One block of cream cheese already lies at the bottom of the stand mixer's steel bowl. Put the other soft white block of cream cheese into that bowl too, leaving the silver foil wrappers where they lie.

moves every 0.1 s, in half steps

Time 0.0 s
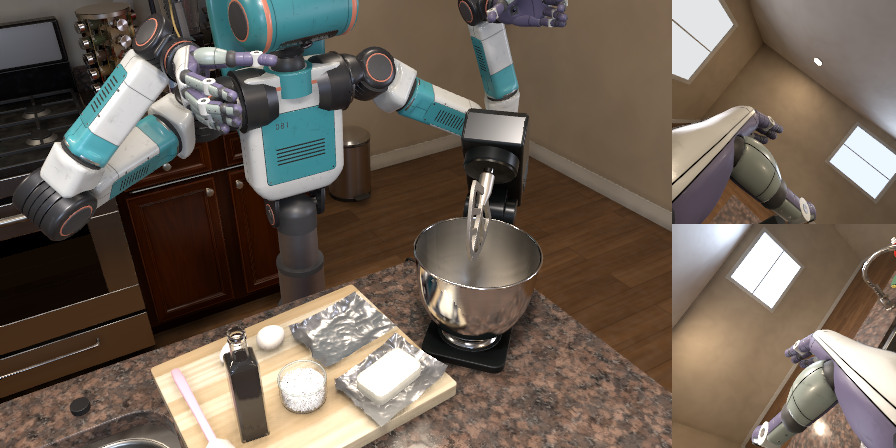C532 R469563437595502468468514406093t515490622i521603619m504605623r487605619l472601598e379619462 L579564519469504405409526531093t515510622i521397619m504395623r487394619l472399598e590650582

hold
R493508504509498503500t500504500i500497501m500496500r500496500l500498501
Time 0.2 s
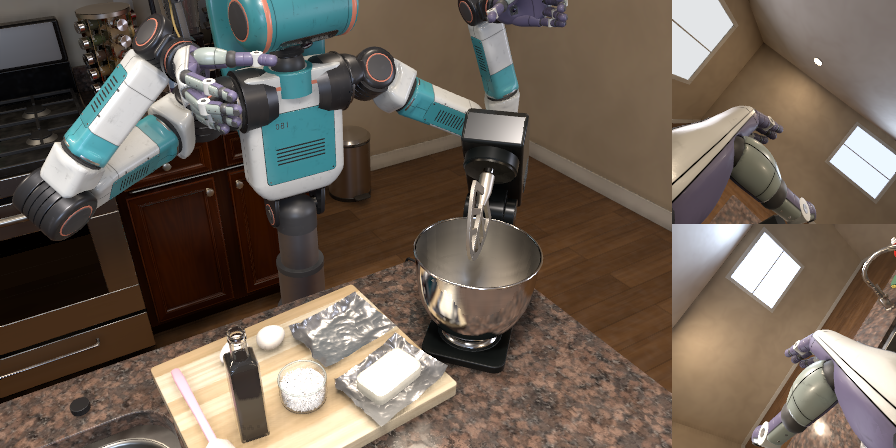C532 R469563437595503468468515406093t515490622i521603619m504605623r487605619l472601598e379619462 L579564519469504405409526531093t515510622i521397619m504395623r487394619l472399598e590650582

R486522509524498507500t500505500i500496501m500495500r500495500l500497502
R478538514543496511500m500495500 L499498501
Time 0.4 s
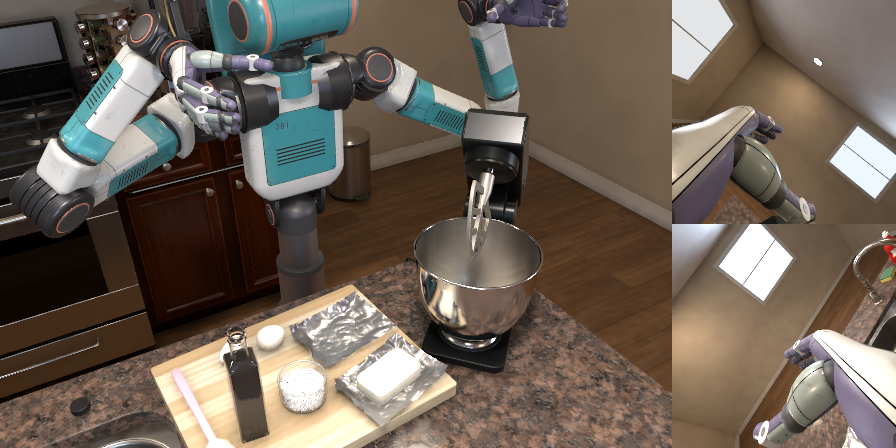C532 R467567438595509470468525408092t515494622i521600620m504601623r488601620l472599600e378618463 L579564519469504405409526531093t515510622i521397619m504395623r487394619l472399598e590650582

R472554517555494515500t500504500i500497501m500495500r500496500
R468562519564496515500i500499500m500497500l500498501
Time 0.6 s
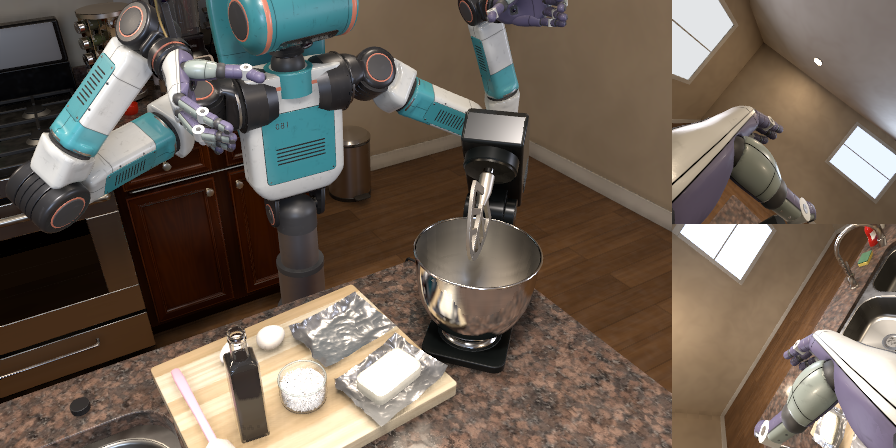C532 R464574440595521475468543415088t515496622i521599620m504599623r488599620l472598600e377617464 L579564519469504405409526531093t515510622i521397619m504395623r487394619l472399598e590650582

R468566519568498513500e473476519
R470566516571498511500i500499501e459472530
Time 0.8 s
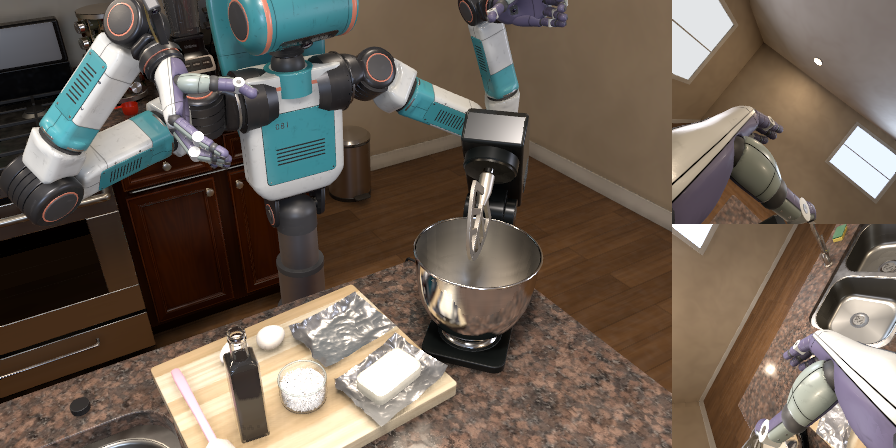C532 R461582442593531483466562429086t515497622i521599620m504598623r488598620l472597601e374614466 L579564519469504405409526531093t515510622i521397619m504395623r487394619l472399598e590650582

R470566513571502508500i500500501e465482527
R475566512571504505500t500502500i500497501e482498516
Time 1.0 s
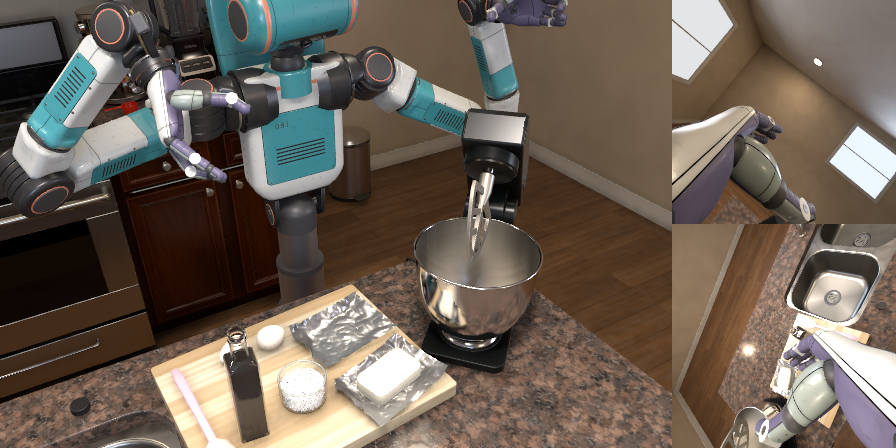C532 R457589444593537490464578448086t515497622i521598621m504598623r488598620l472597601e370612469 L579564519469504405409526531093t515510622i521397619m504395623r487394619l472399598e590650582

R480566509571506502500t500509501i500494501m500497500
R485564507571510499500t500501500i500499500m500499500l500501499
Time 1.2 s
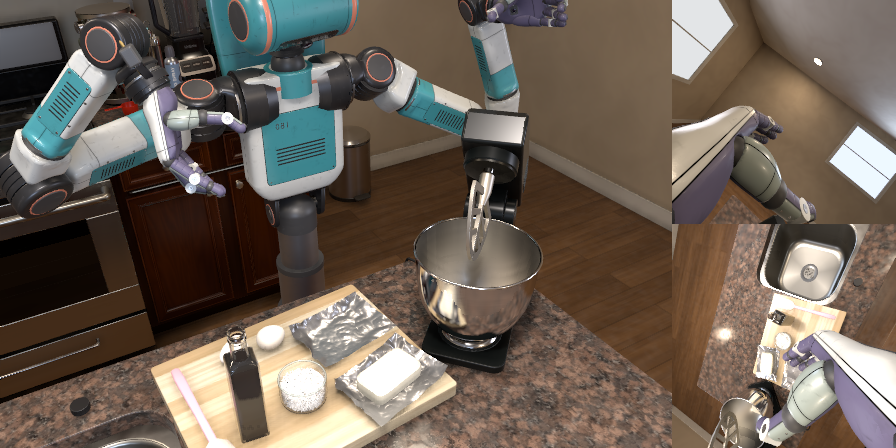C532 R456596445592538498463589472079t515501623i521594622m504597623r488598620l472597601e368613470 L579564519469504405409526531093t515510622i521397619m504395623r487394619l472399598e590650582

R486564509571512499500t500498500l501500500
R492564511571514497500m500501500
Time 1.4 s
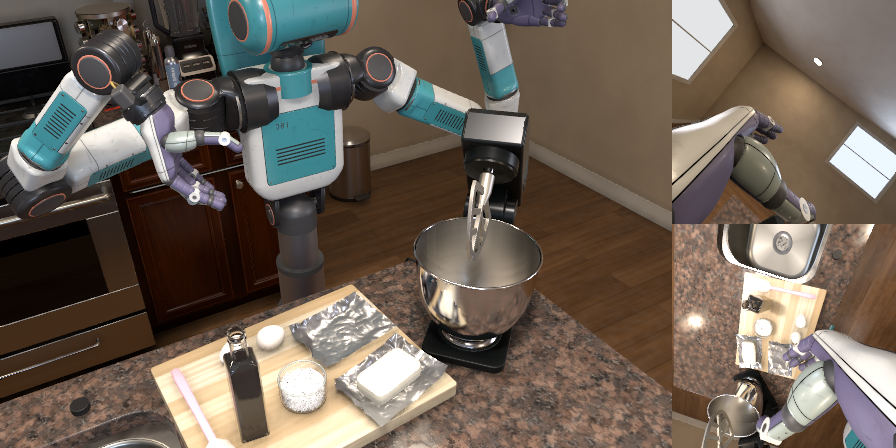C532 R454603446593537504463593499082t515499622i521596621m504597623r488598620l472597601e367615472 L579564519469504405409526531093t515510622i521397619m504395623r487394619l472399598e590650582

R499562513569516492500m500501500l500499501
R503556514566520489500
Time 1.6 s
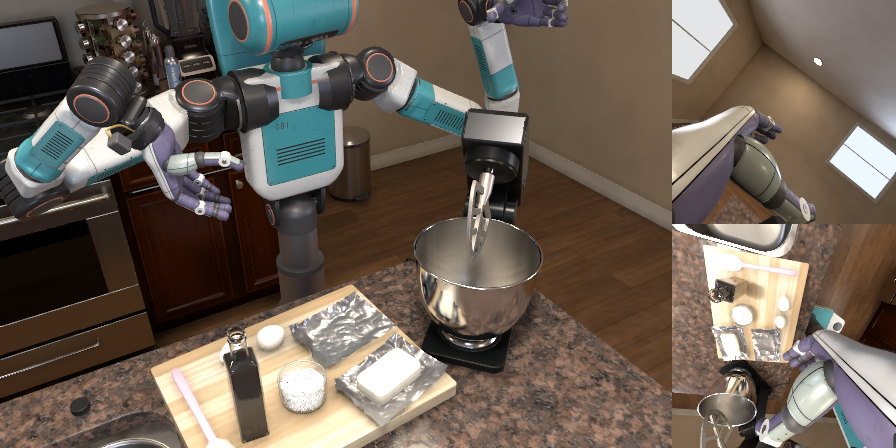C532 R454610447594533507467591526084t515498622i521597621m504597623r488598620l472597601e364617474 L579564519469504405409526531093t515510622i521397619m504395623r487394619l472399598e590650582

R506550517566522489500
R511544517565526488500
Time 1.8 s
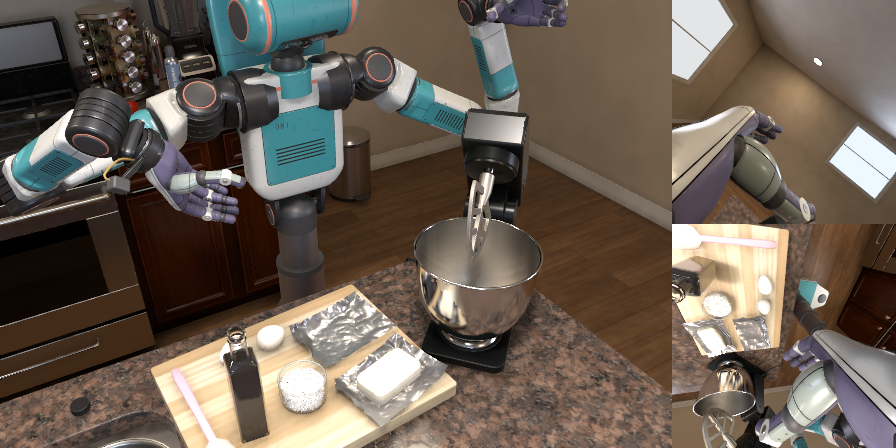C532 R455615449596527505474582551085t515497622i521597621m504597623r488598620l472596601e362617477 L579564519469504405409526531093t515510622i521397619m504395623r487394619l472399598e590650582

R519540513564528487500
R524536510561530487500
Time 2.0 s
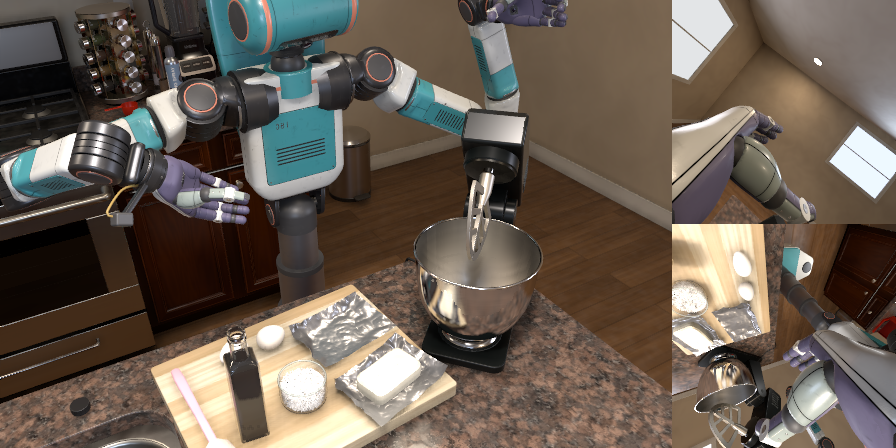C532 R458619450598522500485568571085t515497622i521597621m504597623r488598620l472596601e359617481 L579564519469504405409526531093t515510622i521397619m504395623r487394619l472399598e590650582

R530534507559534488500
R534536503561538490500
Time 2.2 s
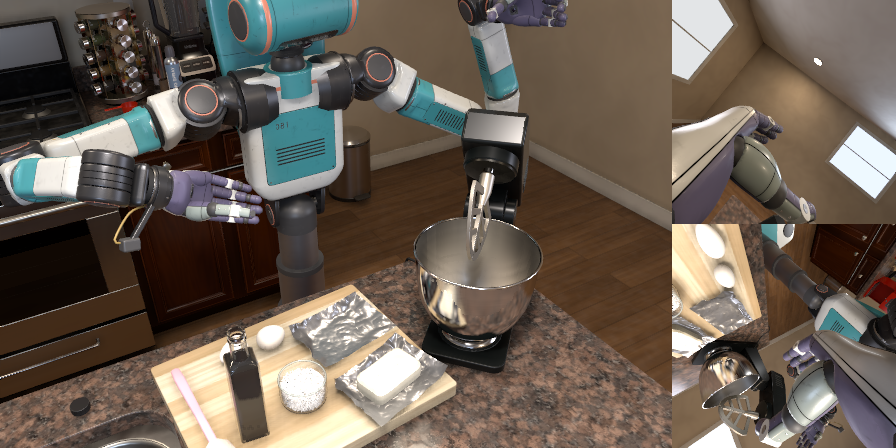C532 R461623451598519491498550586085t515497622i521597621m504597623r488598620l472596601e357616483 L579564519469504405409526531093t515510622i521397619m504395623r487394619l472399598e590650582

R537536500558538490500
R540536497556540491500
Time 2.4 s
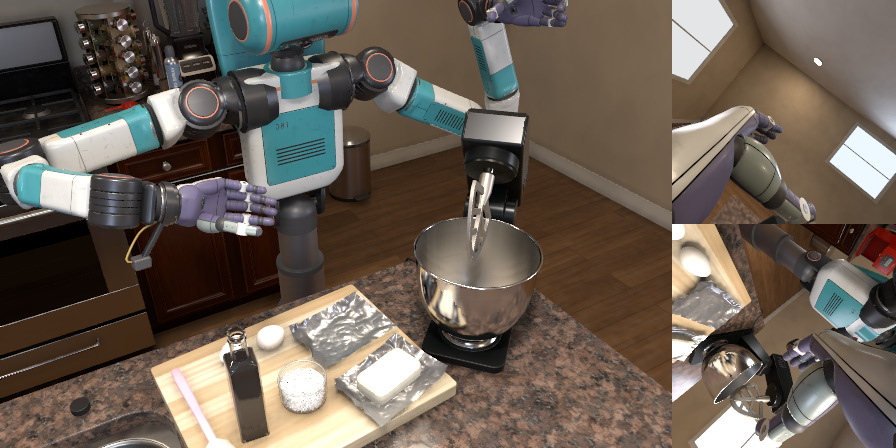C532 R466627450596518481513530595085t515497622i521597621m504597623r488598620l472596601e355616485 L579564519469504405409526531093t515510622i521397619m504395623r487394619l472399598e590650582

R542538494556542491500
R542540494555544490500
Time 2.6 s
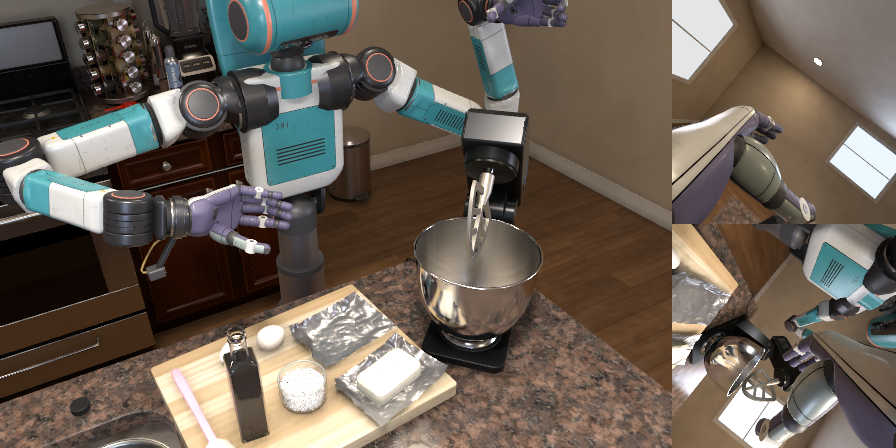C532 R470631449593521470529508595085t515497622i521597621m504597623r488598620l472596601e355616486 L579564519469504405409526531093t515510622i521397619m504395623r487394619l472399598e590650582

R542542494554544491500
R541540495554544491500
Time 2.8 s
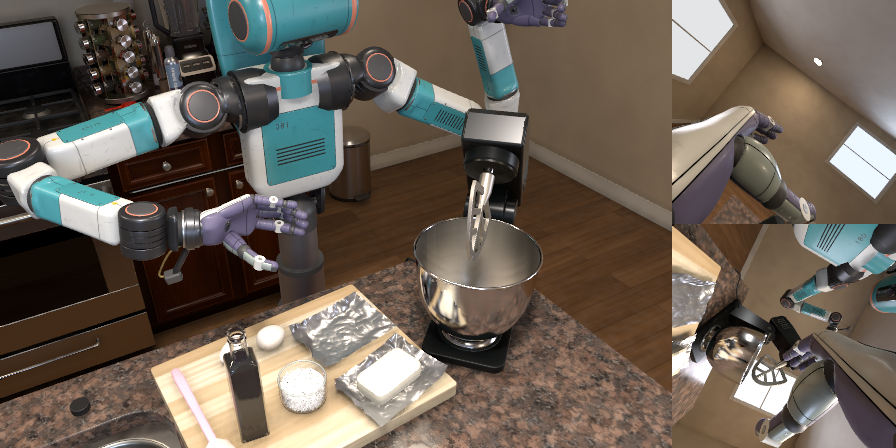C532 R475636447588526459545487588085t515497622i521597621m504597623r488598620l472596601e355617486 L579564519469504405409526531093t515510622i521397619m504395623r487394619l472399598e590650582

R541536495554544488500
R538532498554544485500
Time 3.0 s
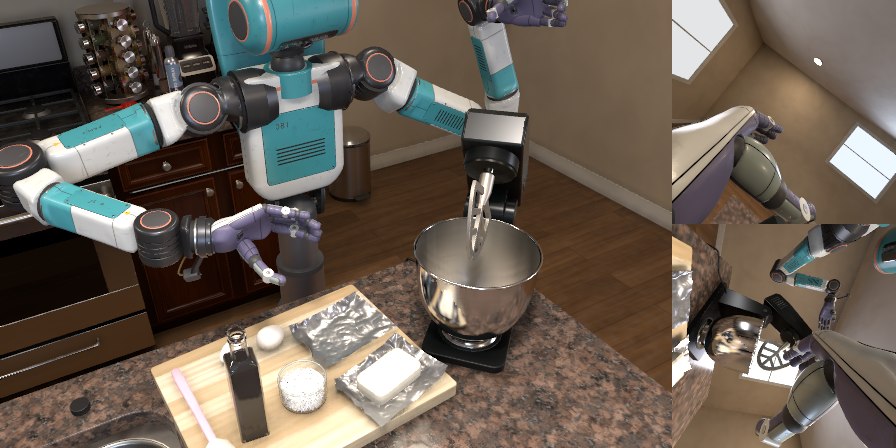C532 R479641446581531451558468575085t515497622i521597621m504597623r488598620l472596601e355619486 L579564519469504405409526531093t515510622i521397619m504395623r487394619l472399598e590650582

R535528498554542485500
R531524497554540485500
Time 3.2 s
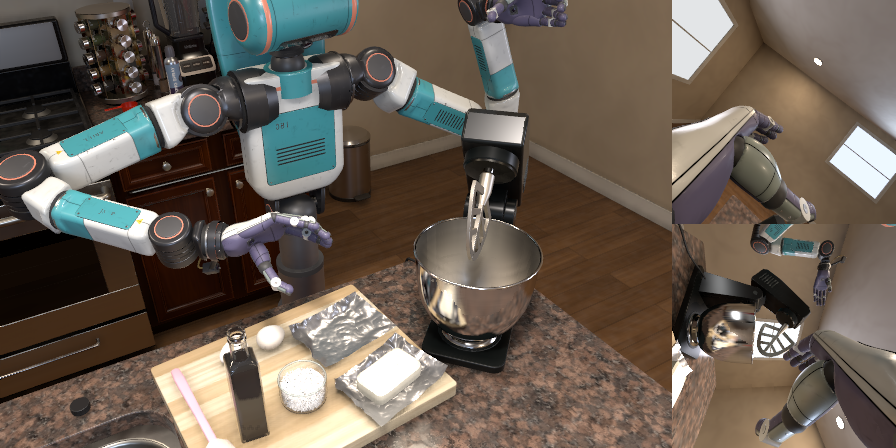C532 R482644446575538446566451556085t515497622i521597621m504597623r488598620l472596601e356623486 L579564519469504405409526531093t515510622i521397619m504395623r487394619l472399598e590650582

R528522494555540484500
R525522491558540484500
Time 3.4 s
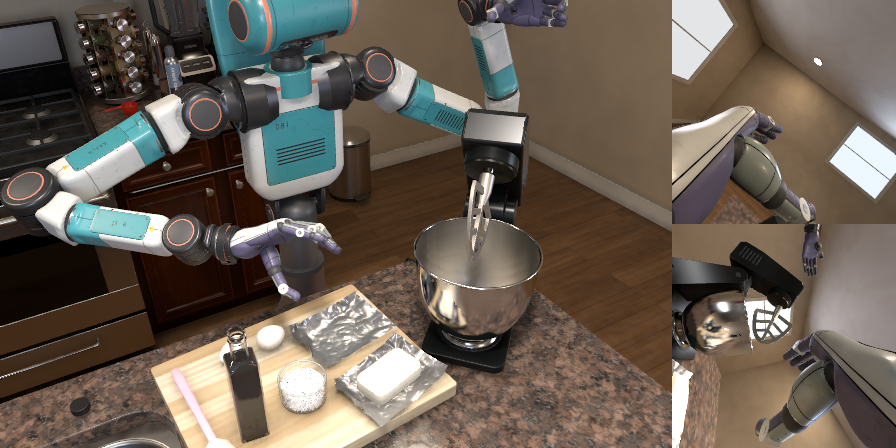C532 R485647445569546444570437533085t515497622i521597621m504597623r488598620l472596601e357633487 L579564519469504405409526531093t515510622i521397619m504395623r487394619l472399598e590650582

R524520490559538485500
R525520488561532487500
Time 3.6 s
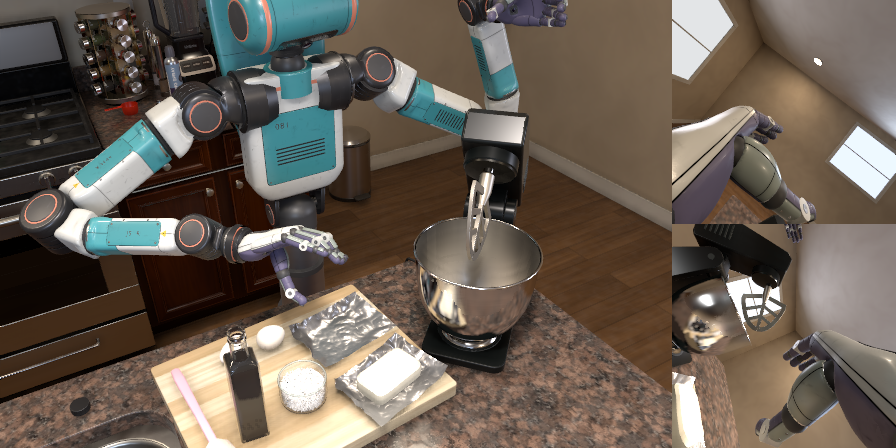C532 R487650444564556447569428508085t515497622i521597621m504597623r488598620l472596601e361645490 L579564519469504405409526531093t515510622i521397619m504395623r487394619l472399598e590650582

R531522486562528488500e552582501
R535524481565526494500e559562482
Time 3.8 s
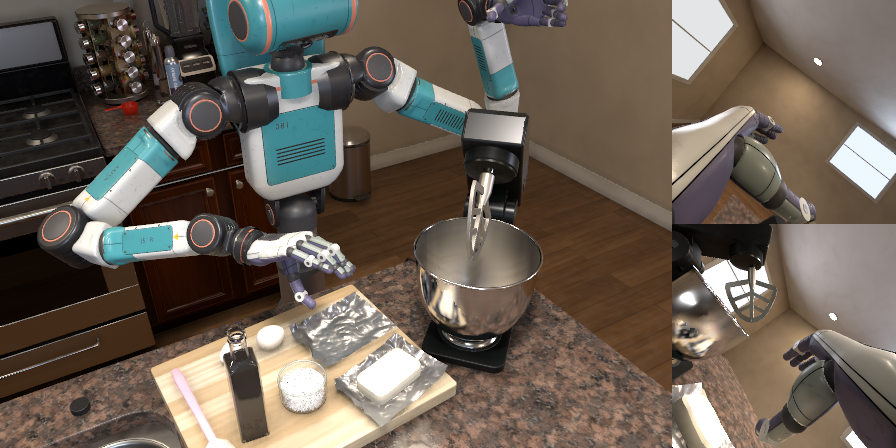C532 R491653443561565456566427483085t515497622i521597621m504597623r488598620l472596601e367654490 L579564519469504405409526531093t515510622i521397619m504395623r487394619l472399598e590650582

R539528477566522498500
R541530473568516502500
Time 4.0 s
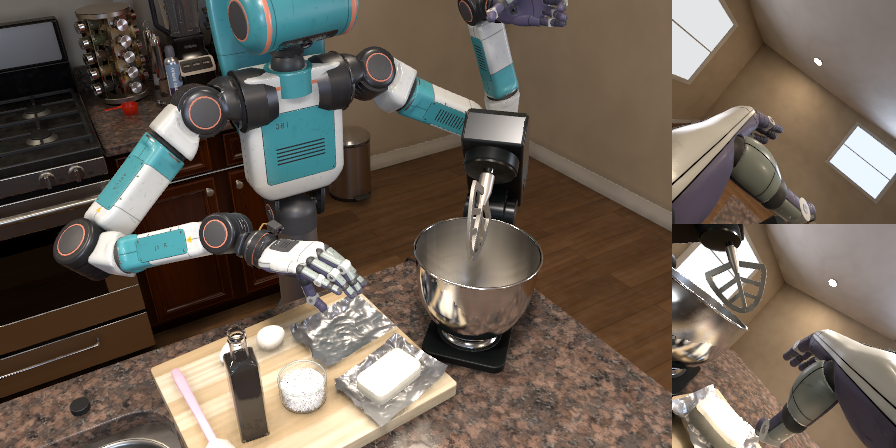C532 R495657441559575469564434460085t515497622i521597621m504597623r488598620l472596601e374660487 L579564519469504405409526531093t515510622i521397619m504395623r487394619l472399598e590650582

R542532468567512506500
R542528466562508511500 L500500500
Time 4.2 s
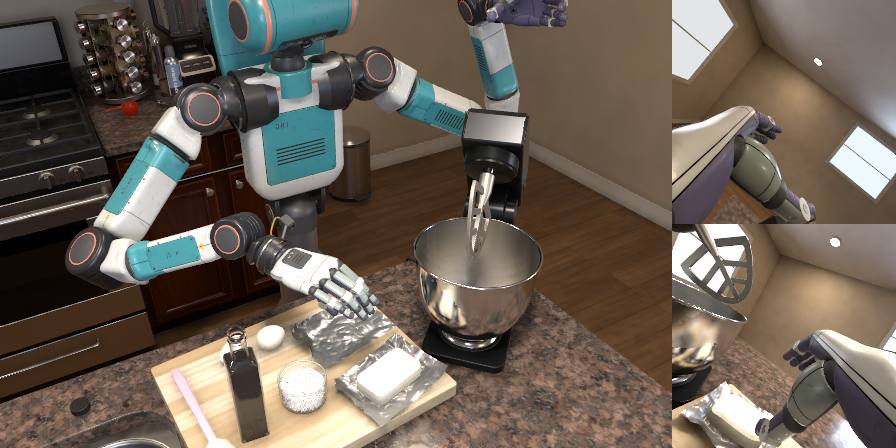C532 R500661438555582487564449443085t515497622i521597621m504597623r488598620l472596601e381661481 L579564519469504405409526531093t515510622i521397619m504395623r487394619l472399598e590650582

R541526467560504511500
R538524467557502511500
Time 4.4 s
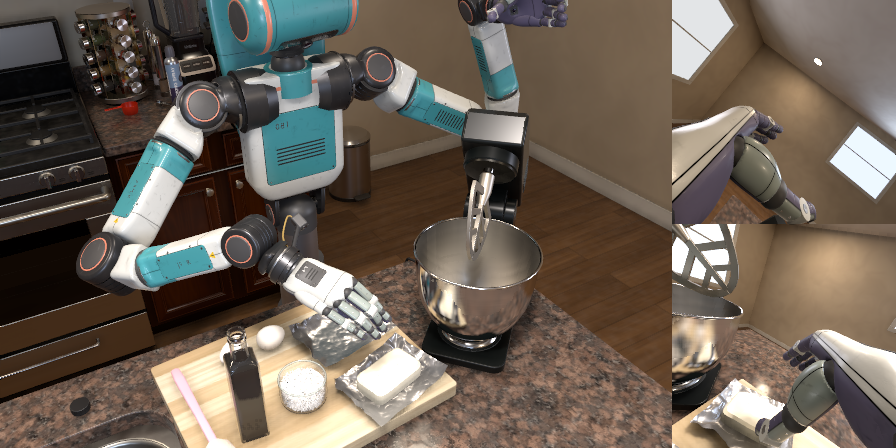C532 R504664435551586506565466432085t515497622i521597621m504597623r488598620l472596601e389661475 L579564519469504405409526531093t515510622i521397619m504395623r487394619l472399598e590650582

R534522469554500511500
R527516476545498508500
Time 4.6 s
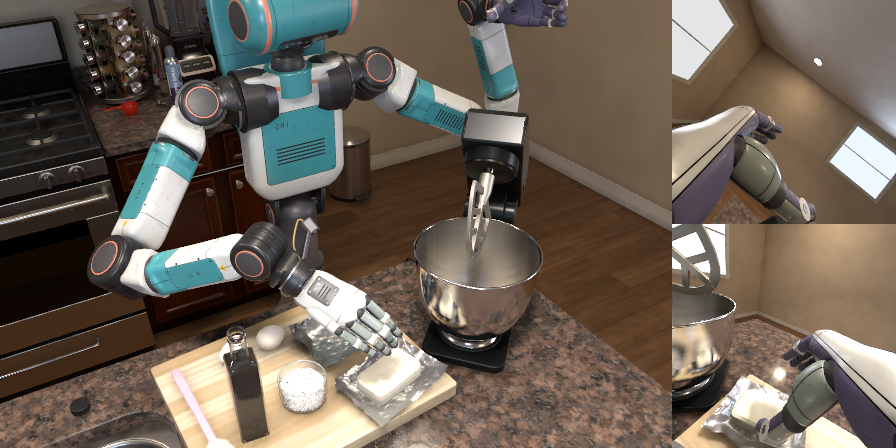C532 R508666432548585523566482427085t515497622i521597621m504597623r488598620l472596601e396659470 L579564519469504405409526531093t515510622i521397619m504395623r487394619l472399598e590650582

R520512483535498507500
R513508490521498504500
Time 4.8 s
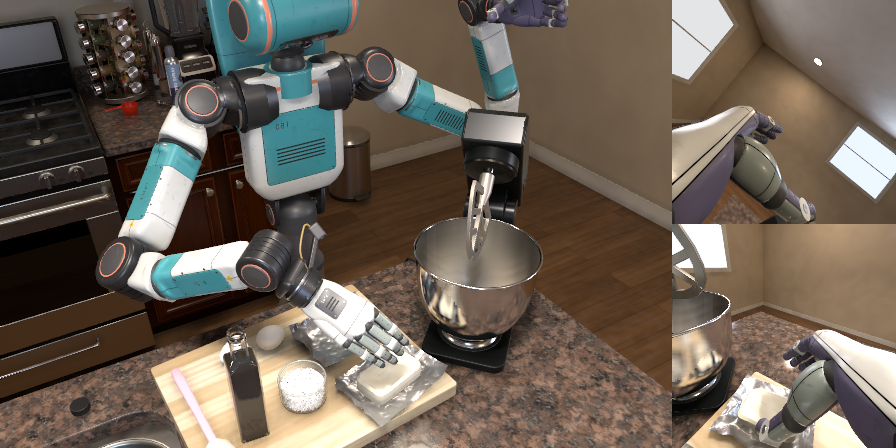C532 R510667431546582534567493427085t515497622i521597621m504597623r488598620l472596601e401659468 L579564519469504405409526531093t515510622i521397619m504395623r487394619l472399598e590650582

R506502497508500500500
hold
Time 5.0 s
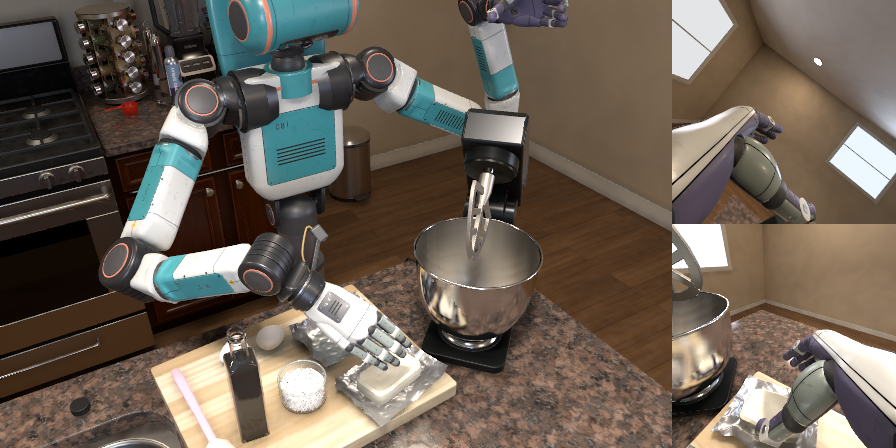C532 R510667431546581536567494426085t515497622i521597621m504597623r488598620l472596601e402658467 L579564519469504405409526531093t515510622i521397619m504395623r487394619l472399598e590650582

hold
R500502500499500501500
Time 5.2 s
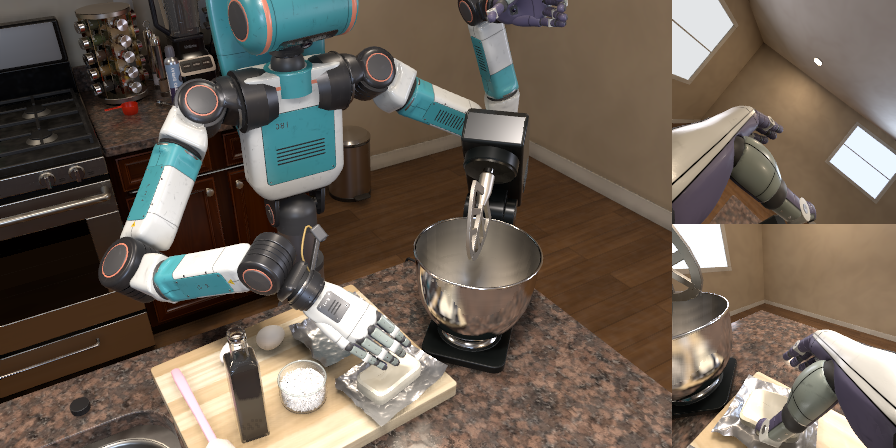C532 R510667431546582535567494426085t515497622i521597621m504597623r488598620l472596601e402659467 L579564519469504405409526531093t515510622i521397619m504395623r487394619l472399598e590650582

R504516501493500507500
R510530504487502513500
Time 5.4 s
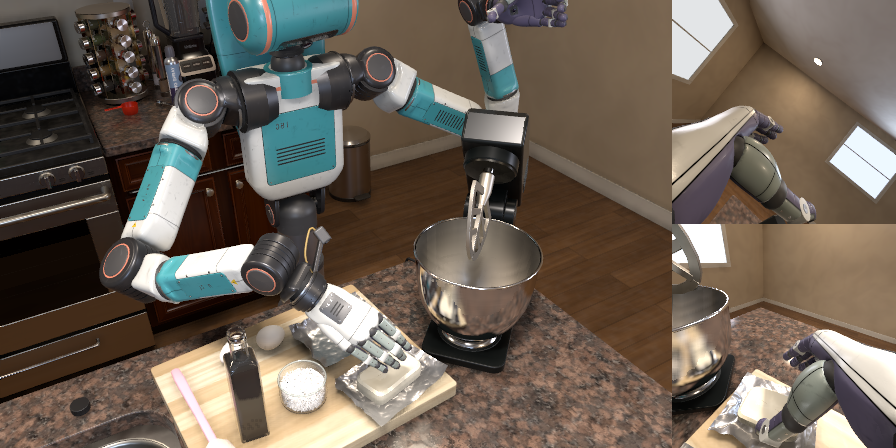C532 R511670431543584532567494426085t515497622i521597621m504597623r488598620l472596601e403659467 L579564519469504405409526531093t515510622i521397619m504395623r487394619l472399598e590650582

R513544507483502517500
R511554508483502520500
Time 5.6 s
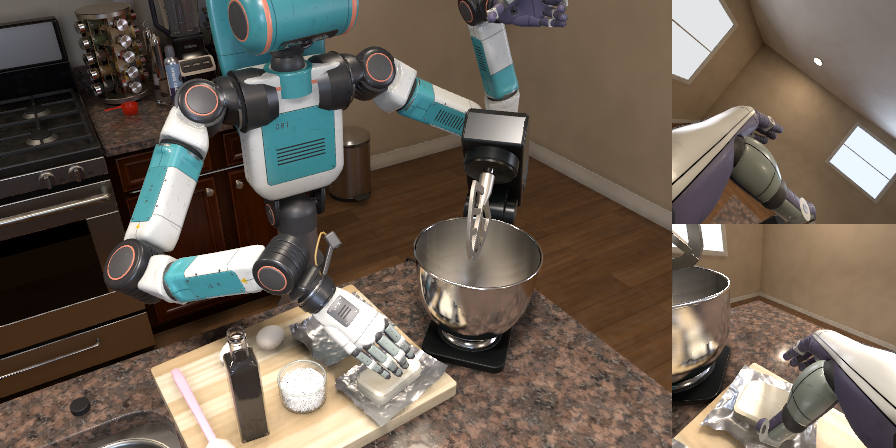C532 R512675431537589527567494426085t515497622i521597621m504597623r488598620l472596601e404659467 L579564519469504405409526531093t515510622i521397619m504395623r487394619l472399598e590650582

R511558508486502517500
R511558508487502513500
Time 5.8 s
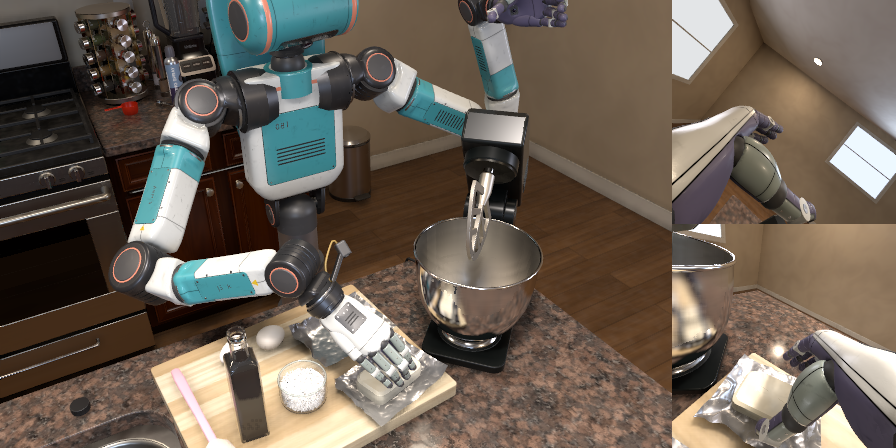C532 R513682432532592522567494426085t515497622i521597621m504597623r488598620l472596601e406661468 L579564519469504405409526531093t515510622i521397619m504395623r487394619l472399598e590650582

R509552506492502509500
R506542506
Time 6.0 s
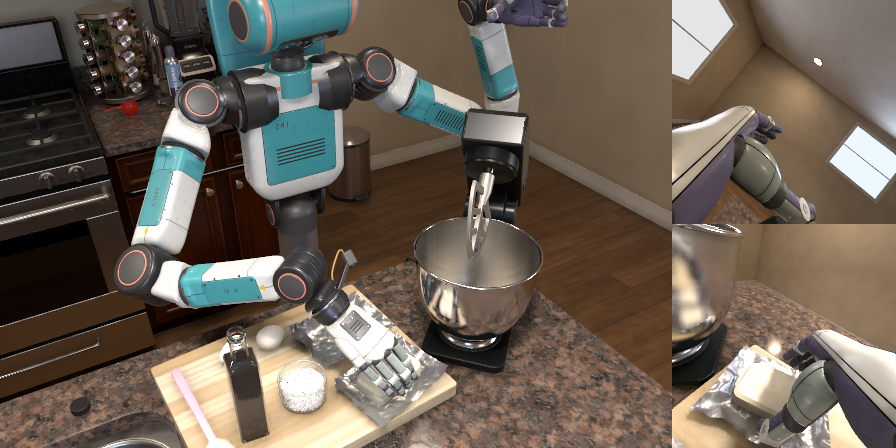C532 R514687432530594519567494426085t515497622i521597621m504597623r488598620l472596601e407663469 L579564519469504405409526531093t515510622i521397619m504395623r487394619l472399598e590650582

R504530504499500501500
R503522503
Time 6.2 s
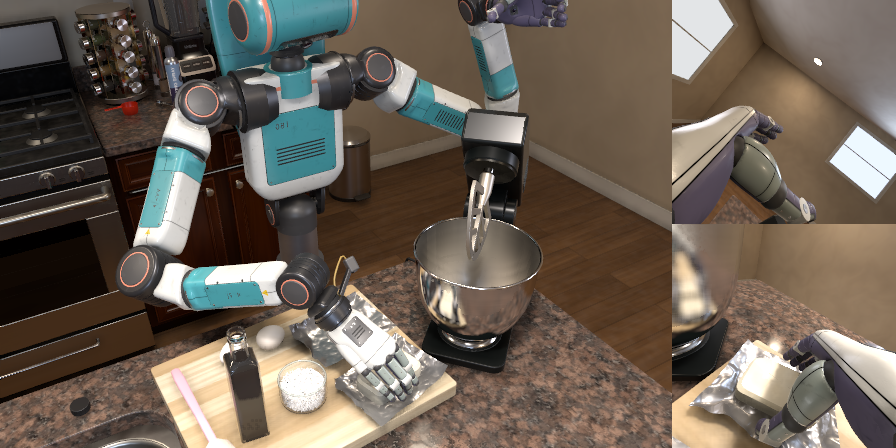C532 R514691433529594519567494426085t515497622i521597621m504597623r488598620l472596601e408664470 L579564519469504405409526531093t515510622i521397619m504395623r487394619l472399598e590650582

R500510500
hold
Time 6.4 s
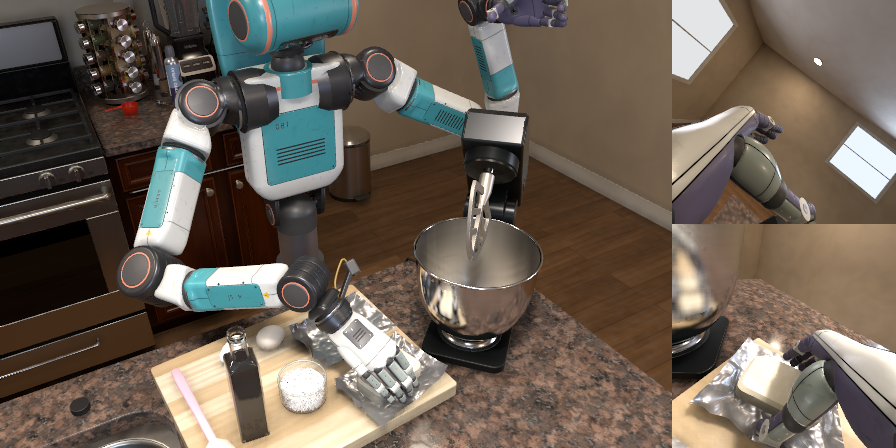C532 R514692433529594519567494426085t515497622i521597621m504597623r488598620l472596601e408665470 L579564519469504405409526531093t515510622i521397619m504395623r487394619l472399598e590650582

hold
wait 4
Rt502513500i500485502m500485500r500491501l500490504
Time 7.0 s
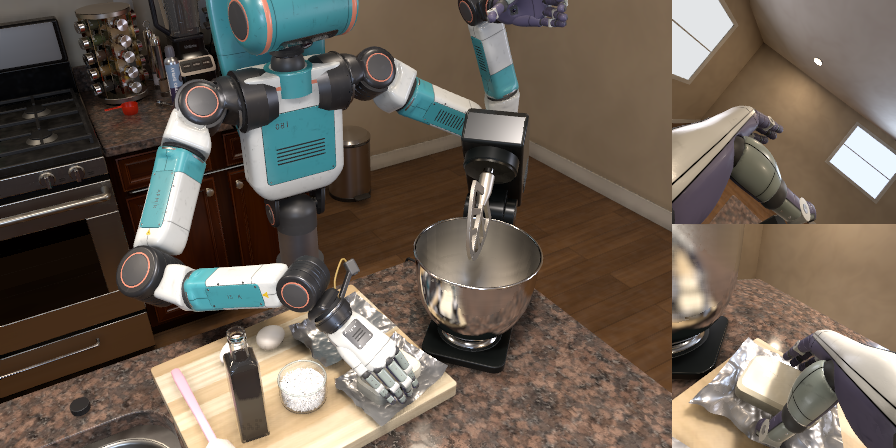C532 R514692433529594519567494426085t515497622i521597621m504597623r488598620l472596601e408665470 L579564519469504405409526531093t515510622i521397619m504395623r487394619l472399598e590650582

Rt502517502i500483502m500484500r499482502l498488505
Ri500484502m500484500r500482501l499488504
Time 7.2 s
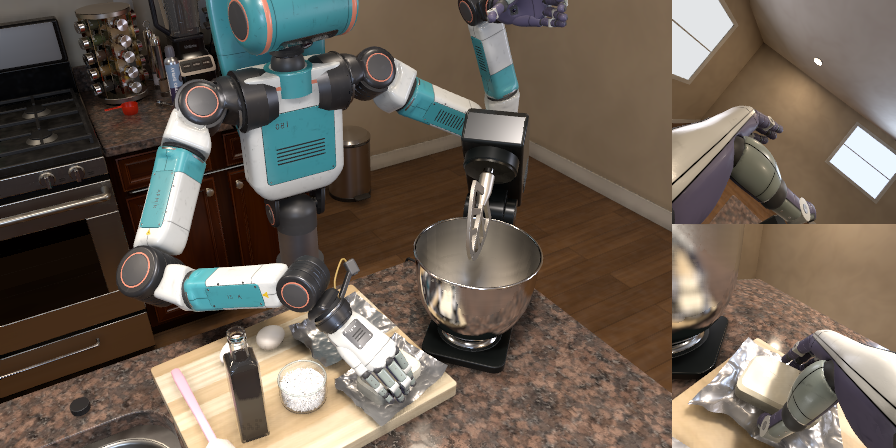C532 R514692433529594519567494426065t516506623i521586623m504587623r487590621l471589604e408665470 L579564519469504405409526531093t515510622i521397619m504395623r487394619l472399598e590650582

Rt501512501i500487501m500487500r500486500l501488503
Rt501508500i500489500m500488500r501491499l502489502
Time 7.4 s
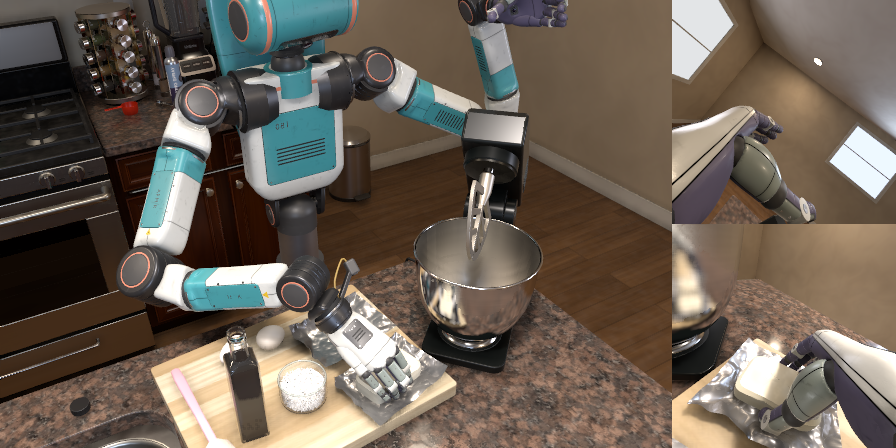C532 R514691433529594519567494426058t517508624i521582623m504582623r487582621l471583606e408665470 L579564519469504405409526531093t515510622i521397619m504395623r487394619l472399598e590650582

Rr500492498
Rt500510499r500493498
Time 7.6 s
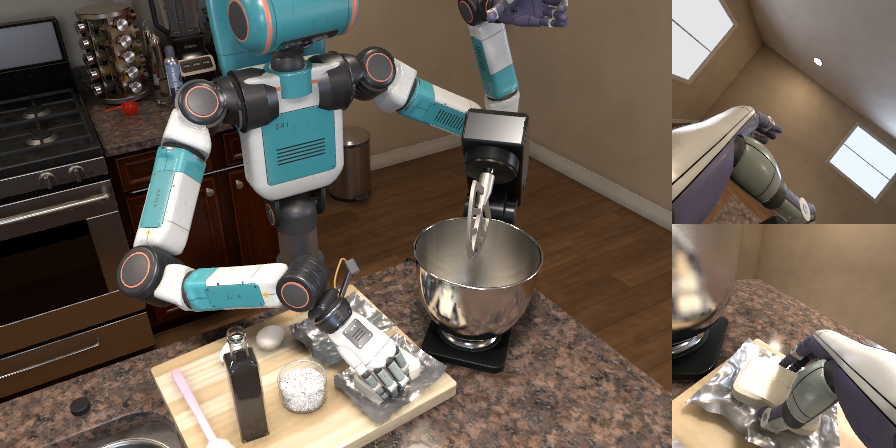C532 R514691433529594519567494426054t518509624i521577623m504577624r487578621l472576607e408665470 L579564519469504405409526531093t515510622i521397619m504395623r487394619l472399598e590650582

Rt500513498
Rt500513498
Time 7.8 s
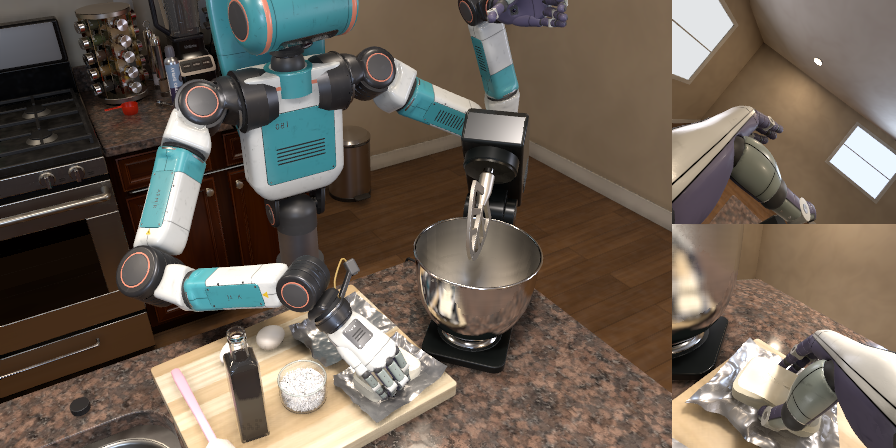C532 R514691433529594519567494426050t518511624i521576623m504576624r487575620l472575608e408665470 L579564519469504405409526531093t515510622i521397619m504395623r487394619l472399598e590650582

hold
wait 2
R501494501
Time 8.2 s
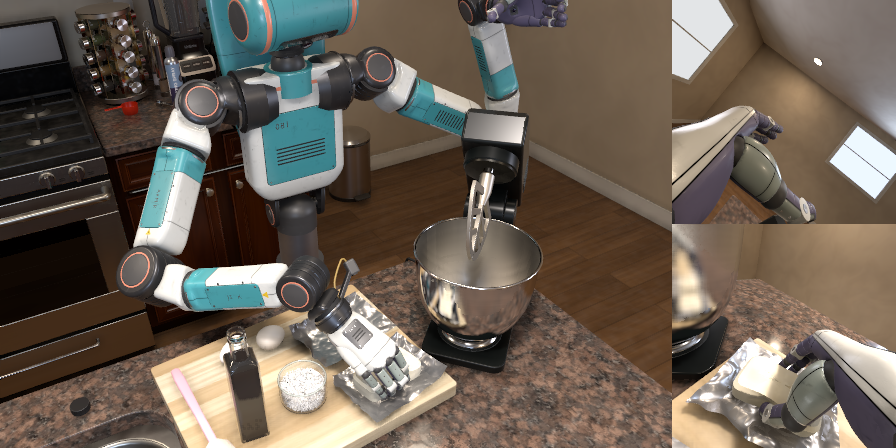C532 R514691433529594519567494426048t519513623i521576623m504575624r487575619l472575608e408665470 L579564519469504405409526531093t515510622i521397619m504395623r487394619l472399598e590650582

R501486501
R500474500
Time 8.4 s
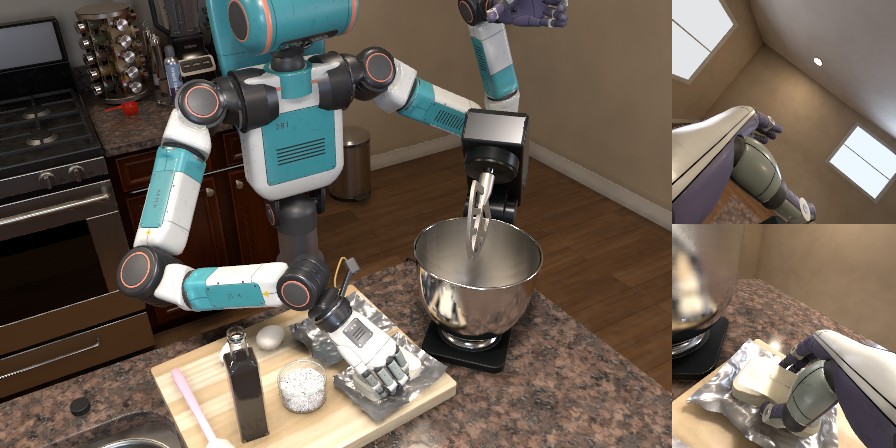C532 R514691433529594519567494426047t519514623i521576623m504575624r487575619l472575608e408665470 L579564519469504405409526531093t515510622i521397619m504395623r487394619l472399598e590650582

R500462500
R499456499
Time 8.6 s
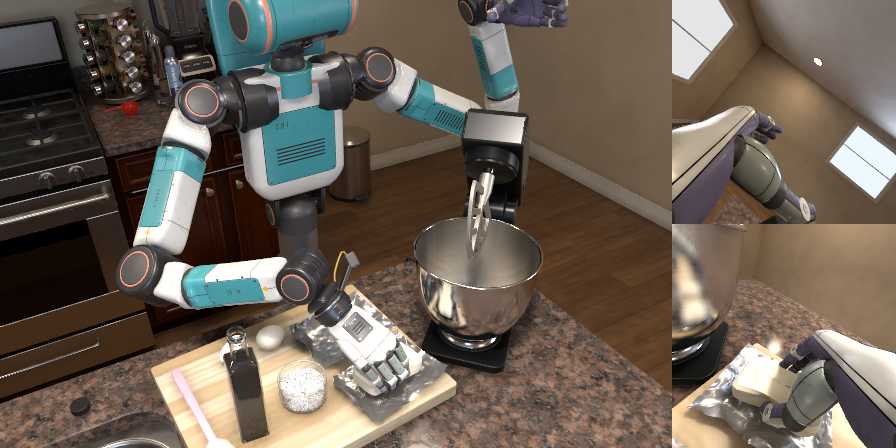C532 R514687433529594519567494426046t519514623i521576623m504575624r487575619l472575608e408663469 L579564519469504405409526531093t515510622i521397619m504395623r487394619l472399598e590650582

R500454500
R500454500
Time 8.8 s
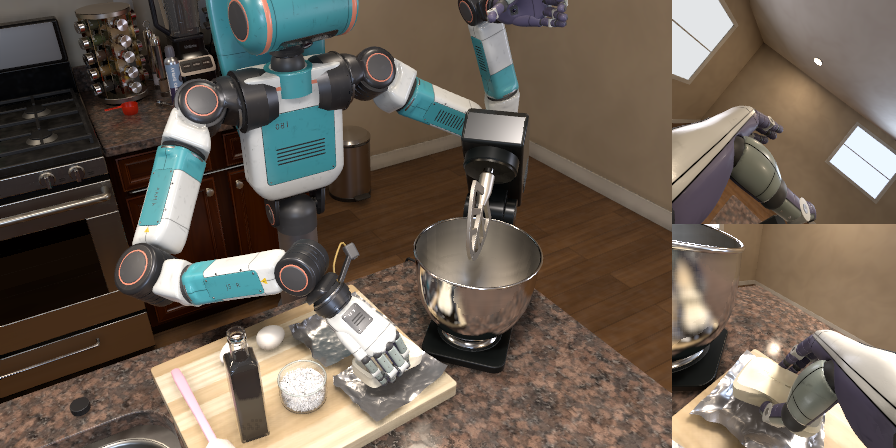C532 R514682433529594519567494426046t519514623i521575623m504575624r487575619l472575608e408662468 L579564519469504405409526531093t515510622i521397619m504395623r487394619l472399598e590650582

R499458501
R499472501
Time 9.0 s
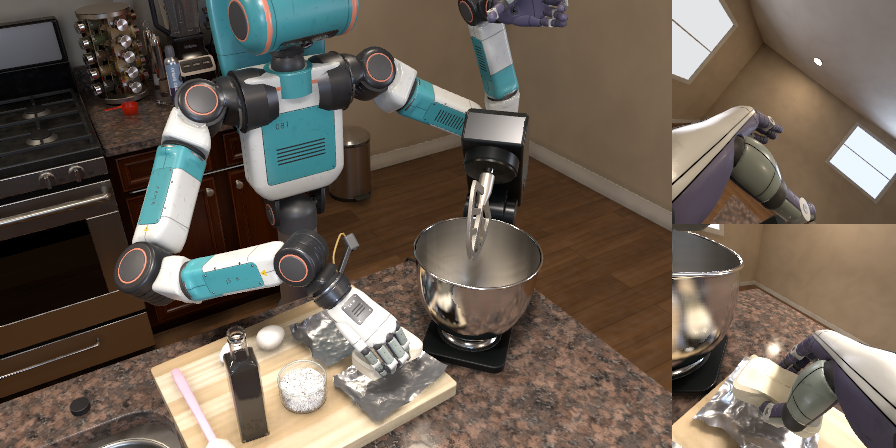C532 R514678433529594519567494426045t519515623i521575623m504575624r487575619l472575608e409660466 L579564519469504405409526531093t515510622i521397619m504395623r487394619l472399598e590650582

hold
hold
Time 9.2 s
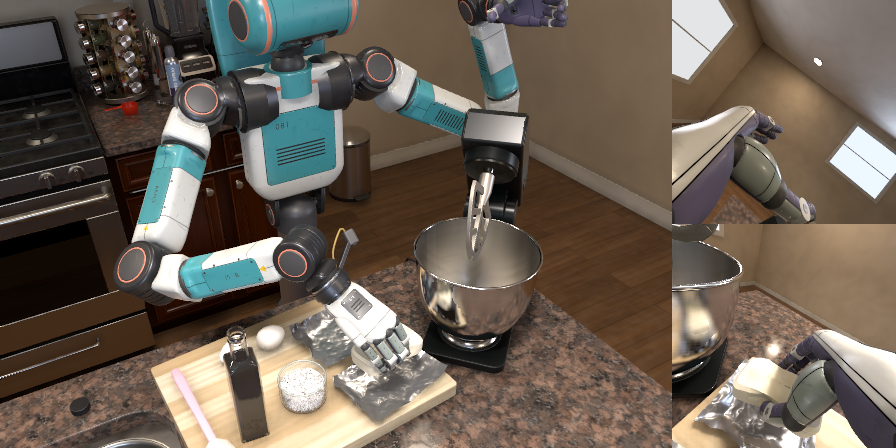C532 R514677433529594519567494426045t519515623i521575623m504575624r487575619l472575608e409660466 L579564519469504405409526531093t515510622i521397619m504395623r487394619l472399598e590650582

hold
R500478503491490497500
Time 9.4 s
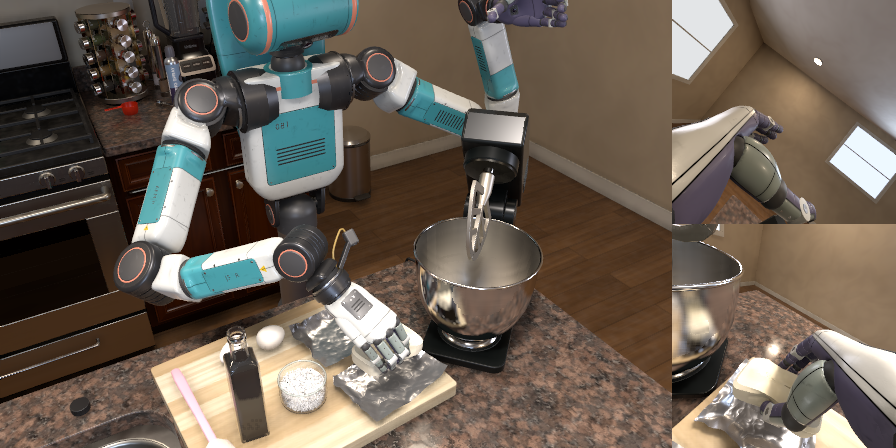C532 R514676433529594519567494426045t519515623i521575623m504575624r487575619l472575608e409660466 L579564519469504405409526531093t515510622i521397619m504395623r487394619l472399598e590650582

R500456506483476497500
R500438508476464496500
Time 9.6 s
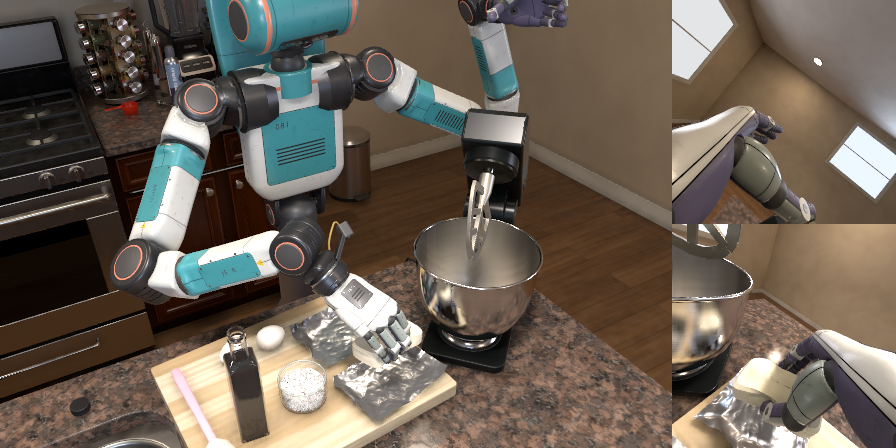C532 R514671433529595514575487435045t519515623i521575623m504574624r487575619l472575608e408658465 L579564519469504405409526531093t515510622i521397619m504395623r487394619l472399598e590650582

R500430514470458493500
R499426518467454493500
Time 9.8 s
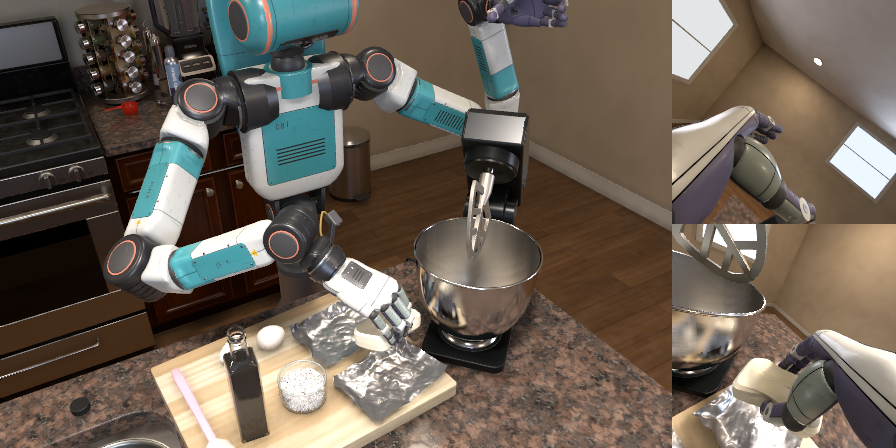C532 R515663435530595508584478451045t519515623i521575623m504574624r487574619l472575608e407655463 L579564519469504405409526531093t515510622i521397619m504395623r487394619l472399598e590650582

R500428523466452495500
R502434524467454493500
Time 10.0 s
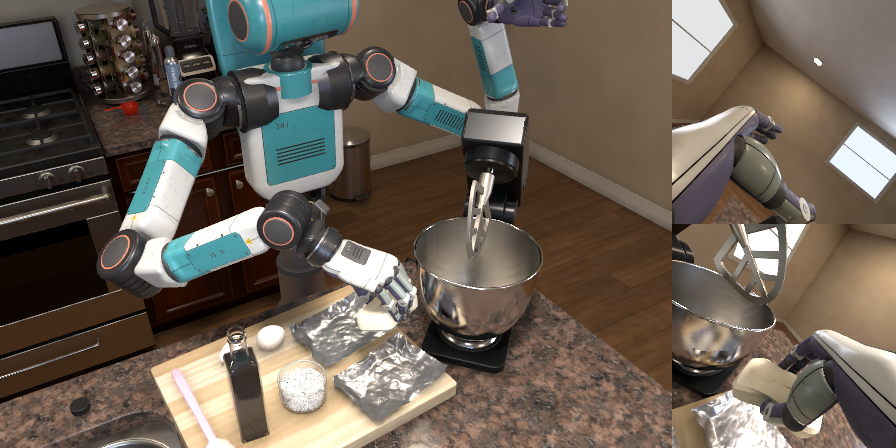C532 R515655437531595501591471470045t519515623i521575623m504574624r487574619l472575608e405651461 L579564519469504405409526531093t515510622i521397619m504395623r487394619l472399598e590650582

R504444524469456495500
R504450524472458495500
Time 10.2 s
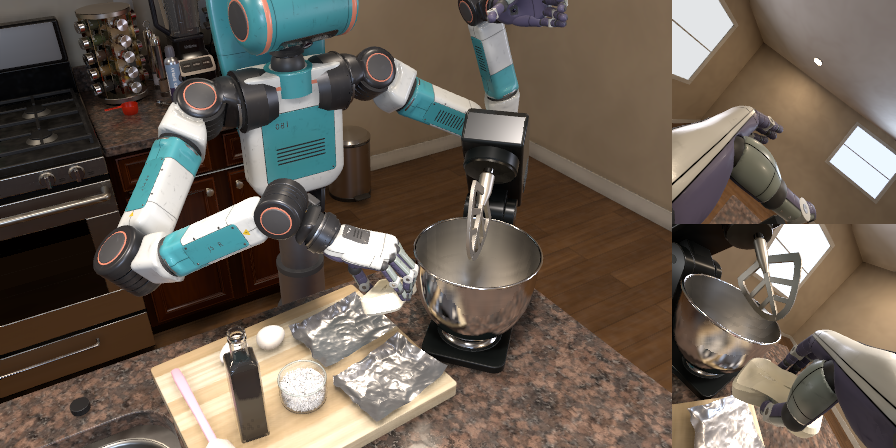C532 R515650439533594495594467489045t519515623i521575623m504574624r487574619l472575608e405649460 L579564519469504405409526531093t515510622i521397619m504395623r487394619l472399598e590650582

R504454527473460496500
R504458527472460495500
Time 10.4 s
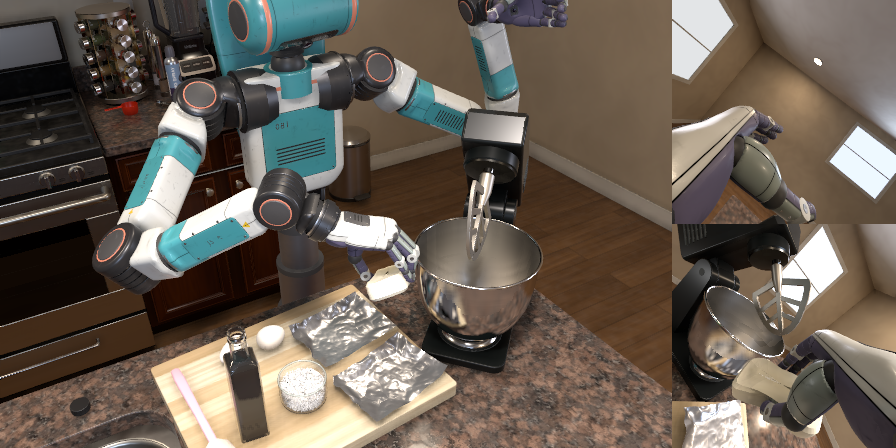C532 R516645442536593490593465506044t519515623i521575623m504574624r487574619l472574608e406646459 L579564519469504405409526531093t515510622i521397619m504395623r487394619l472399598e590650582

R507460530472460495500
R512462531472458495500
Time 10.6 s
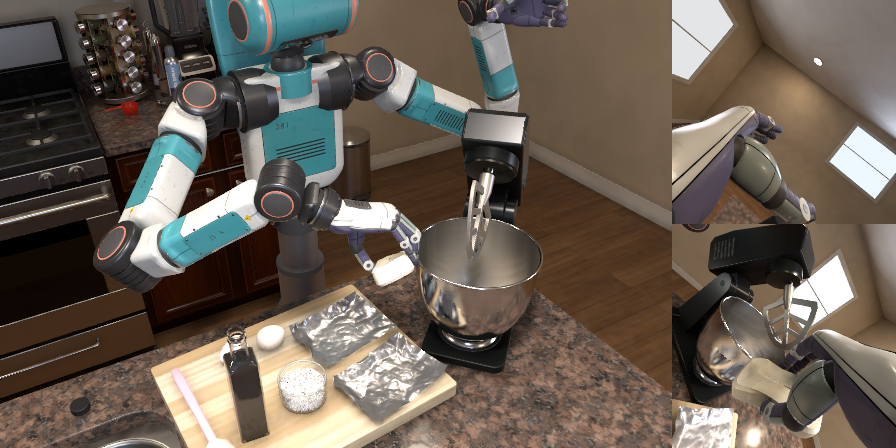C532 R517641445540591486590464525044t519515623i521575623m504574624r487574619l472574608e407645458 L579564519469504405409526531093t515510622i521397619m504395623r487394619l472399598e590650582

R516466535472456495500
R520470539469456495500
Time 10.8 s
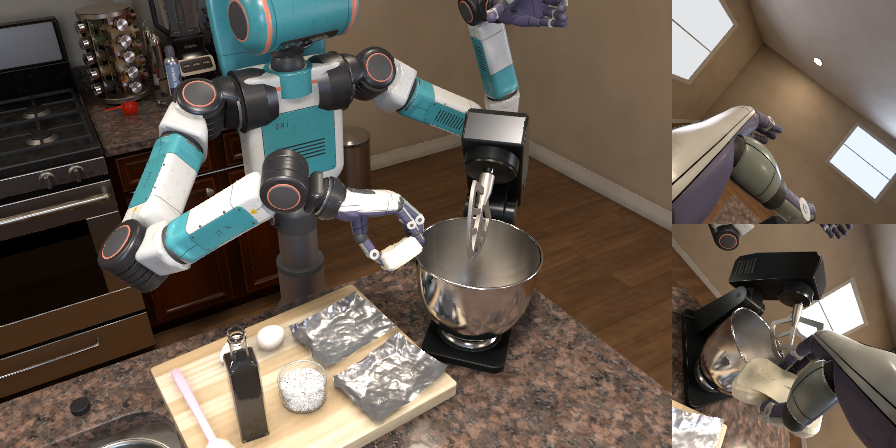C532 R519637449544588483584466543044t519515623i521575623m504574624r487574619l472574608e409644457 L579564519469504405409526531093t515510622i521397619m504395623r487394619l472399598e590650582

R524474544467456493500
R532478545467454493500
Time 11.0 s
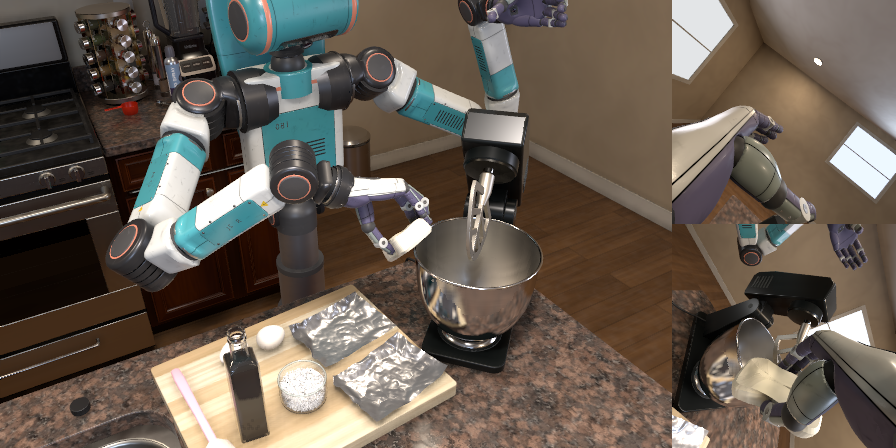C532 R522635454550585480574471561044t519515623i521575623m504574624r487574619l472574608e413643456 L579564519469504405409526531093t515510622i521397619m504395623r487394619l472399598e590650582

R537486545469454492500
R540492545470458490500
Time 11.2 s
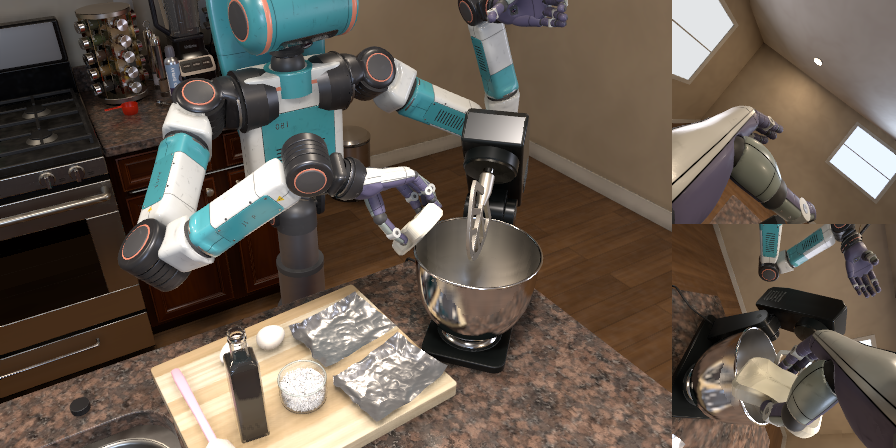C532 R527633459556580480561477575044t519515623i521575623m504574624r487574619l472574608e419642455 L579564519469504405409526531093t515510622i521397619m504395623r487394619l472399598e590650582

R541500543472462489500
R541506538474466489500
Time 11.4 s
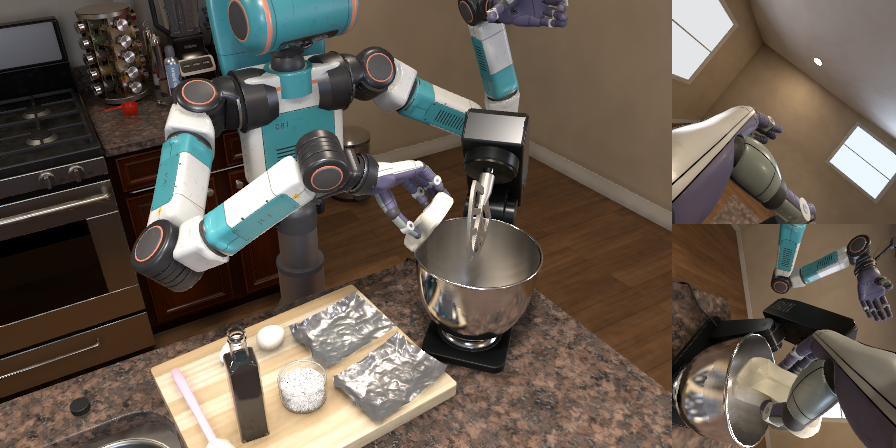C532 R532634463562576480549483585044t519516623i521575623m504574624r487574619l472574608e424643455 L579564519469504405409526531093t515510622i521397619m504395623r487394619l472399598e590650582

R540514534479472490500
R534524528487478493500
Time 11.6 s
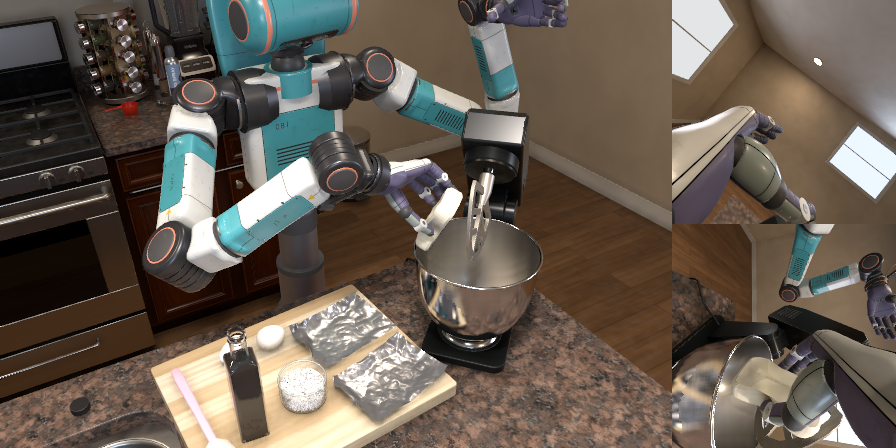C532 R536635467566572481540488591044t519516623i521575623m504574624r487574619l472574608e428644455 L579564519469504405409526531093t515510622i521397619m504395623r487394619l472399598e590650582

R529536525494484494500
R519546518501492499500
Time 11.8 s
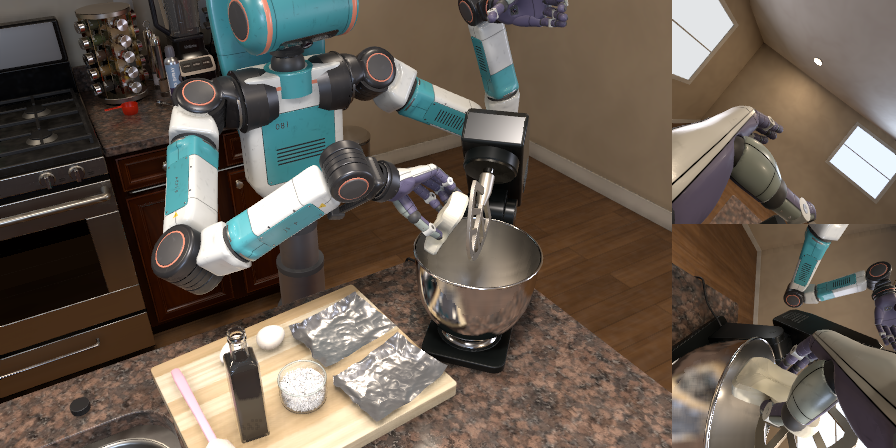C532 R539640469568571484535488593044t519516623i521575623m504574624r487574619l472574608e431646456 L579564519469504405409526531093t515510622i521397619m504395623r487394619l472399598e590650582

R513550513509496503500
R510552507511496508500
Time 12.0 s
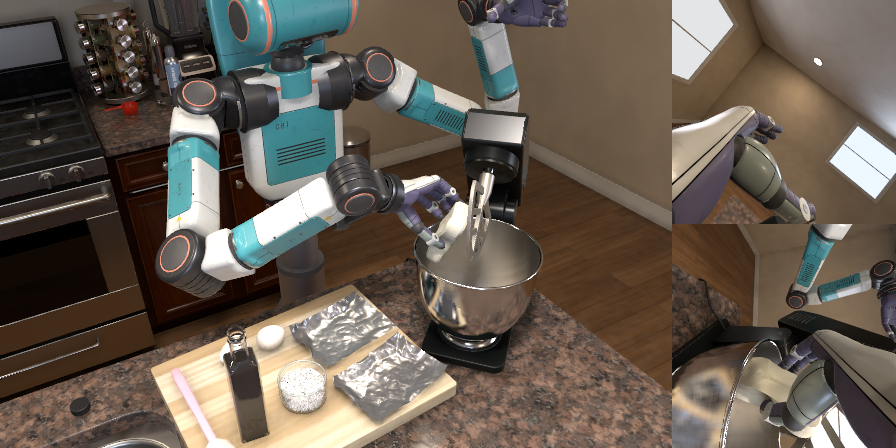C532 R541646470567573487534485593044t519516623i521575623m504574624r487574619l472574608e432649458 L579564519469504405409526531093t515510622i521397619m504395623r487394619l472399598e590650582

R509552503514496514500
R510550498514494520500
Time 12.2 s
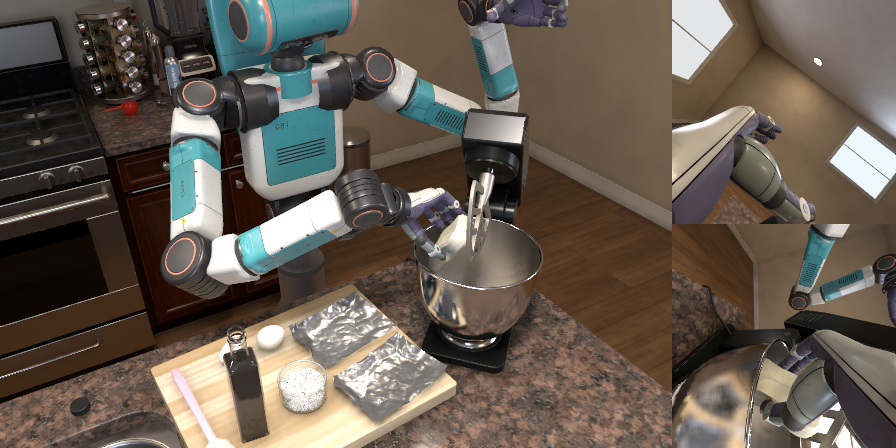C532 R542652471563578493533482593044t519516623i521575623m504574624r487574619l472574608e434651459 L579564519469504405409526531093t515510622i521397619m504395623r487394619l472399598e590650582

R511548494512490523500
R514544491507486521500
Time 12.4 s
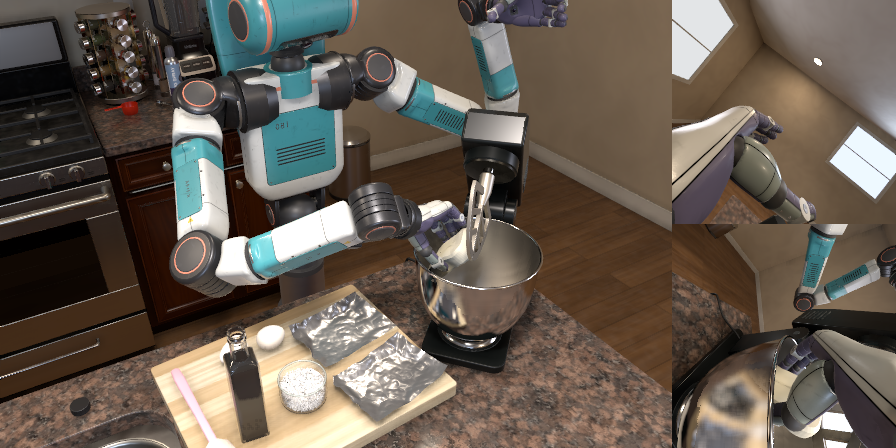C532 R543658470556583498531481593044t519516623i521575623m504574624r487574619l472574608e437651459 L579564519469504405409526531093t515510622i521397619m504395623r487394619l472399598e590650582

R517542489503484520500
R518538490494480514500
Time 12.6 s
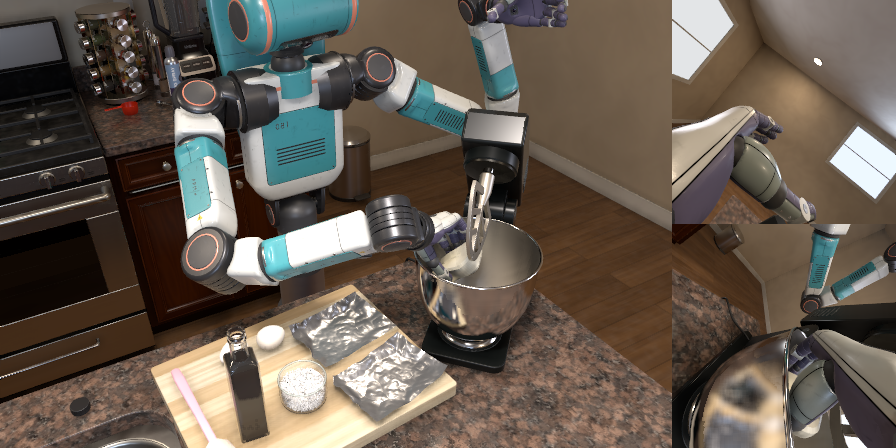C532 R545663469550586502525483595044t519516623i521575623m504574624r487574619l472574608e442650460 L579564519469504405409526531093t515510622i521397619m504395623r487394619l472399598e590650582

R518532490487478507500
R517524489482478502500
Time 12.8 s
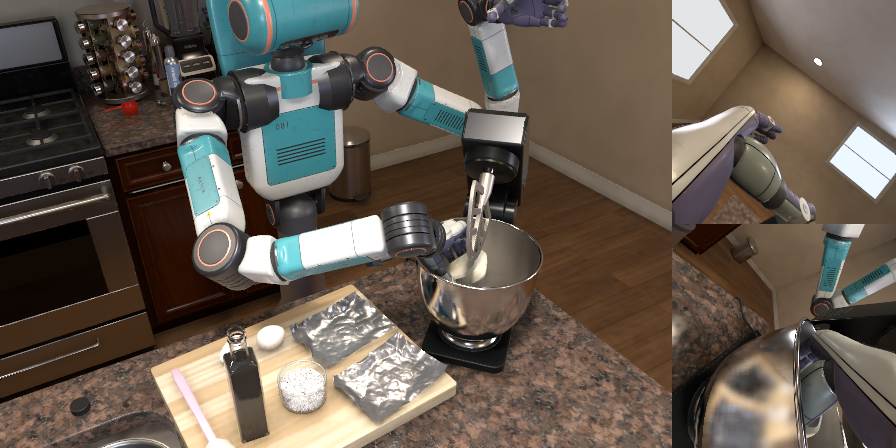C532 R547666468548587502517488598044t519516623i521575623m504574624r487574619l472574608e447648460 L579564519469504405409526531093t515510622i521397619m504395623r487394619l472399598e590650582

R514522491480480497500
R511518494480482495500
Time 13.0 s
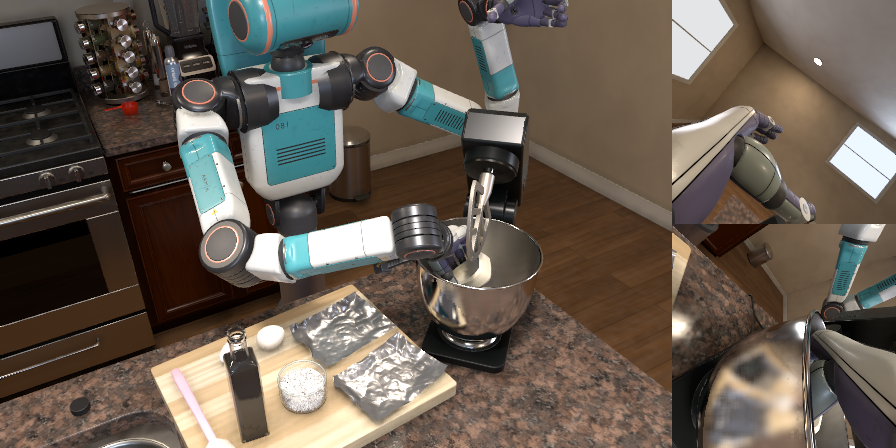C532 R548669467550587499509495599044t519516623i521575623m504574624r487574619l472574608e450647460 L579564519469504405409526531093t515510622i521397619m504395623r487394619l472399598e590650582

R508516497480484495500
hold
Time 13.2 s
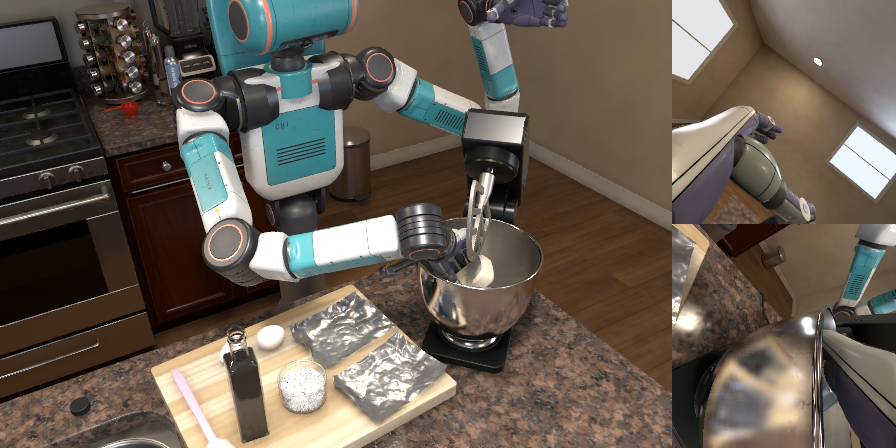C532 R549670466551586496504502600044t519516623i521575623m504574624r487574619l472574608e452646460 L579564519469504405409526531093t515510622i521397619m504395623r487394619l472399598e590650582

R501500499
hold
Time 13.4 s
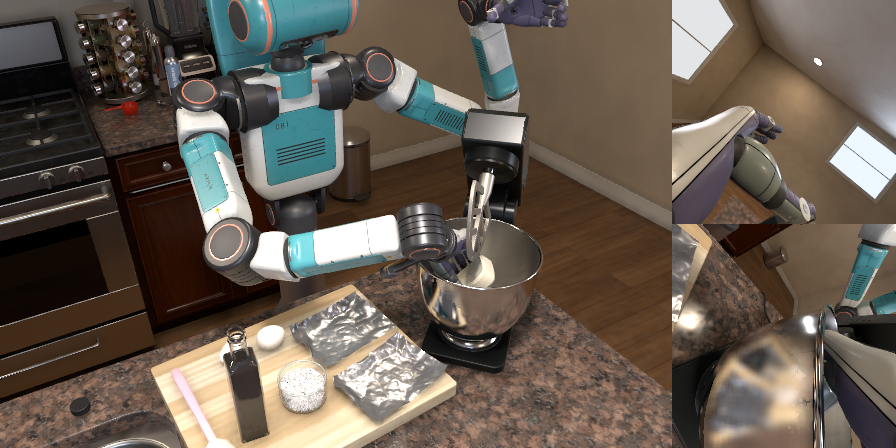C532 R549671466551586496504502600044t519516623i521575623m504574624r487574619l472574608e452646460 L579564519469504405409526531093t515510622i521397619m504395623r487394619l472399598e590650582

hold
hold
hold
R499496501
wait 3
R499498501500498500500t495501499i500505500m500506499r501506500l500507499
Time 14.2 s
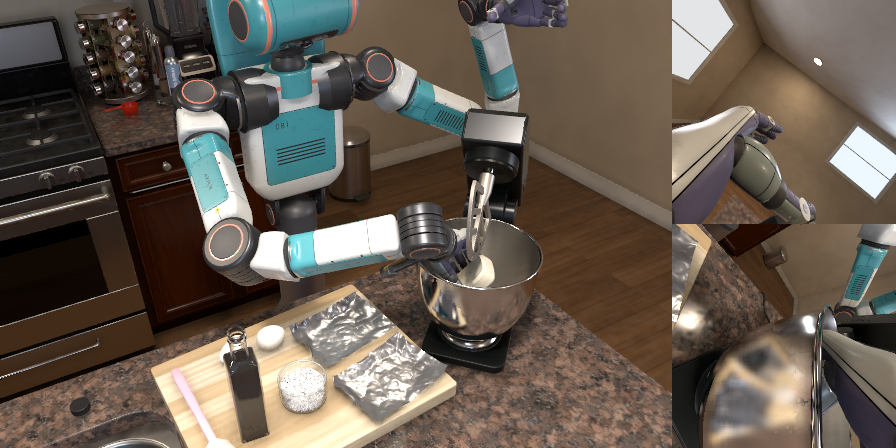C532 R549670466551586496504502600044t519516623i521575623m504574624r487574619l472574608e452646460 L579564519469504405409526531093t515510622i521397619m504395623r487394619l472399598e590650582

Rt494497499i499509500m500510499r501511500l500510498e496494496
R499498501t494492498i499514499m500515498r501515500l500512497
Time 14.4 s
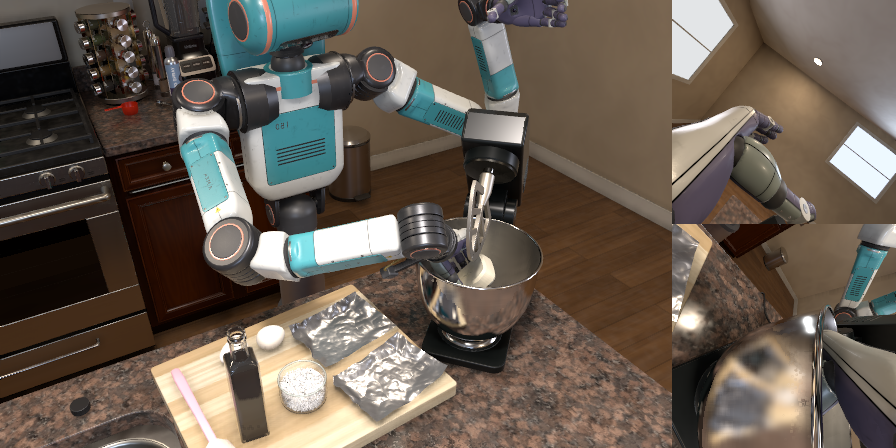C532 R549670466551586497503502600048t516516622i521579623m504579623r488580619l472580607e452646460 L579565519469504405409526531093t515510622i521397619m504395623r487394619l472399598e590650582

Rt496491499i500509500m500508500r500513499
Rt500494500i500503500m500503500r500505500l500504499
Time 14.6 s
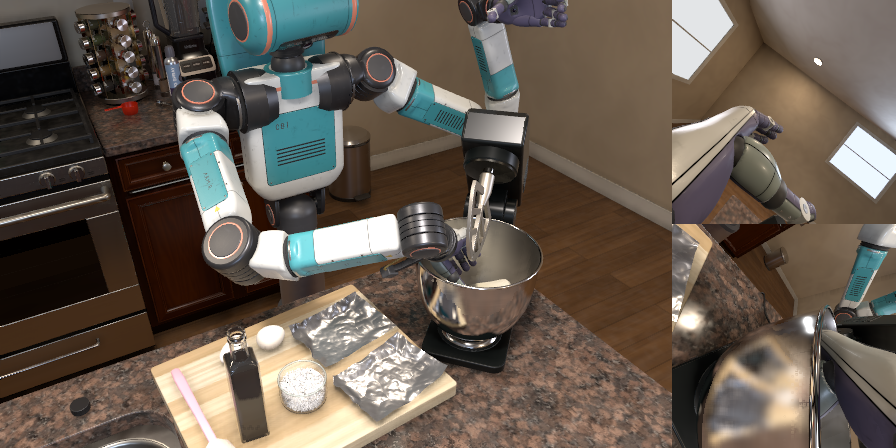C532 R549670466551586496503502600062t513510621i521587623m504587622r488589619l472586605e452645460 L579564519469504405409526531093t515510622i521397619m504395623r487394619l472399598e590650582

Rt502499501r500499500l501500500
R496490499m500499500r500496501l501500500
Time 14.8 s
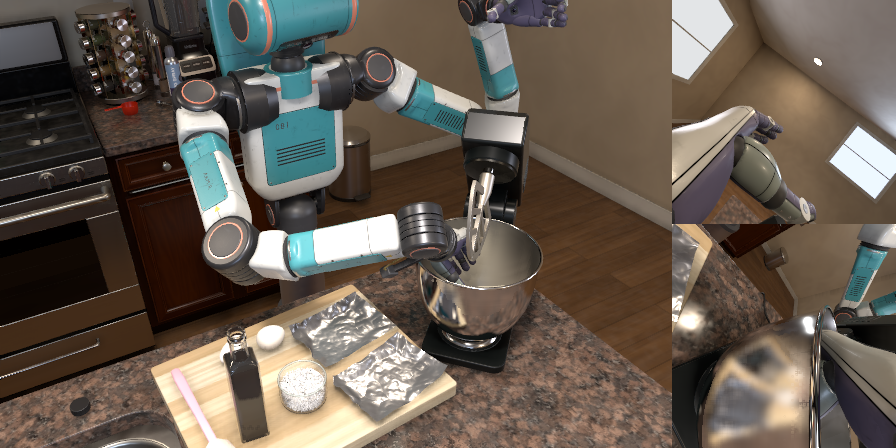C532 R549670466551586496503502600064t514508622i521587623m504587623r488590619l472587605e452645460 L579564519469504405409526531093t515510622i521397619m504395623r487394619l472399598e590650582

R490472499l501500500
R486456497501500499500l500501500
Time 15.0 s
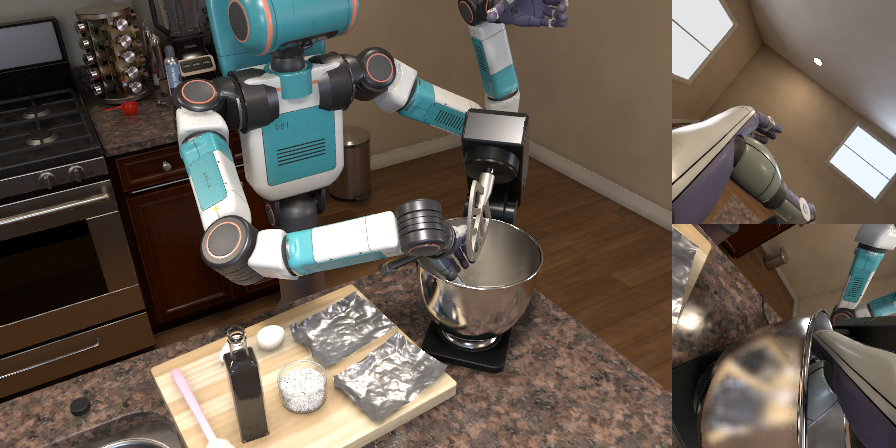C532 R548667466552586496503502600062t515509622i521586623m504586623r488587620l473587605e451644459 L579564519469504405409526531093t515510622i521397619m504395623r487394619l472399598e590650582

R482450496
R479444496501498499500
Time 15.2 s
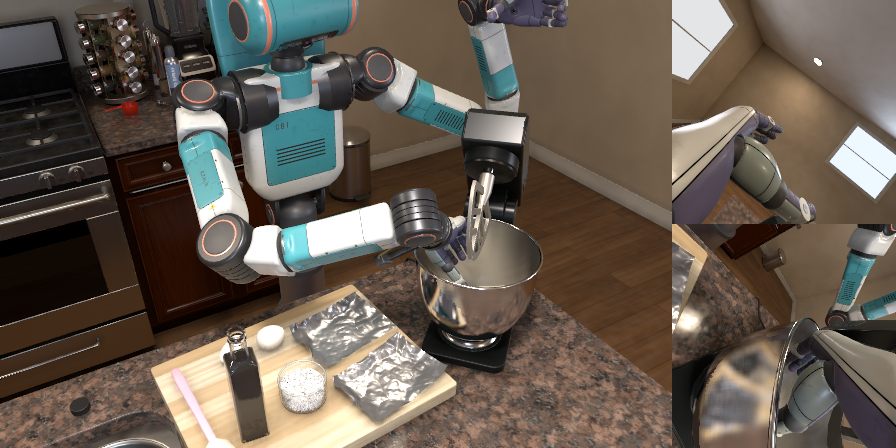C532 R546662465552585497503502600062t515509622i521586623m504586623r488587620l473587605e450642458 L579564519469504405409526531093t515510622i521397619m504395623r487394619l472399598e590650582

R475440497503498497500
R467436499501500496500
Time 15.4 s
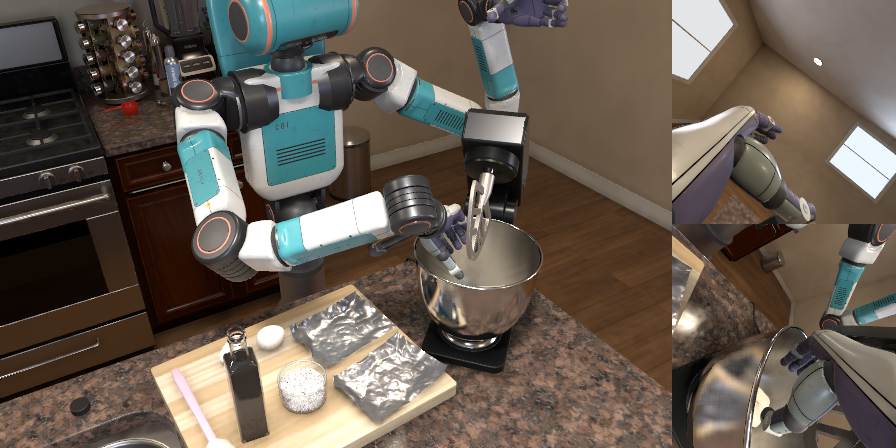C532 R544656465553585498503501600062t515509622i521586623m504586623r488587620l473588605e448640457 L579564519469504405409526531093t515510622i521397619m504395623r487394619l472399598e590650582

R460428500501500493500
R445424508498500487500
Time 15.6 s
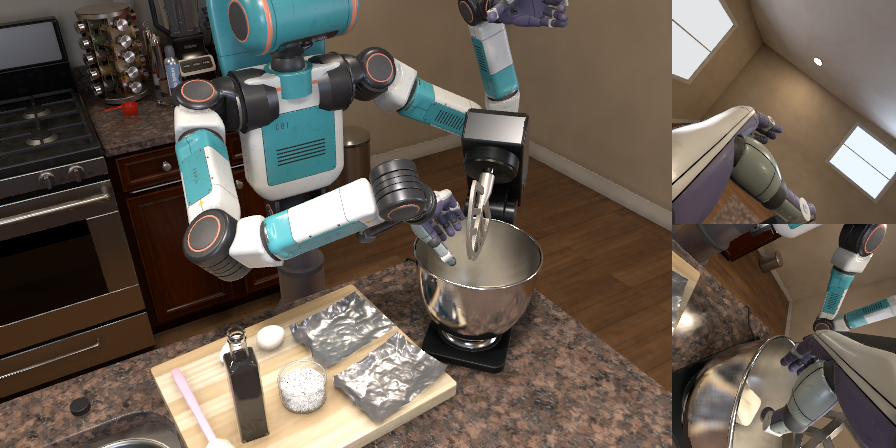C532 R540648465555583498503500600062t515509622i521586623m504586623r488587620l473588605e445639455 L579564519469504405409526531093t515510622i521397619m504395623r487394619l472399598e590650582

R429422518494500483500e429488484
R421428526490502479500
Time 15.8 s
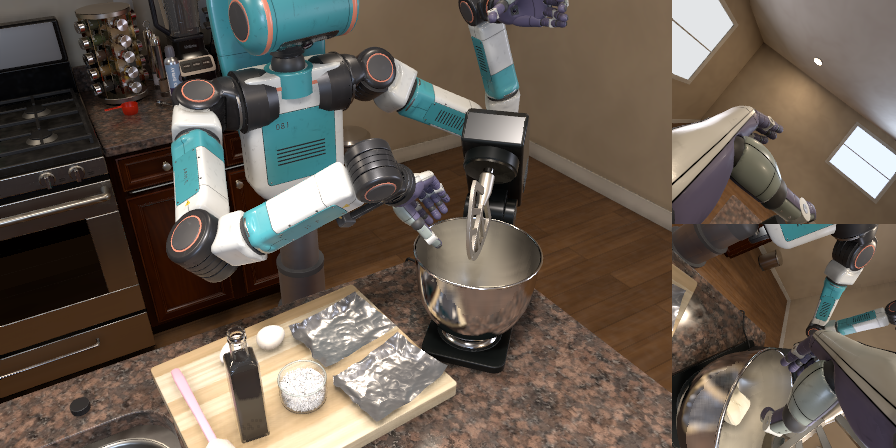C532 R533639467560580496503502600062t515509622i521586623m504586623r488587620l473588605e437637453 L579565519469504405409526531093t515510622i521397619m504395623r487394619l472399598e590650582

R421438532488502477500
R432454532488500480500
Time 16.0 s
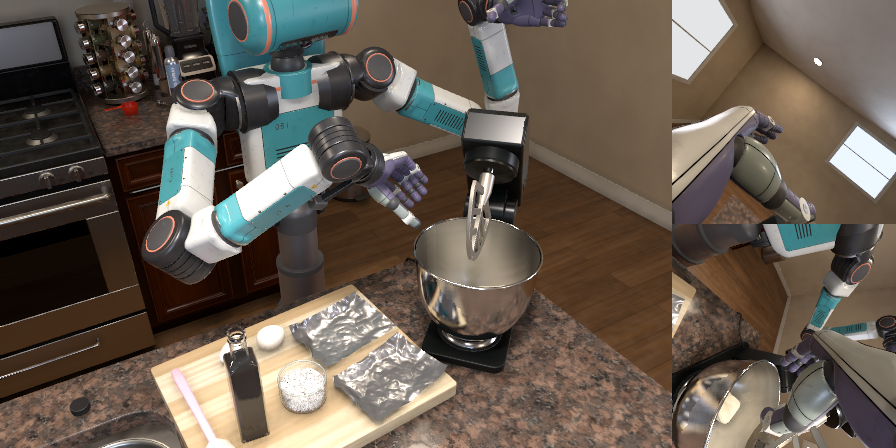C532 R524632470567574492505507600062t515509622i521586623m504586623r488587620l473588605e428637453 L579564519469504405409526531093t515510622i521397619m504395623r487394619l472399598e590650582

R448464527490500485500
R465478519494500492500
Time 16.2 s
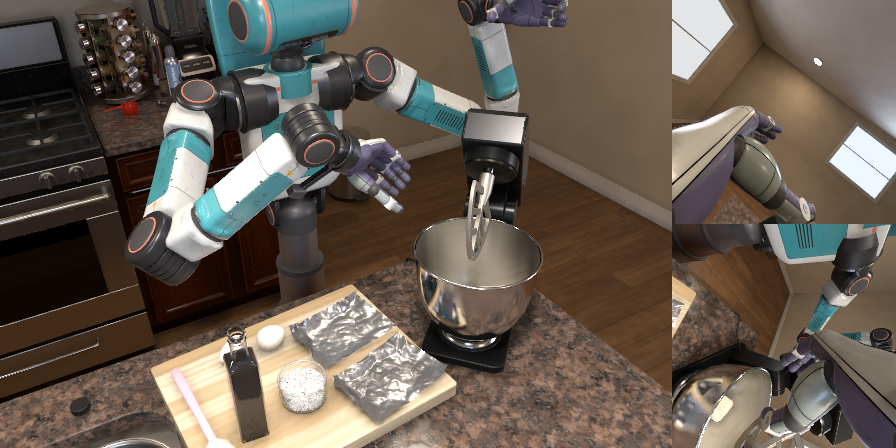C532 R518628473571569489505511599062t515509622i521586623m504586623r488587620l473588605e422638453 L579564519469504405409526531093t515510622i521397619m504395623r487394619l472399598e590650582

R483490509499500496500
hold
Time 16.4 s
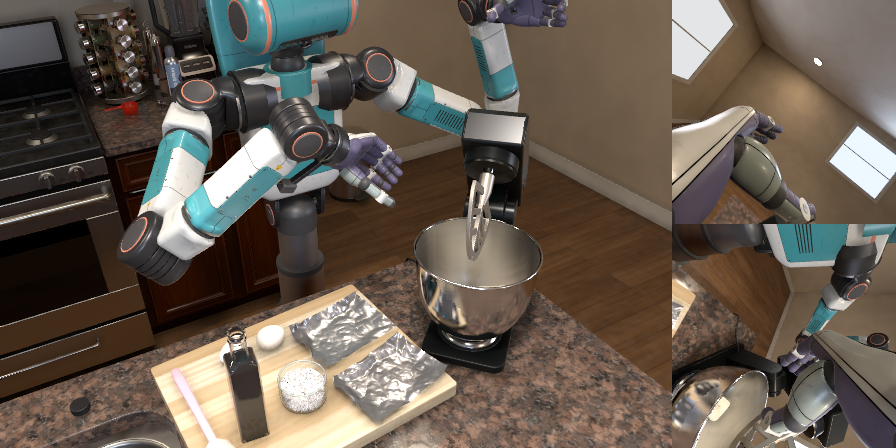C532 R516626474573568488506512599062t515509622i521586623m504586623r488587620l473588605e420638453 L579564519469504405409526531093t515510622i521397619m504395623r487394619l472399598e590650582

hold
hold
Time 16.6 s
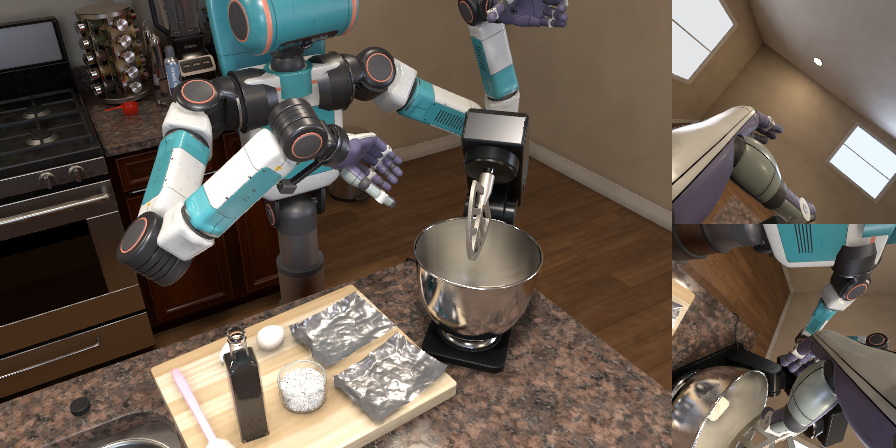C532 R516626474573568488506511599062t515509622i521586623m504586623r488587620l473588605e420638453 L579564519469504405409526531093t515510622i521397619m504395623r487394619l472399598e590650582

hold
hold
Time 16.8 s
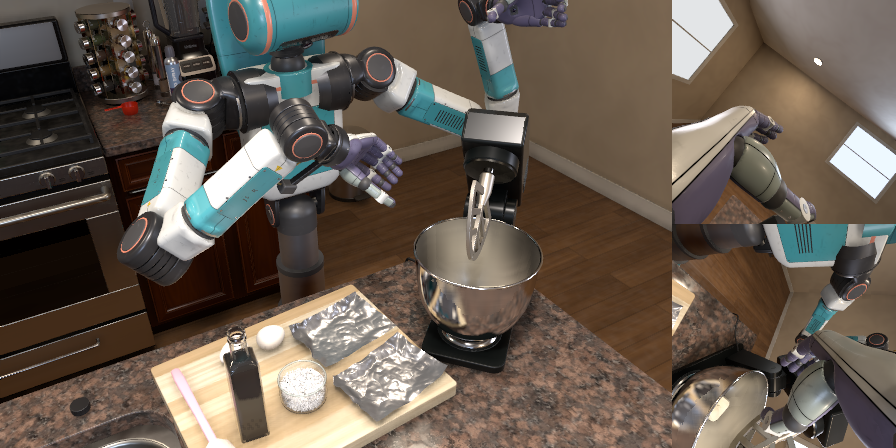C532 R516626474573568488506511599062t515509622i521586623m504586623r488587620l473588605e420638453 L579564519469504405409526531093t515510622i521397619m504395623r487394619l472399598e590650582

hold
hold
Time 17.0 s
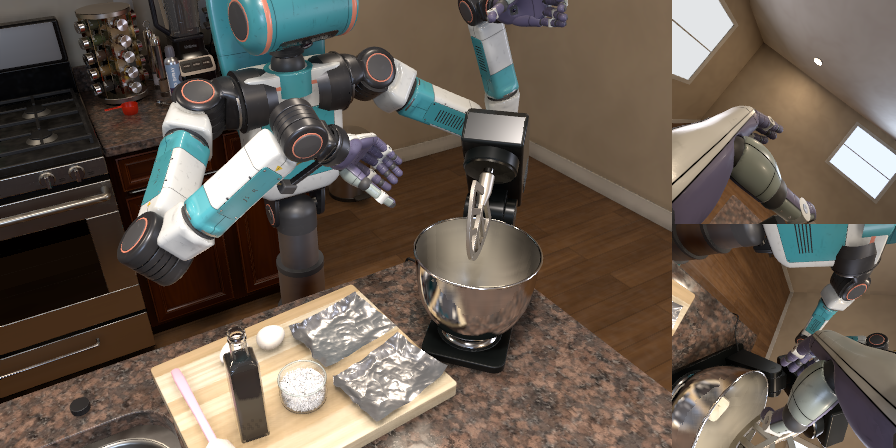C532 R516627474573568488506511599062t515509622i521586623m504586623r488587620l473588605e420638453 L579564519469504405409526531093t515510622i521397619m504395623r487394619l472399598e590650582

hold
hold
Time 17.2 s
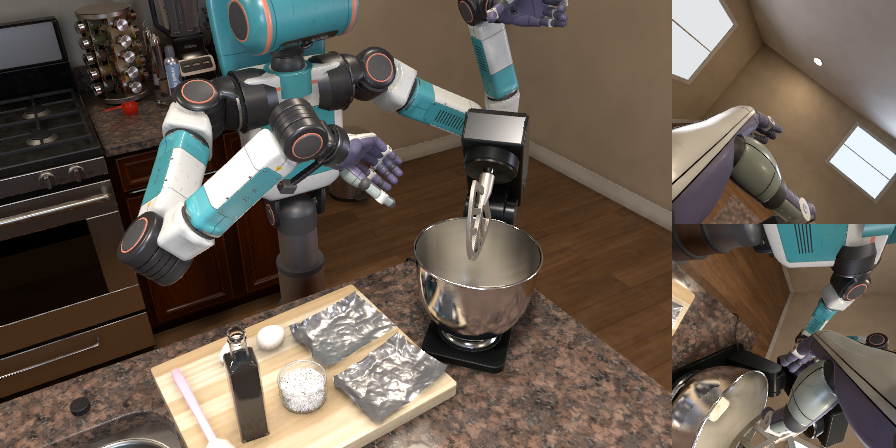C532 R516627474573568488506511599062t515509622i521586623m504586623r488587620l473588605e420638453 L579564519469504405409526531093t515510622i521397619m504395623r487394619l472399598e590650582

hold
hold
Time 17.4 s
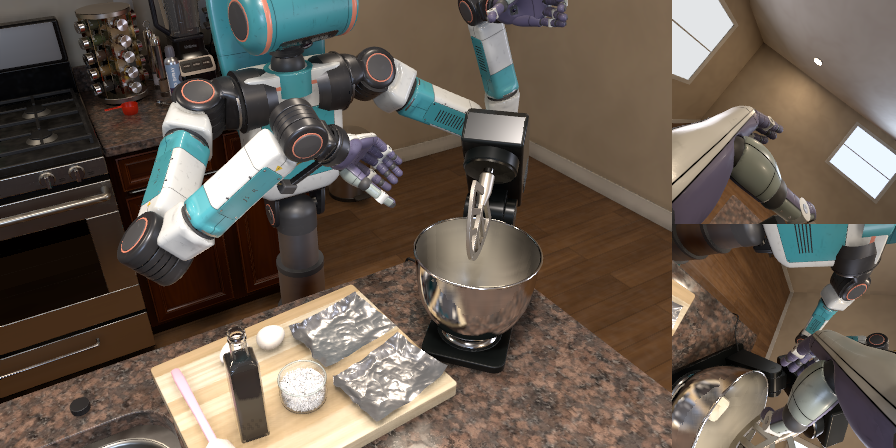C532 R516627474573568488506511599062t515509622i521586623m504586623r488587620l473588605e420638453 L579564519469504405409526531093t515510622i521397619m504395623r487394619l472399598e590650582

done
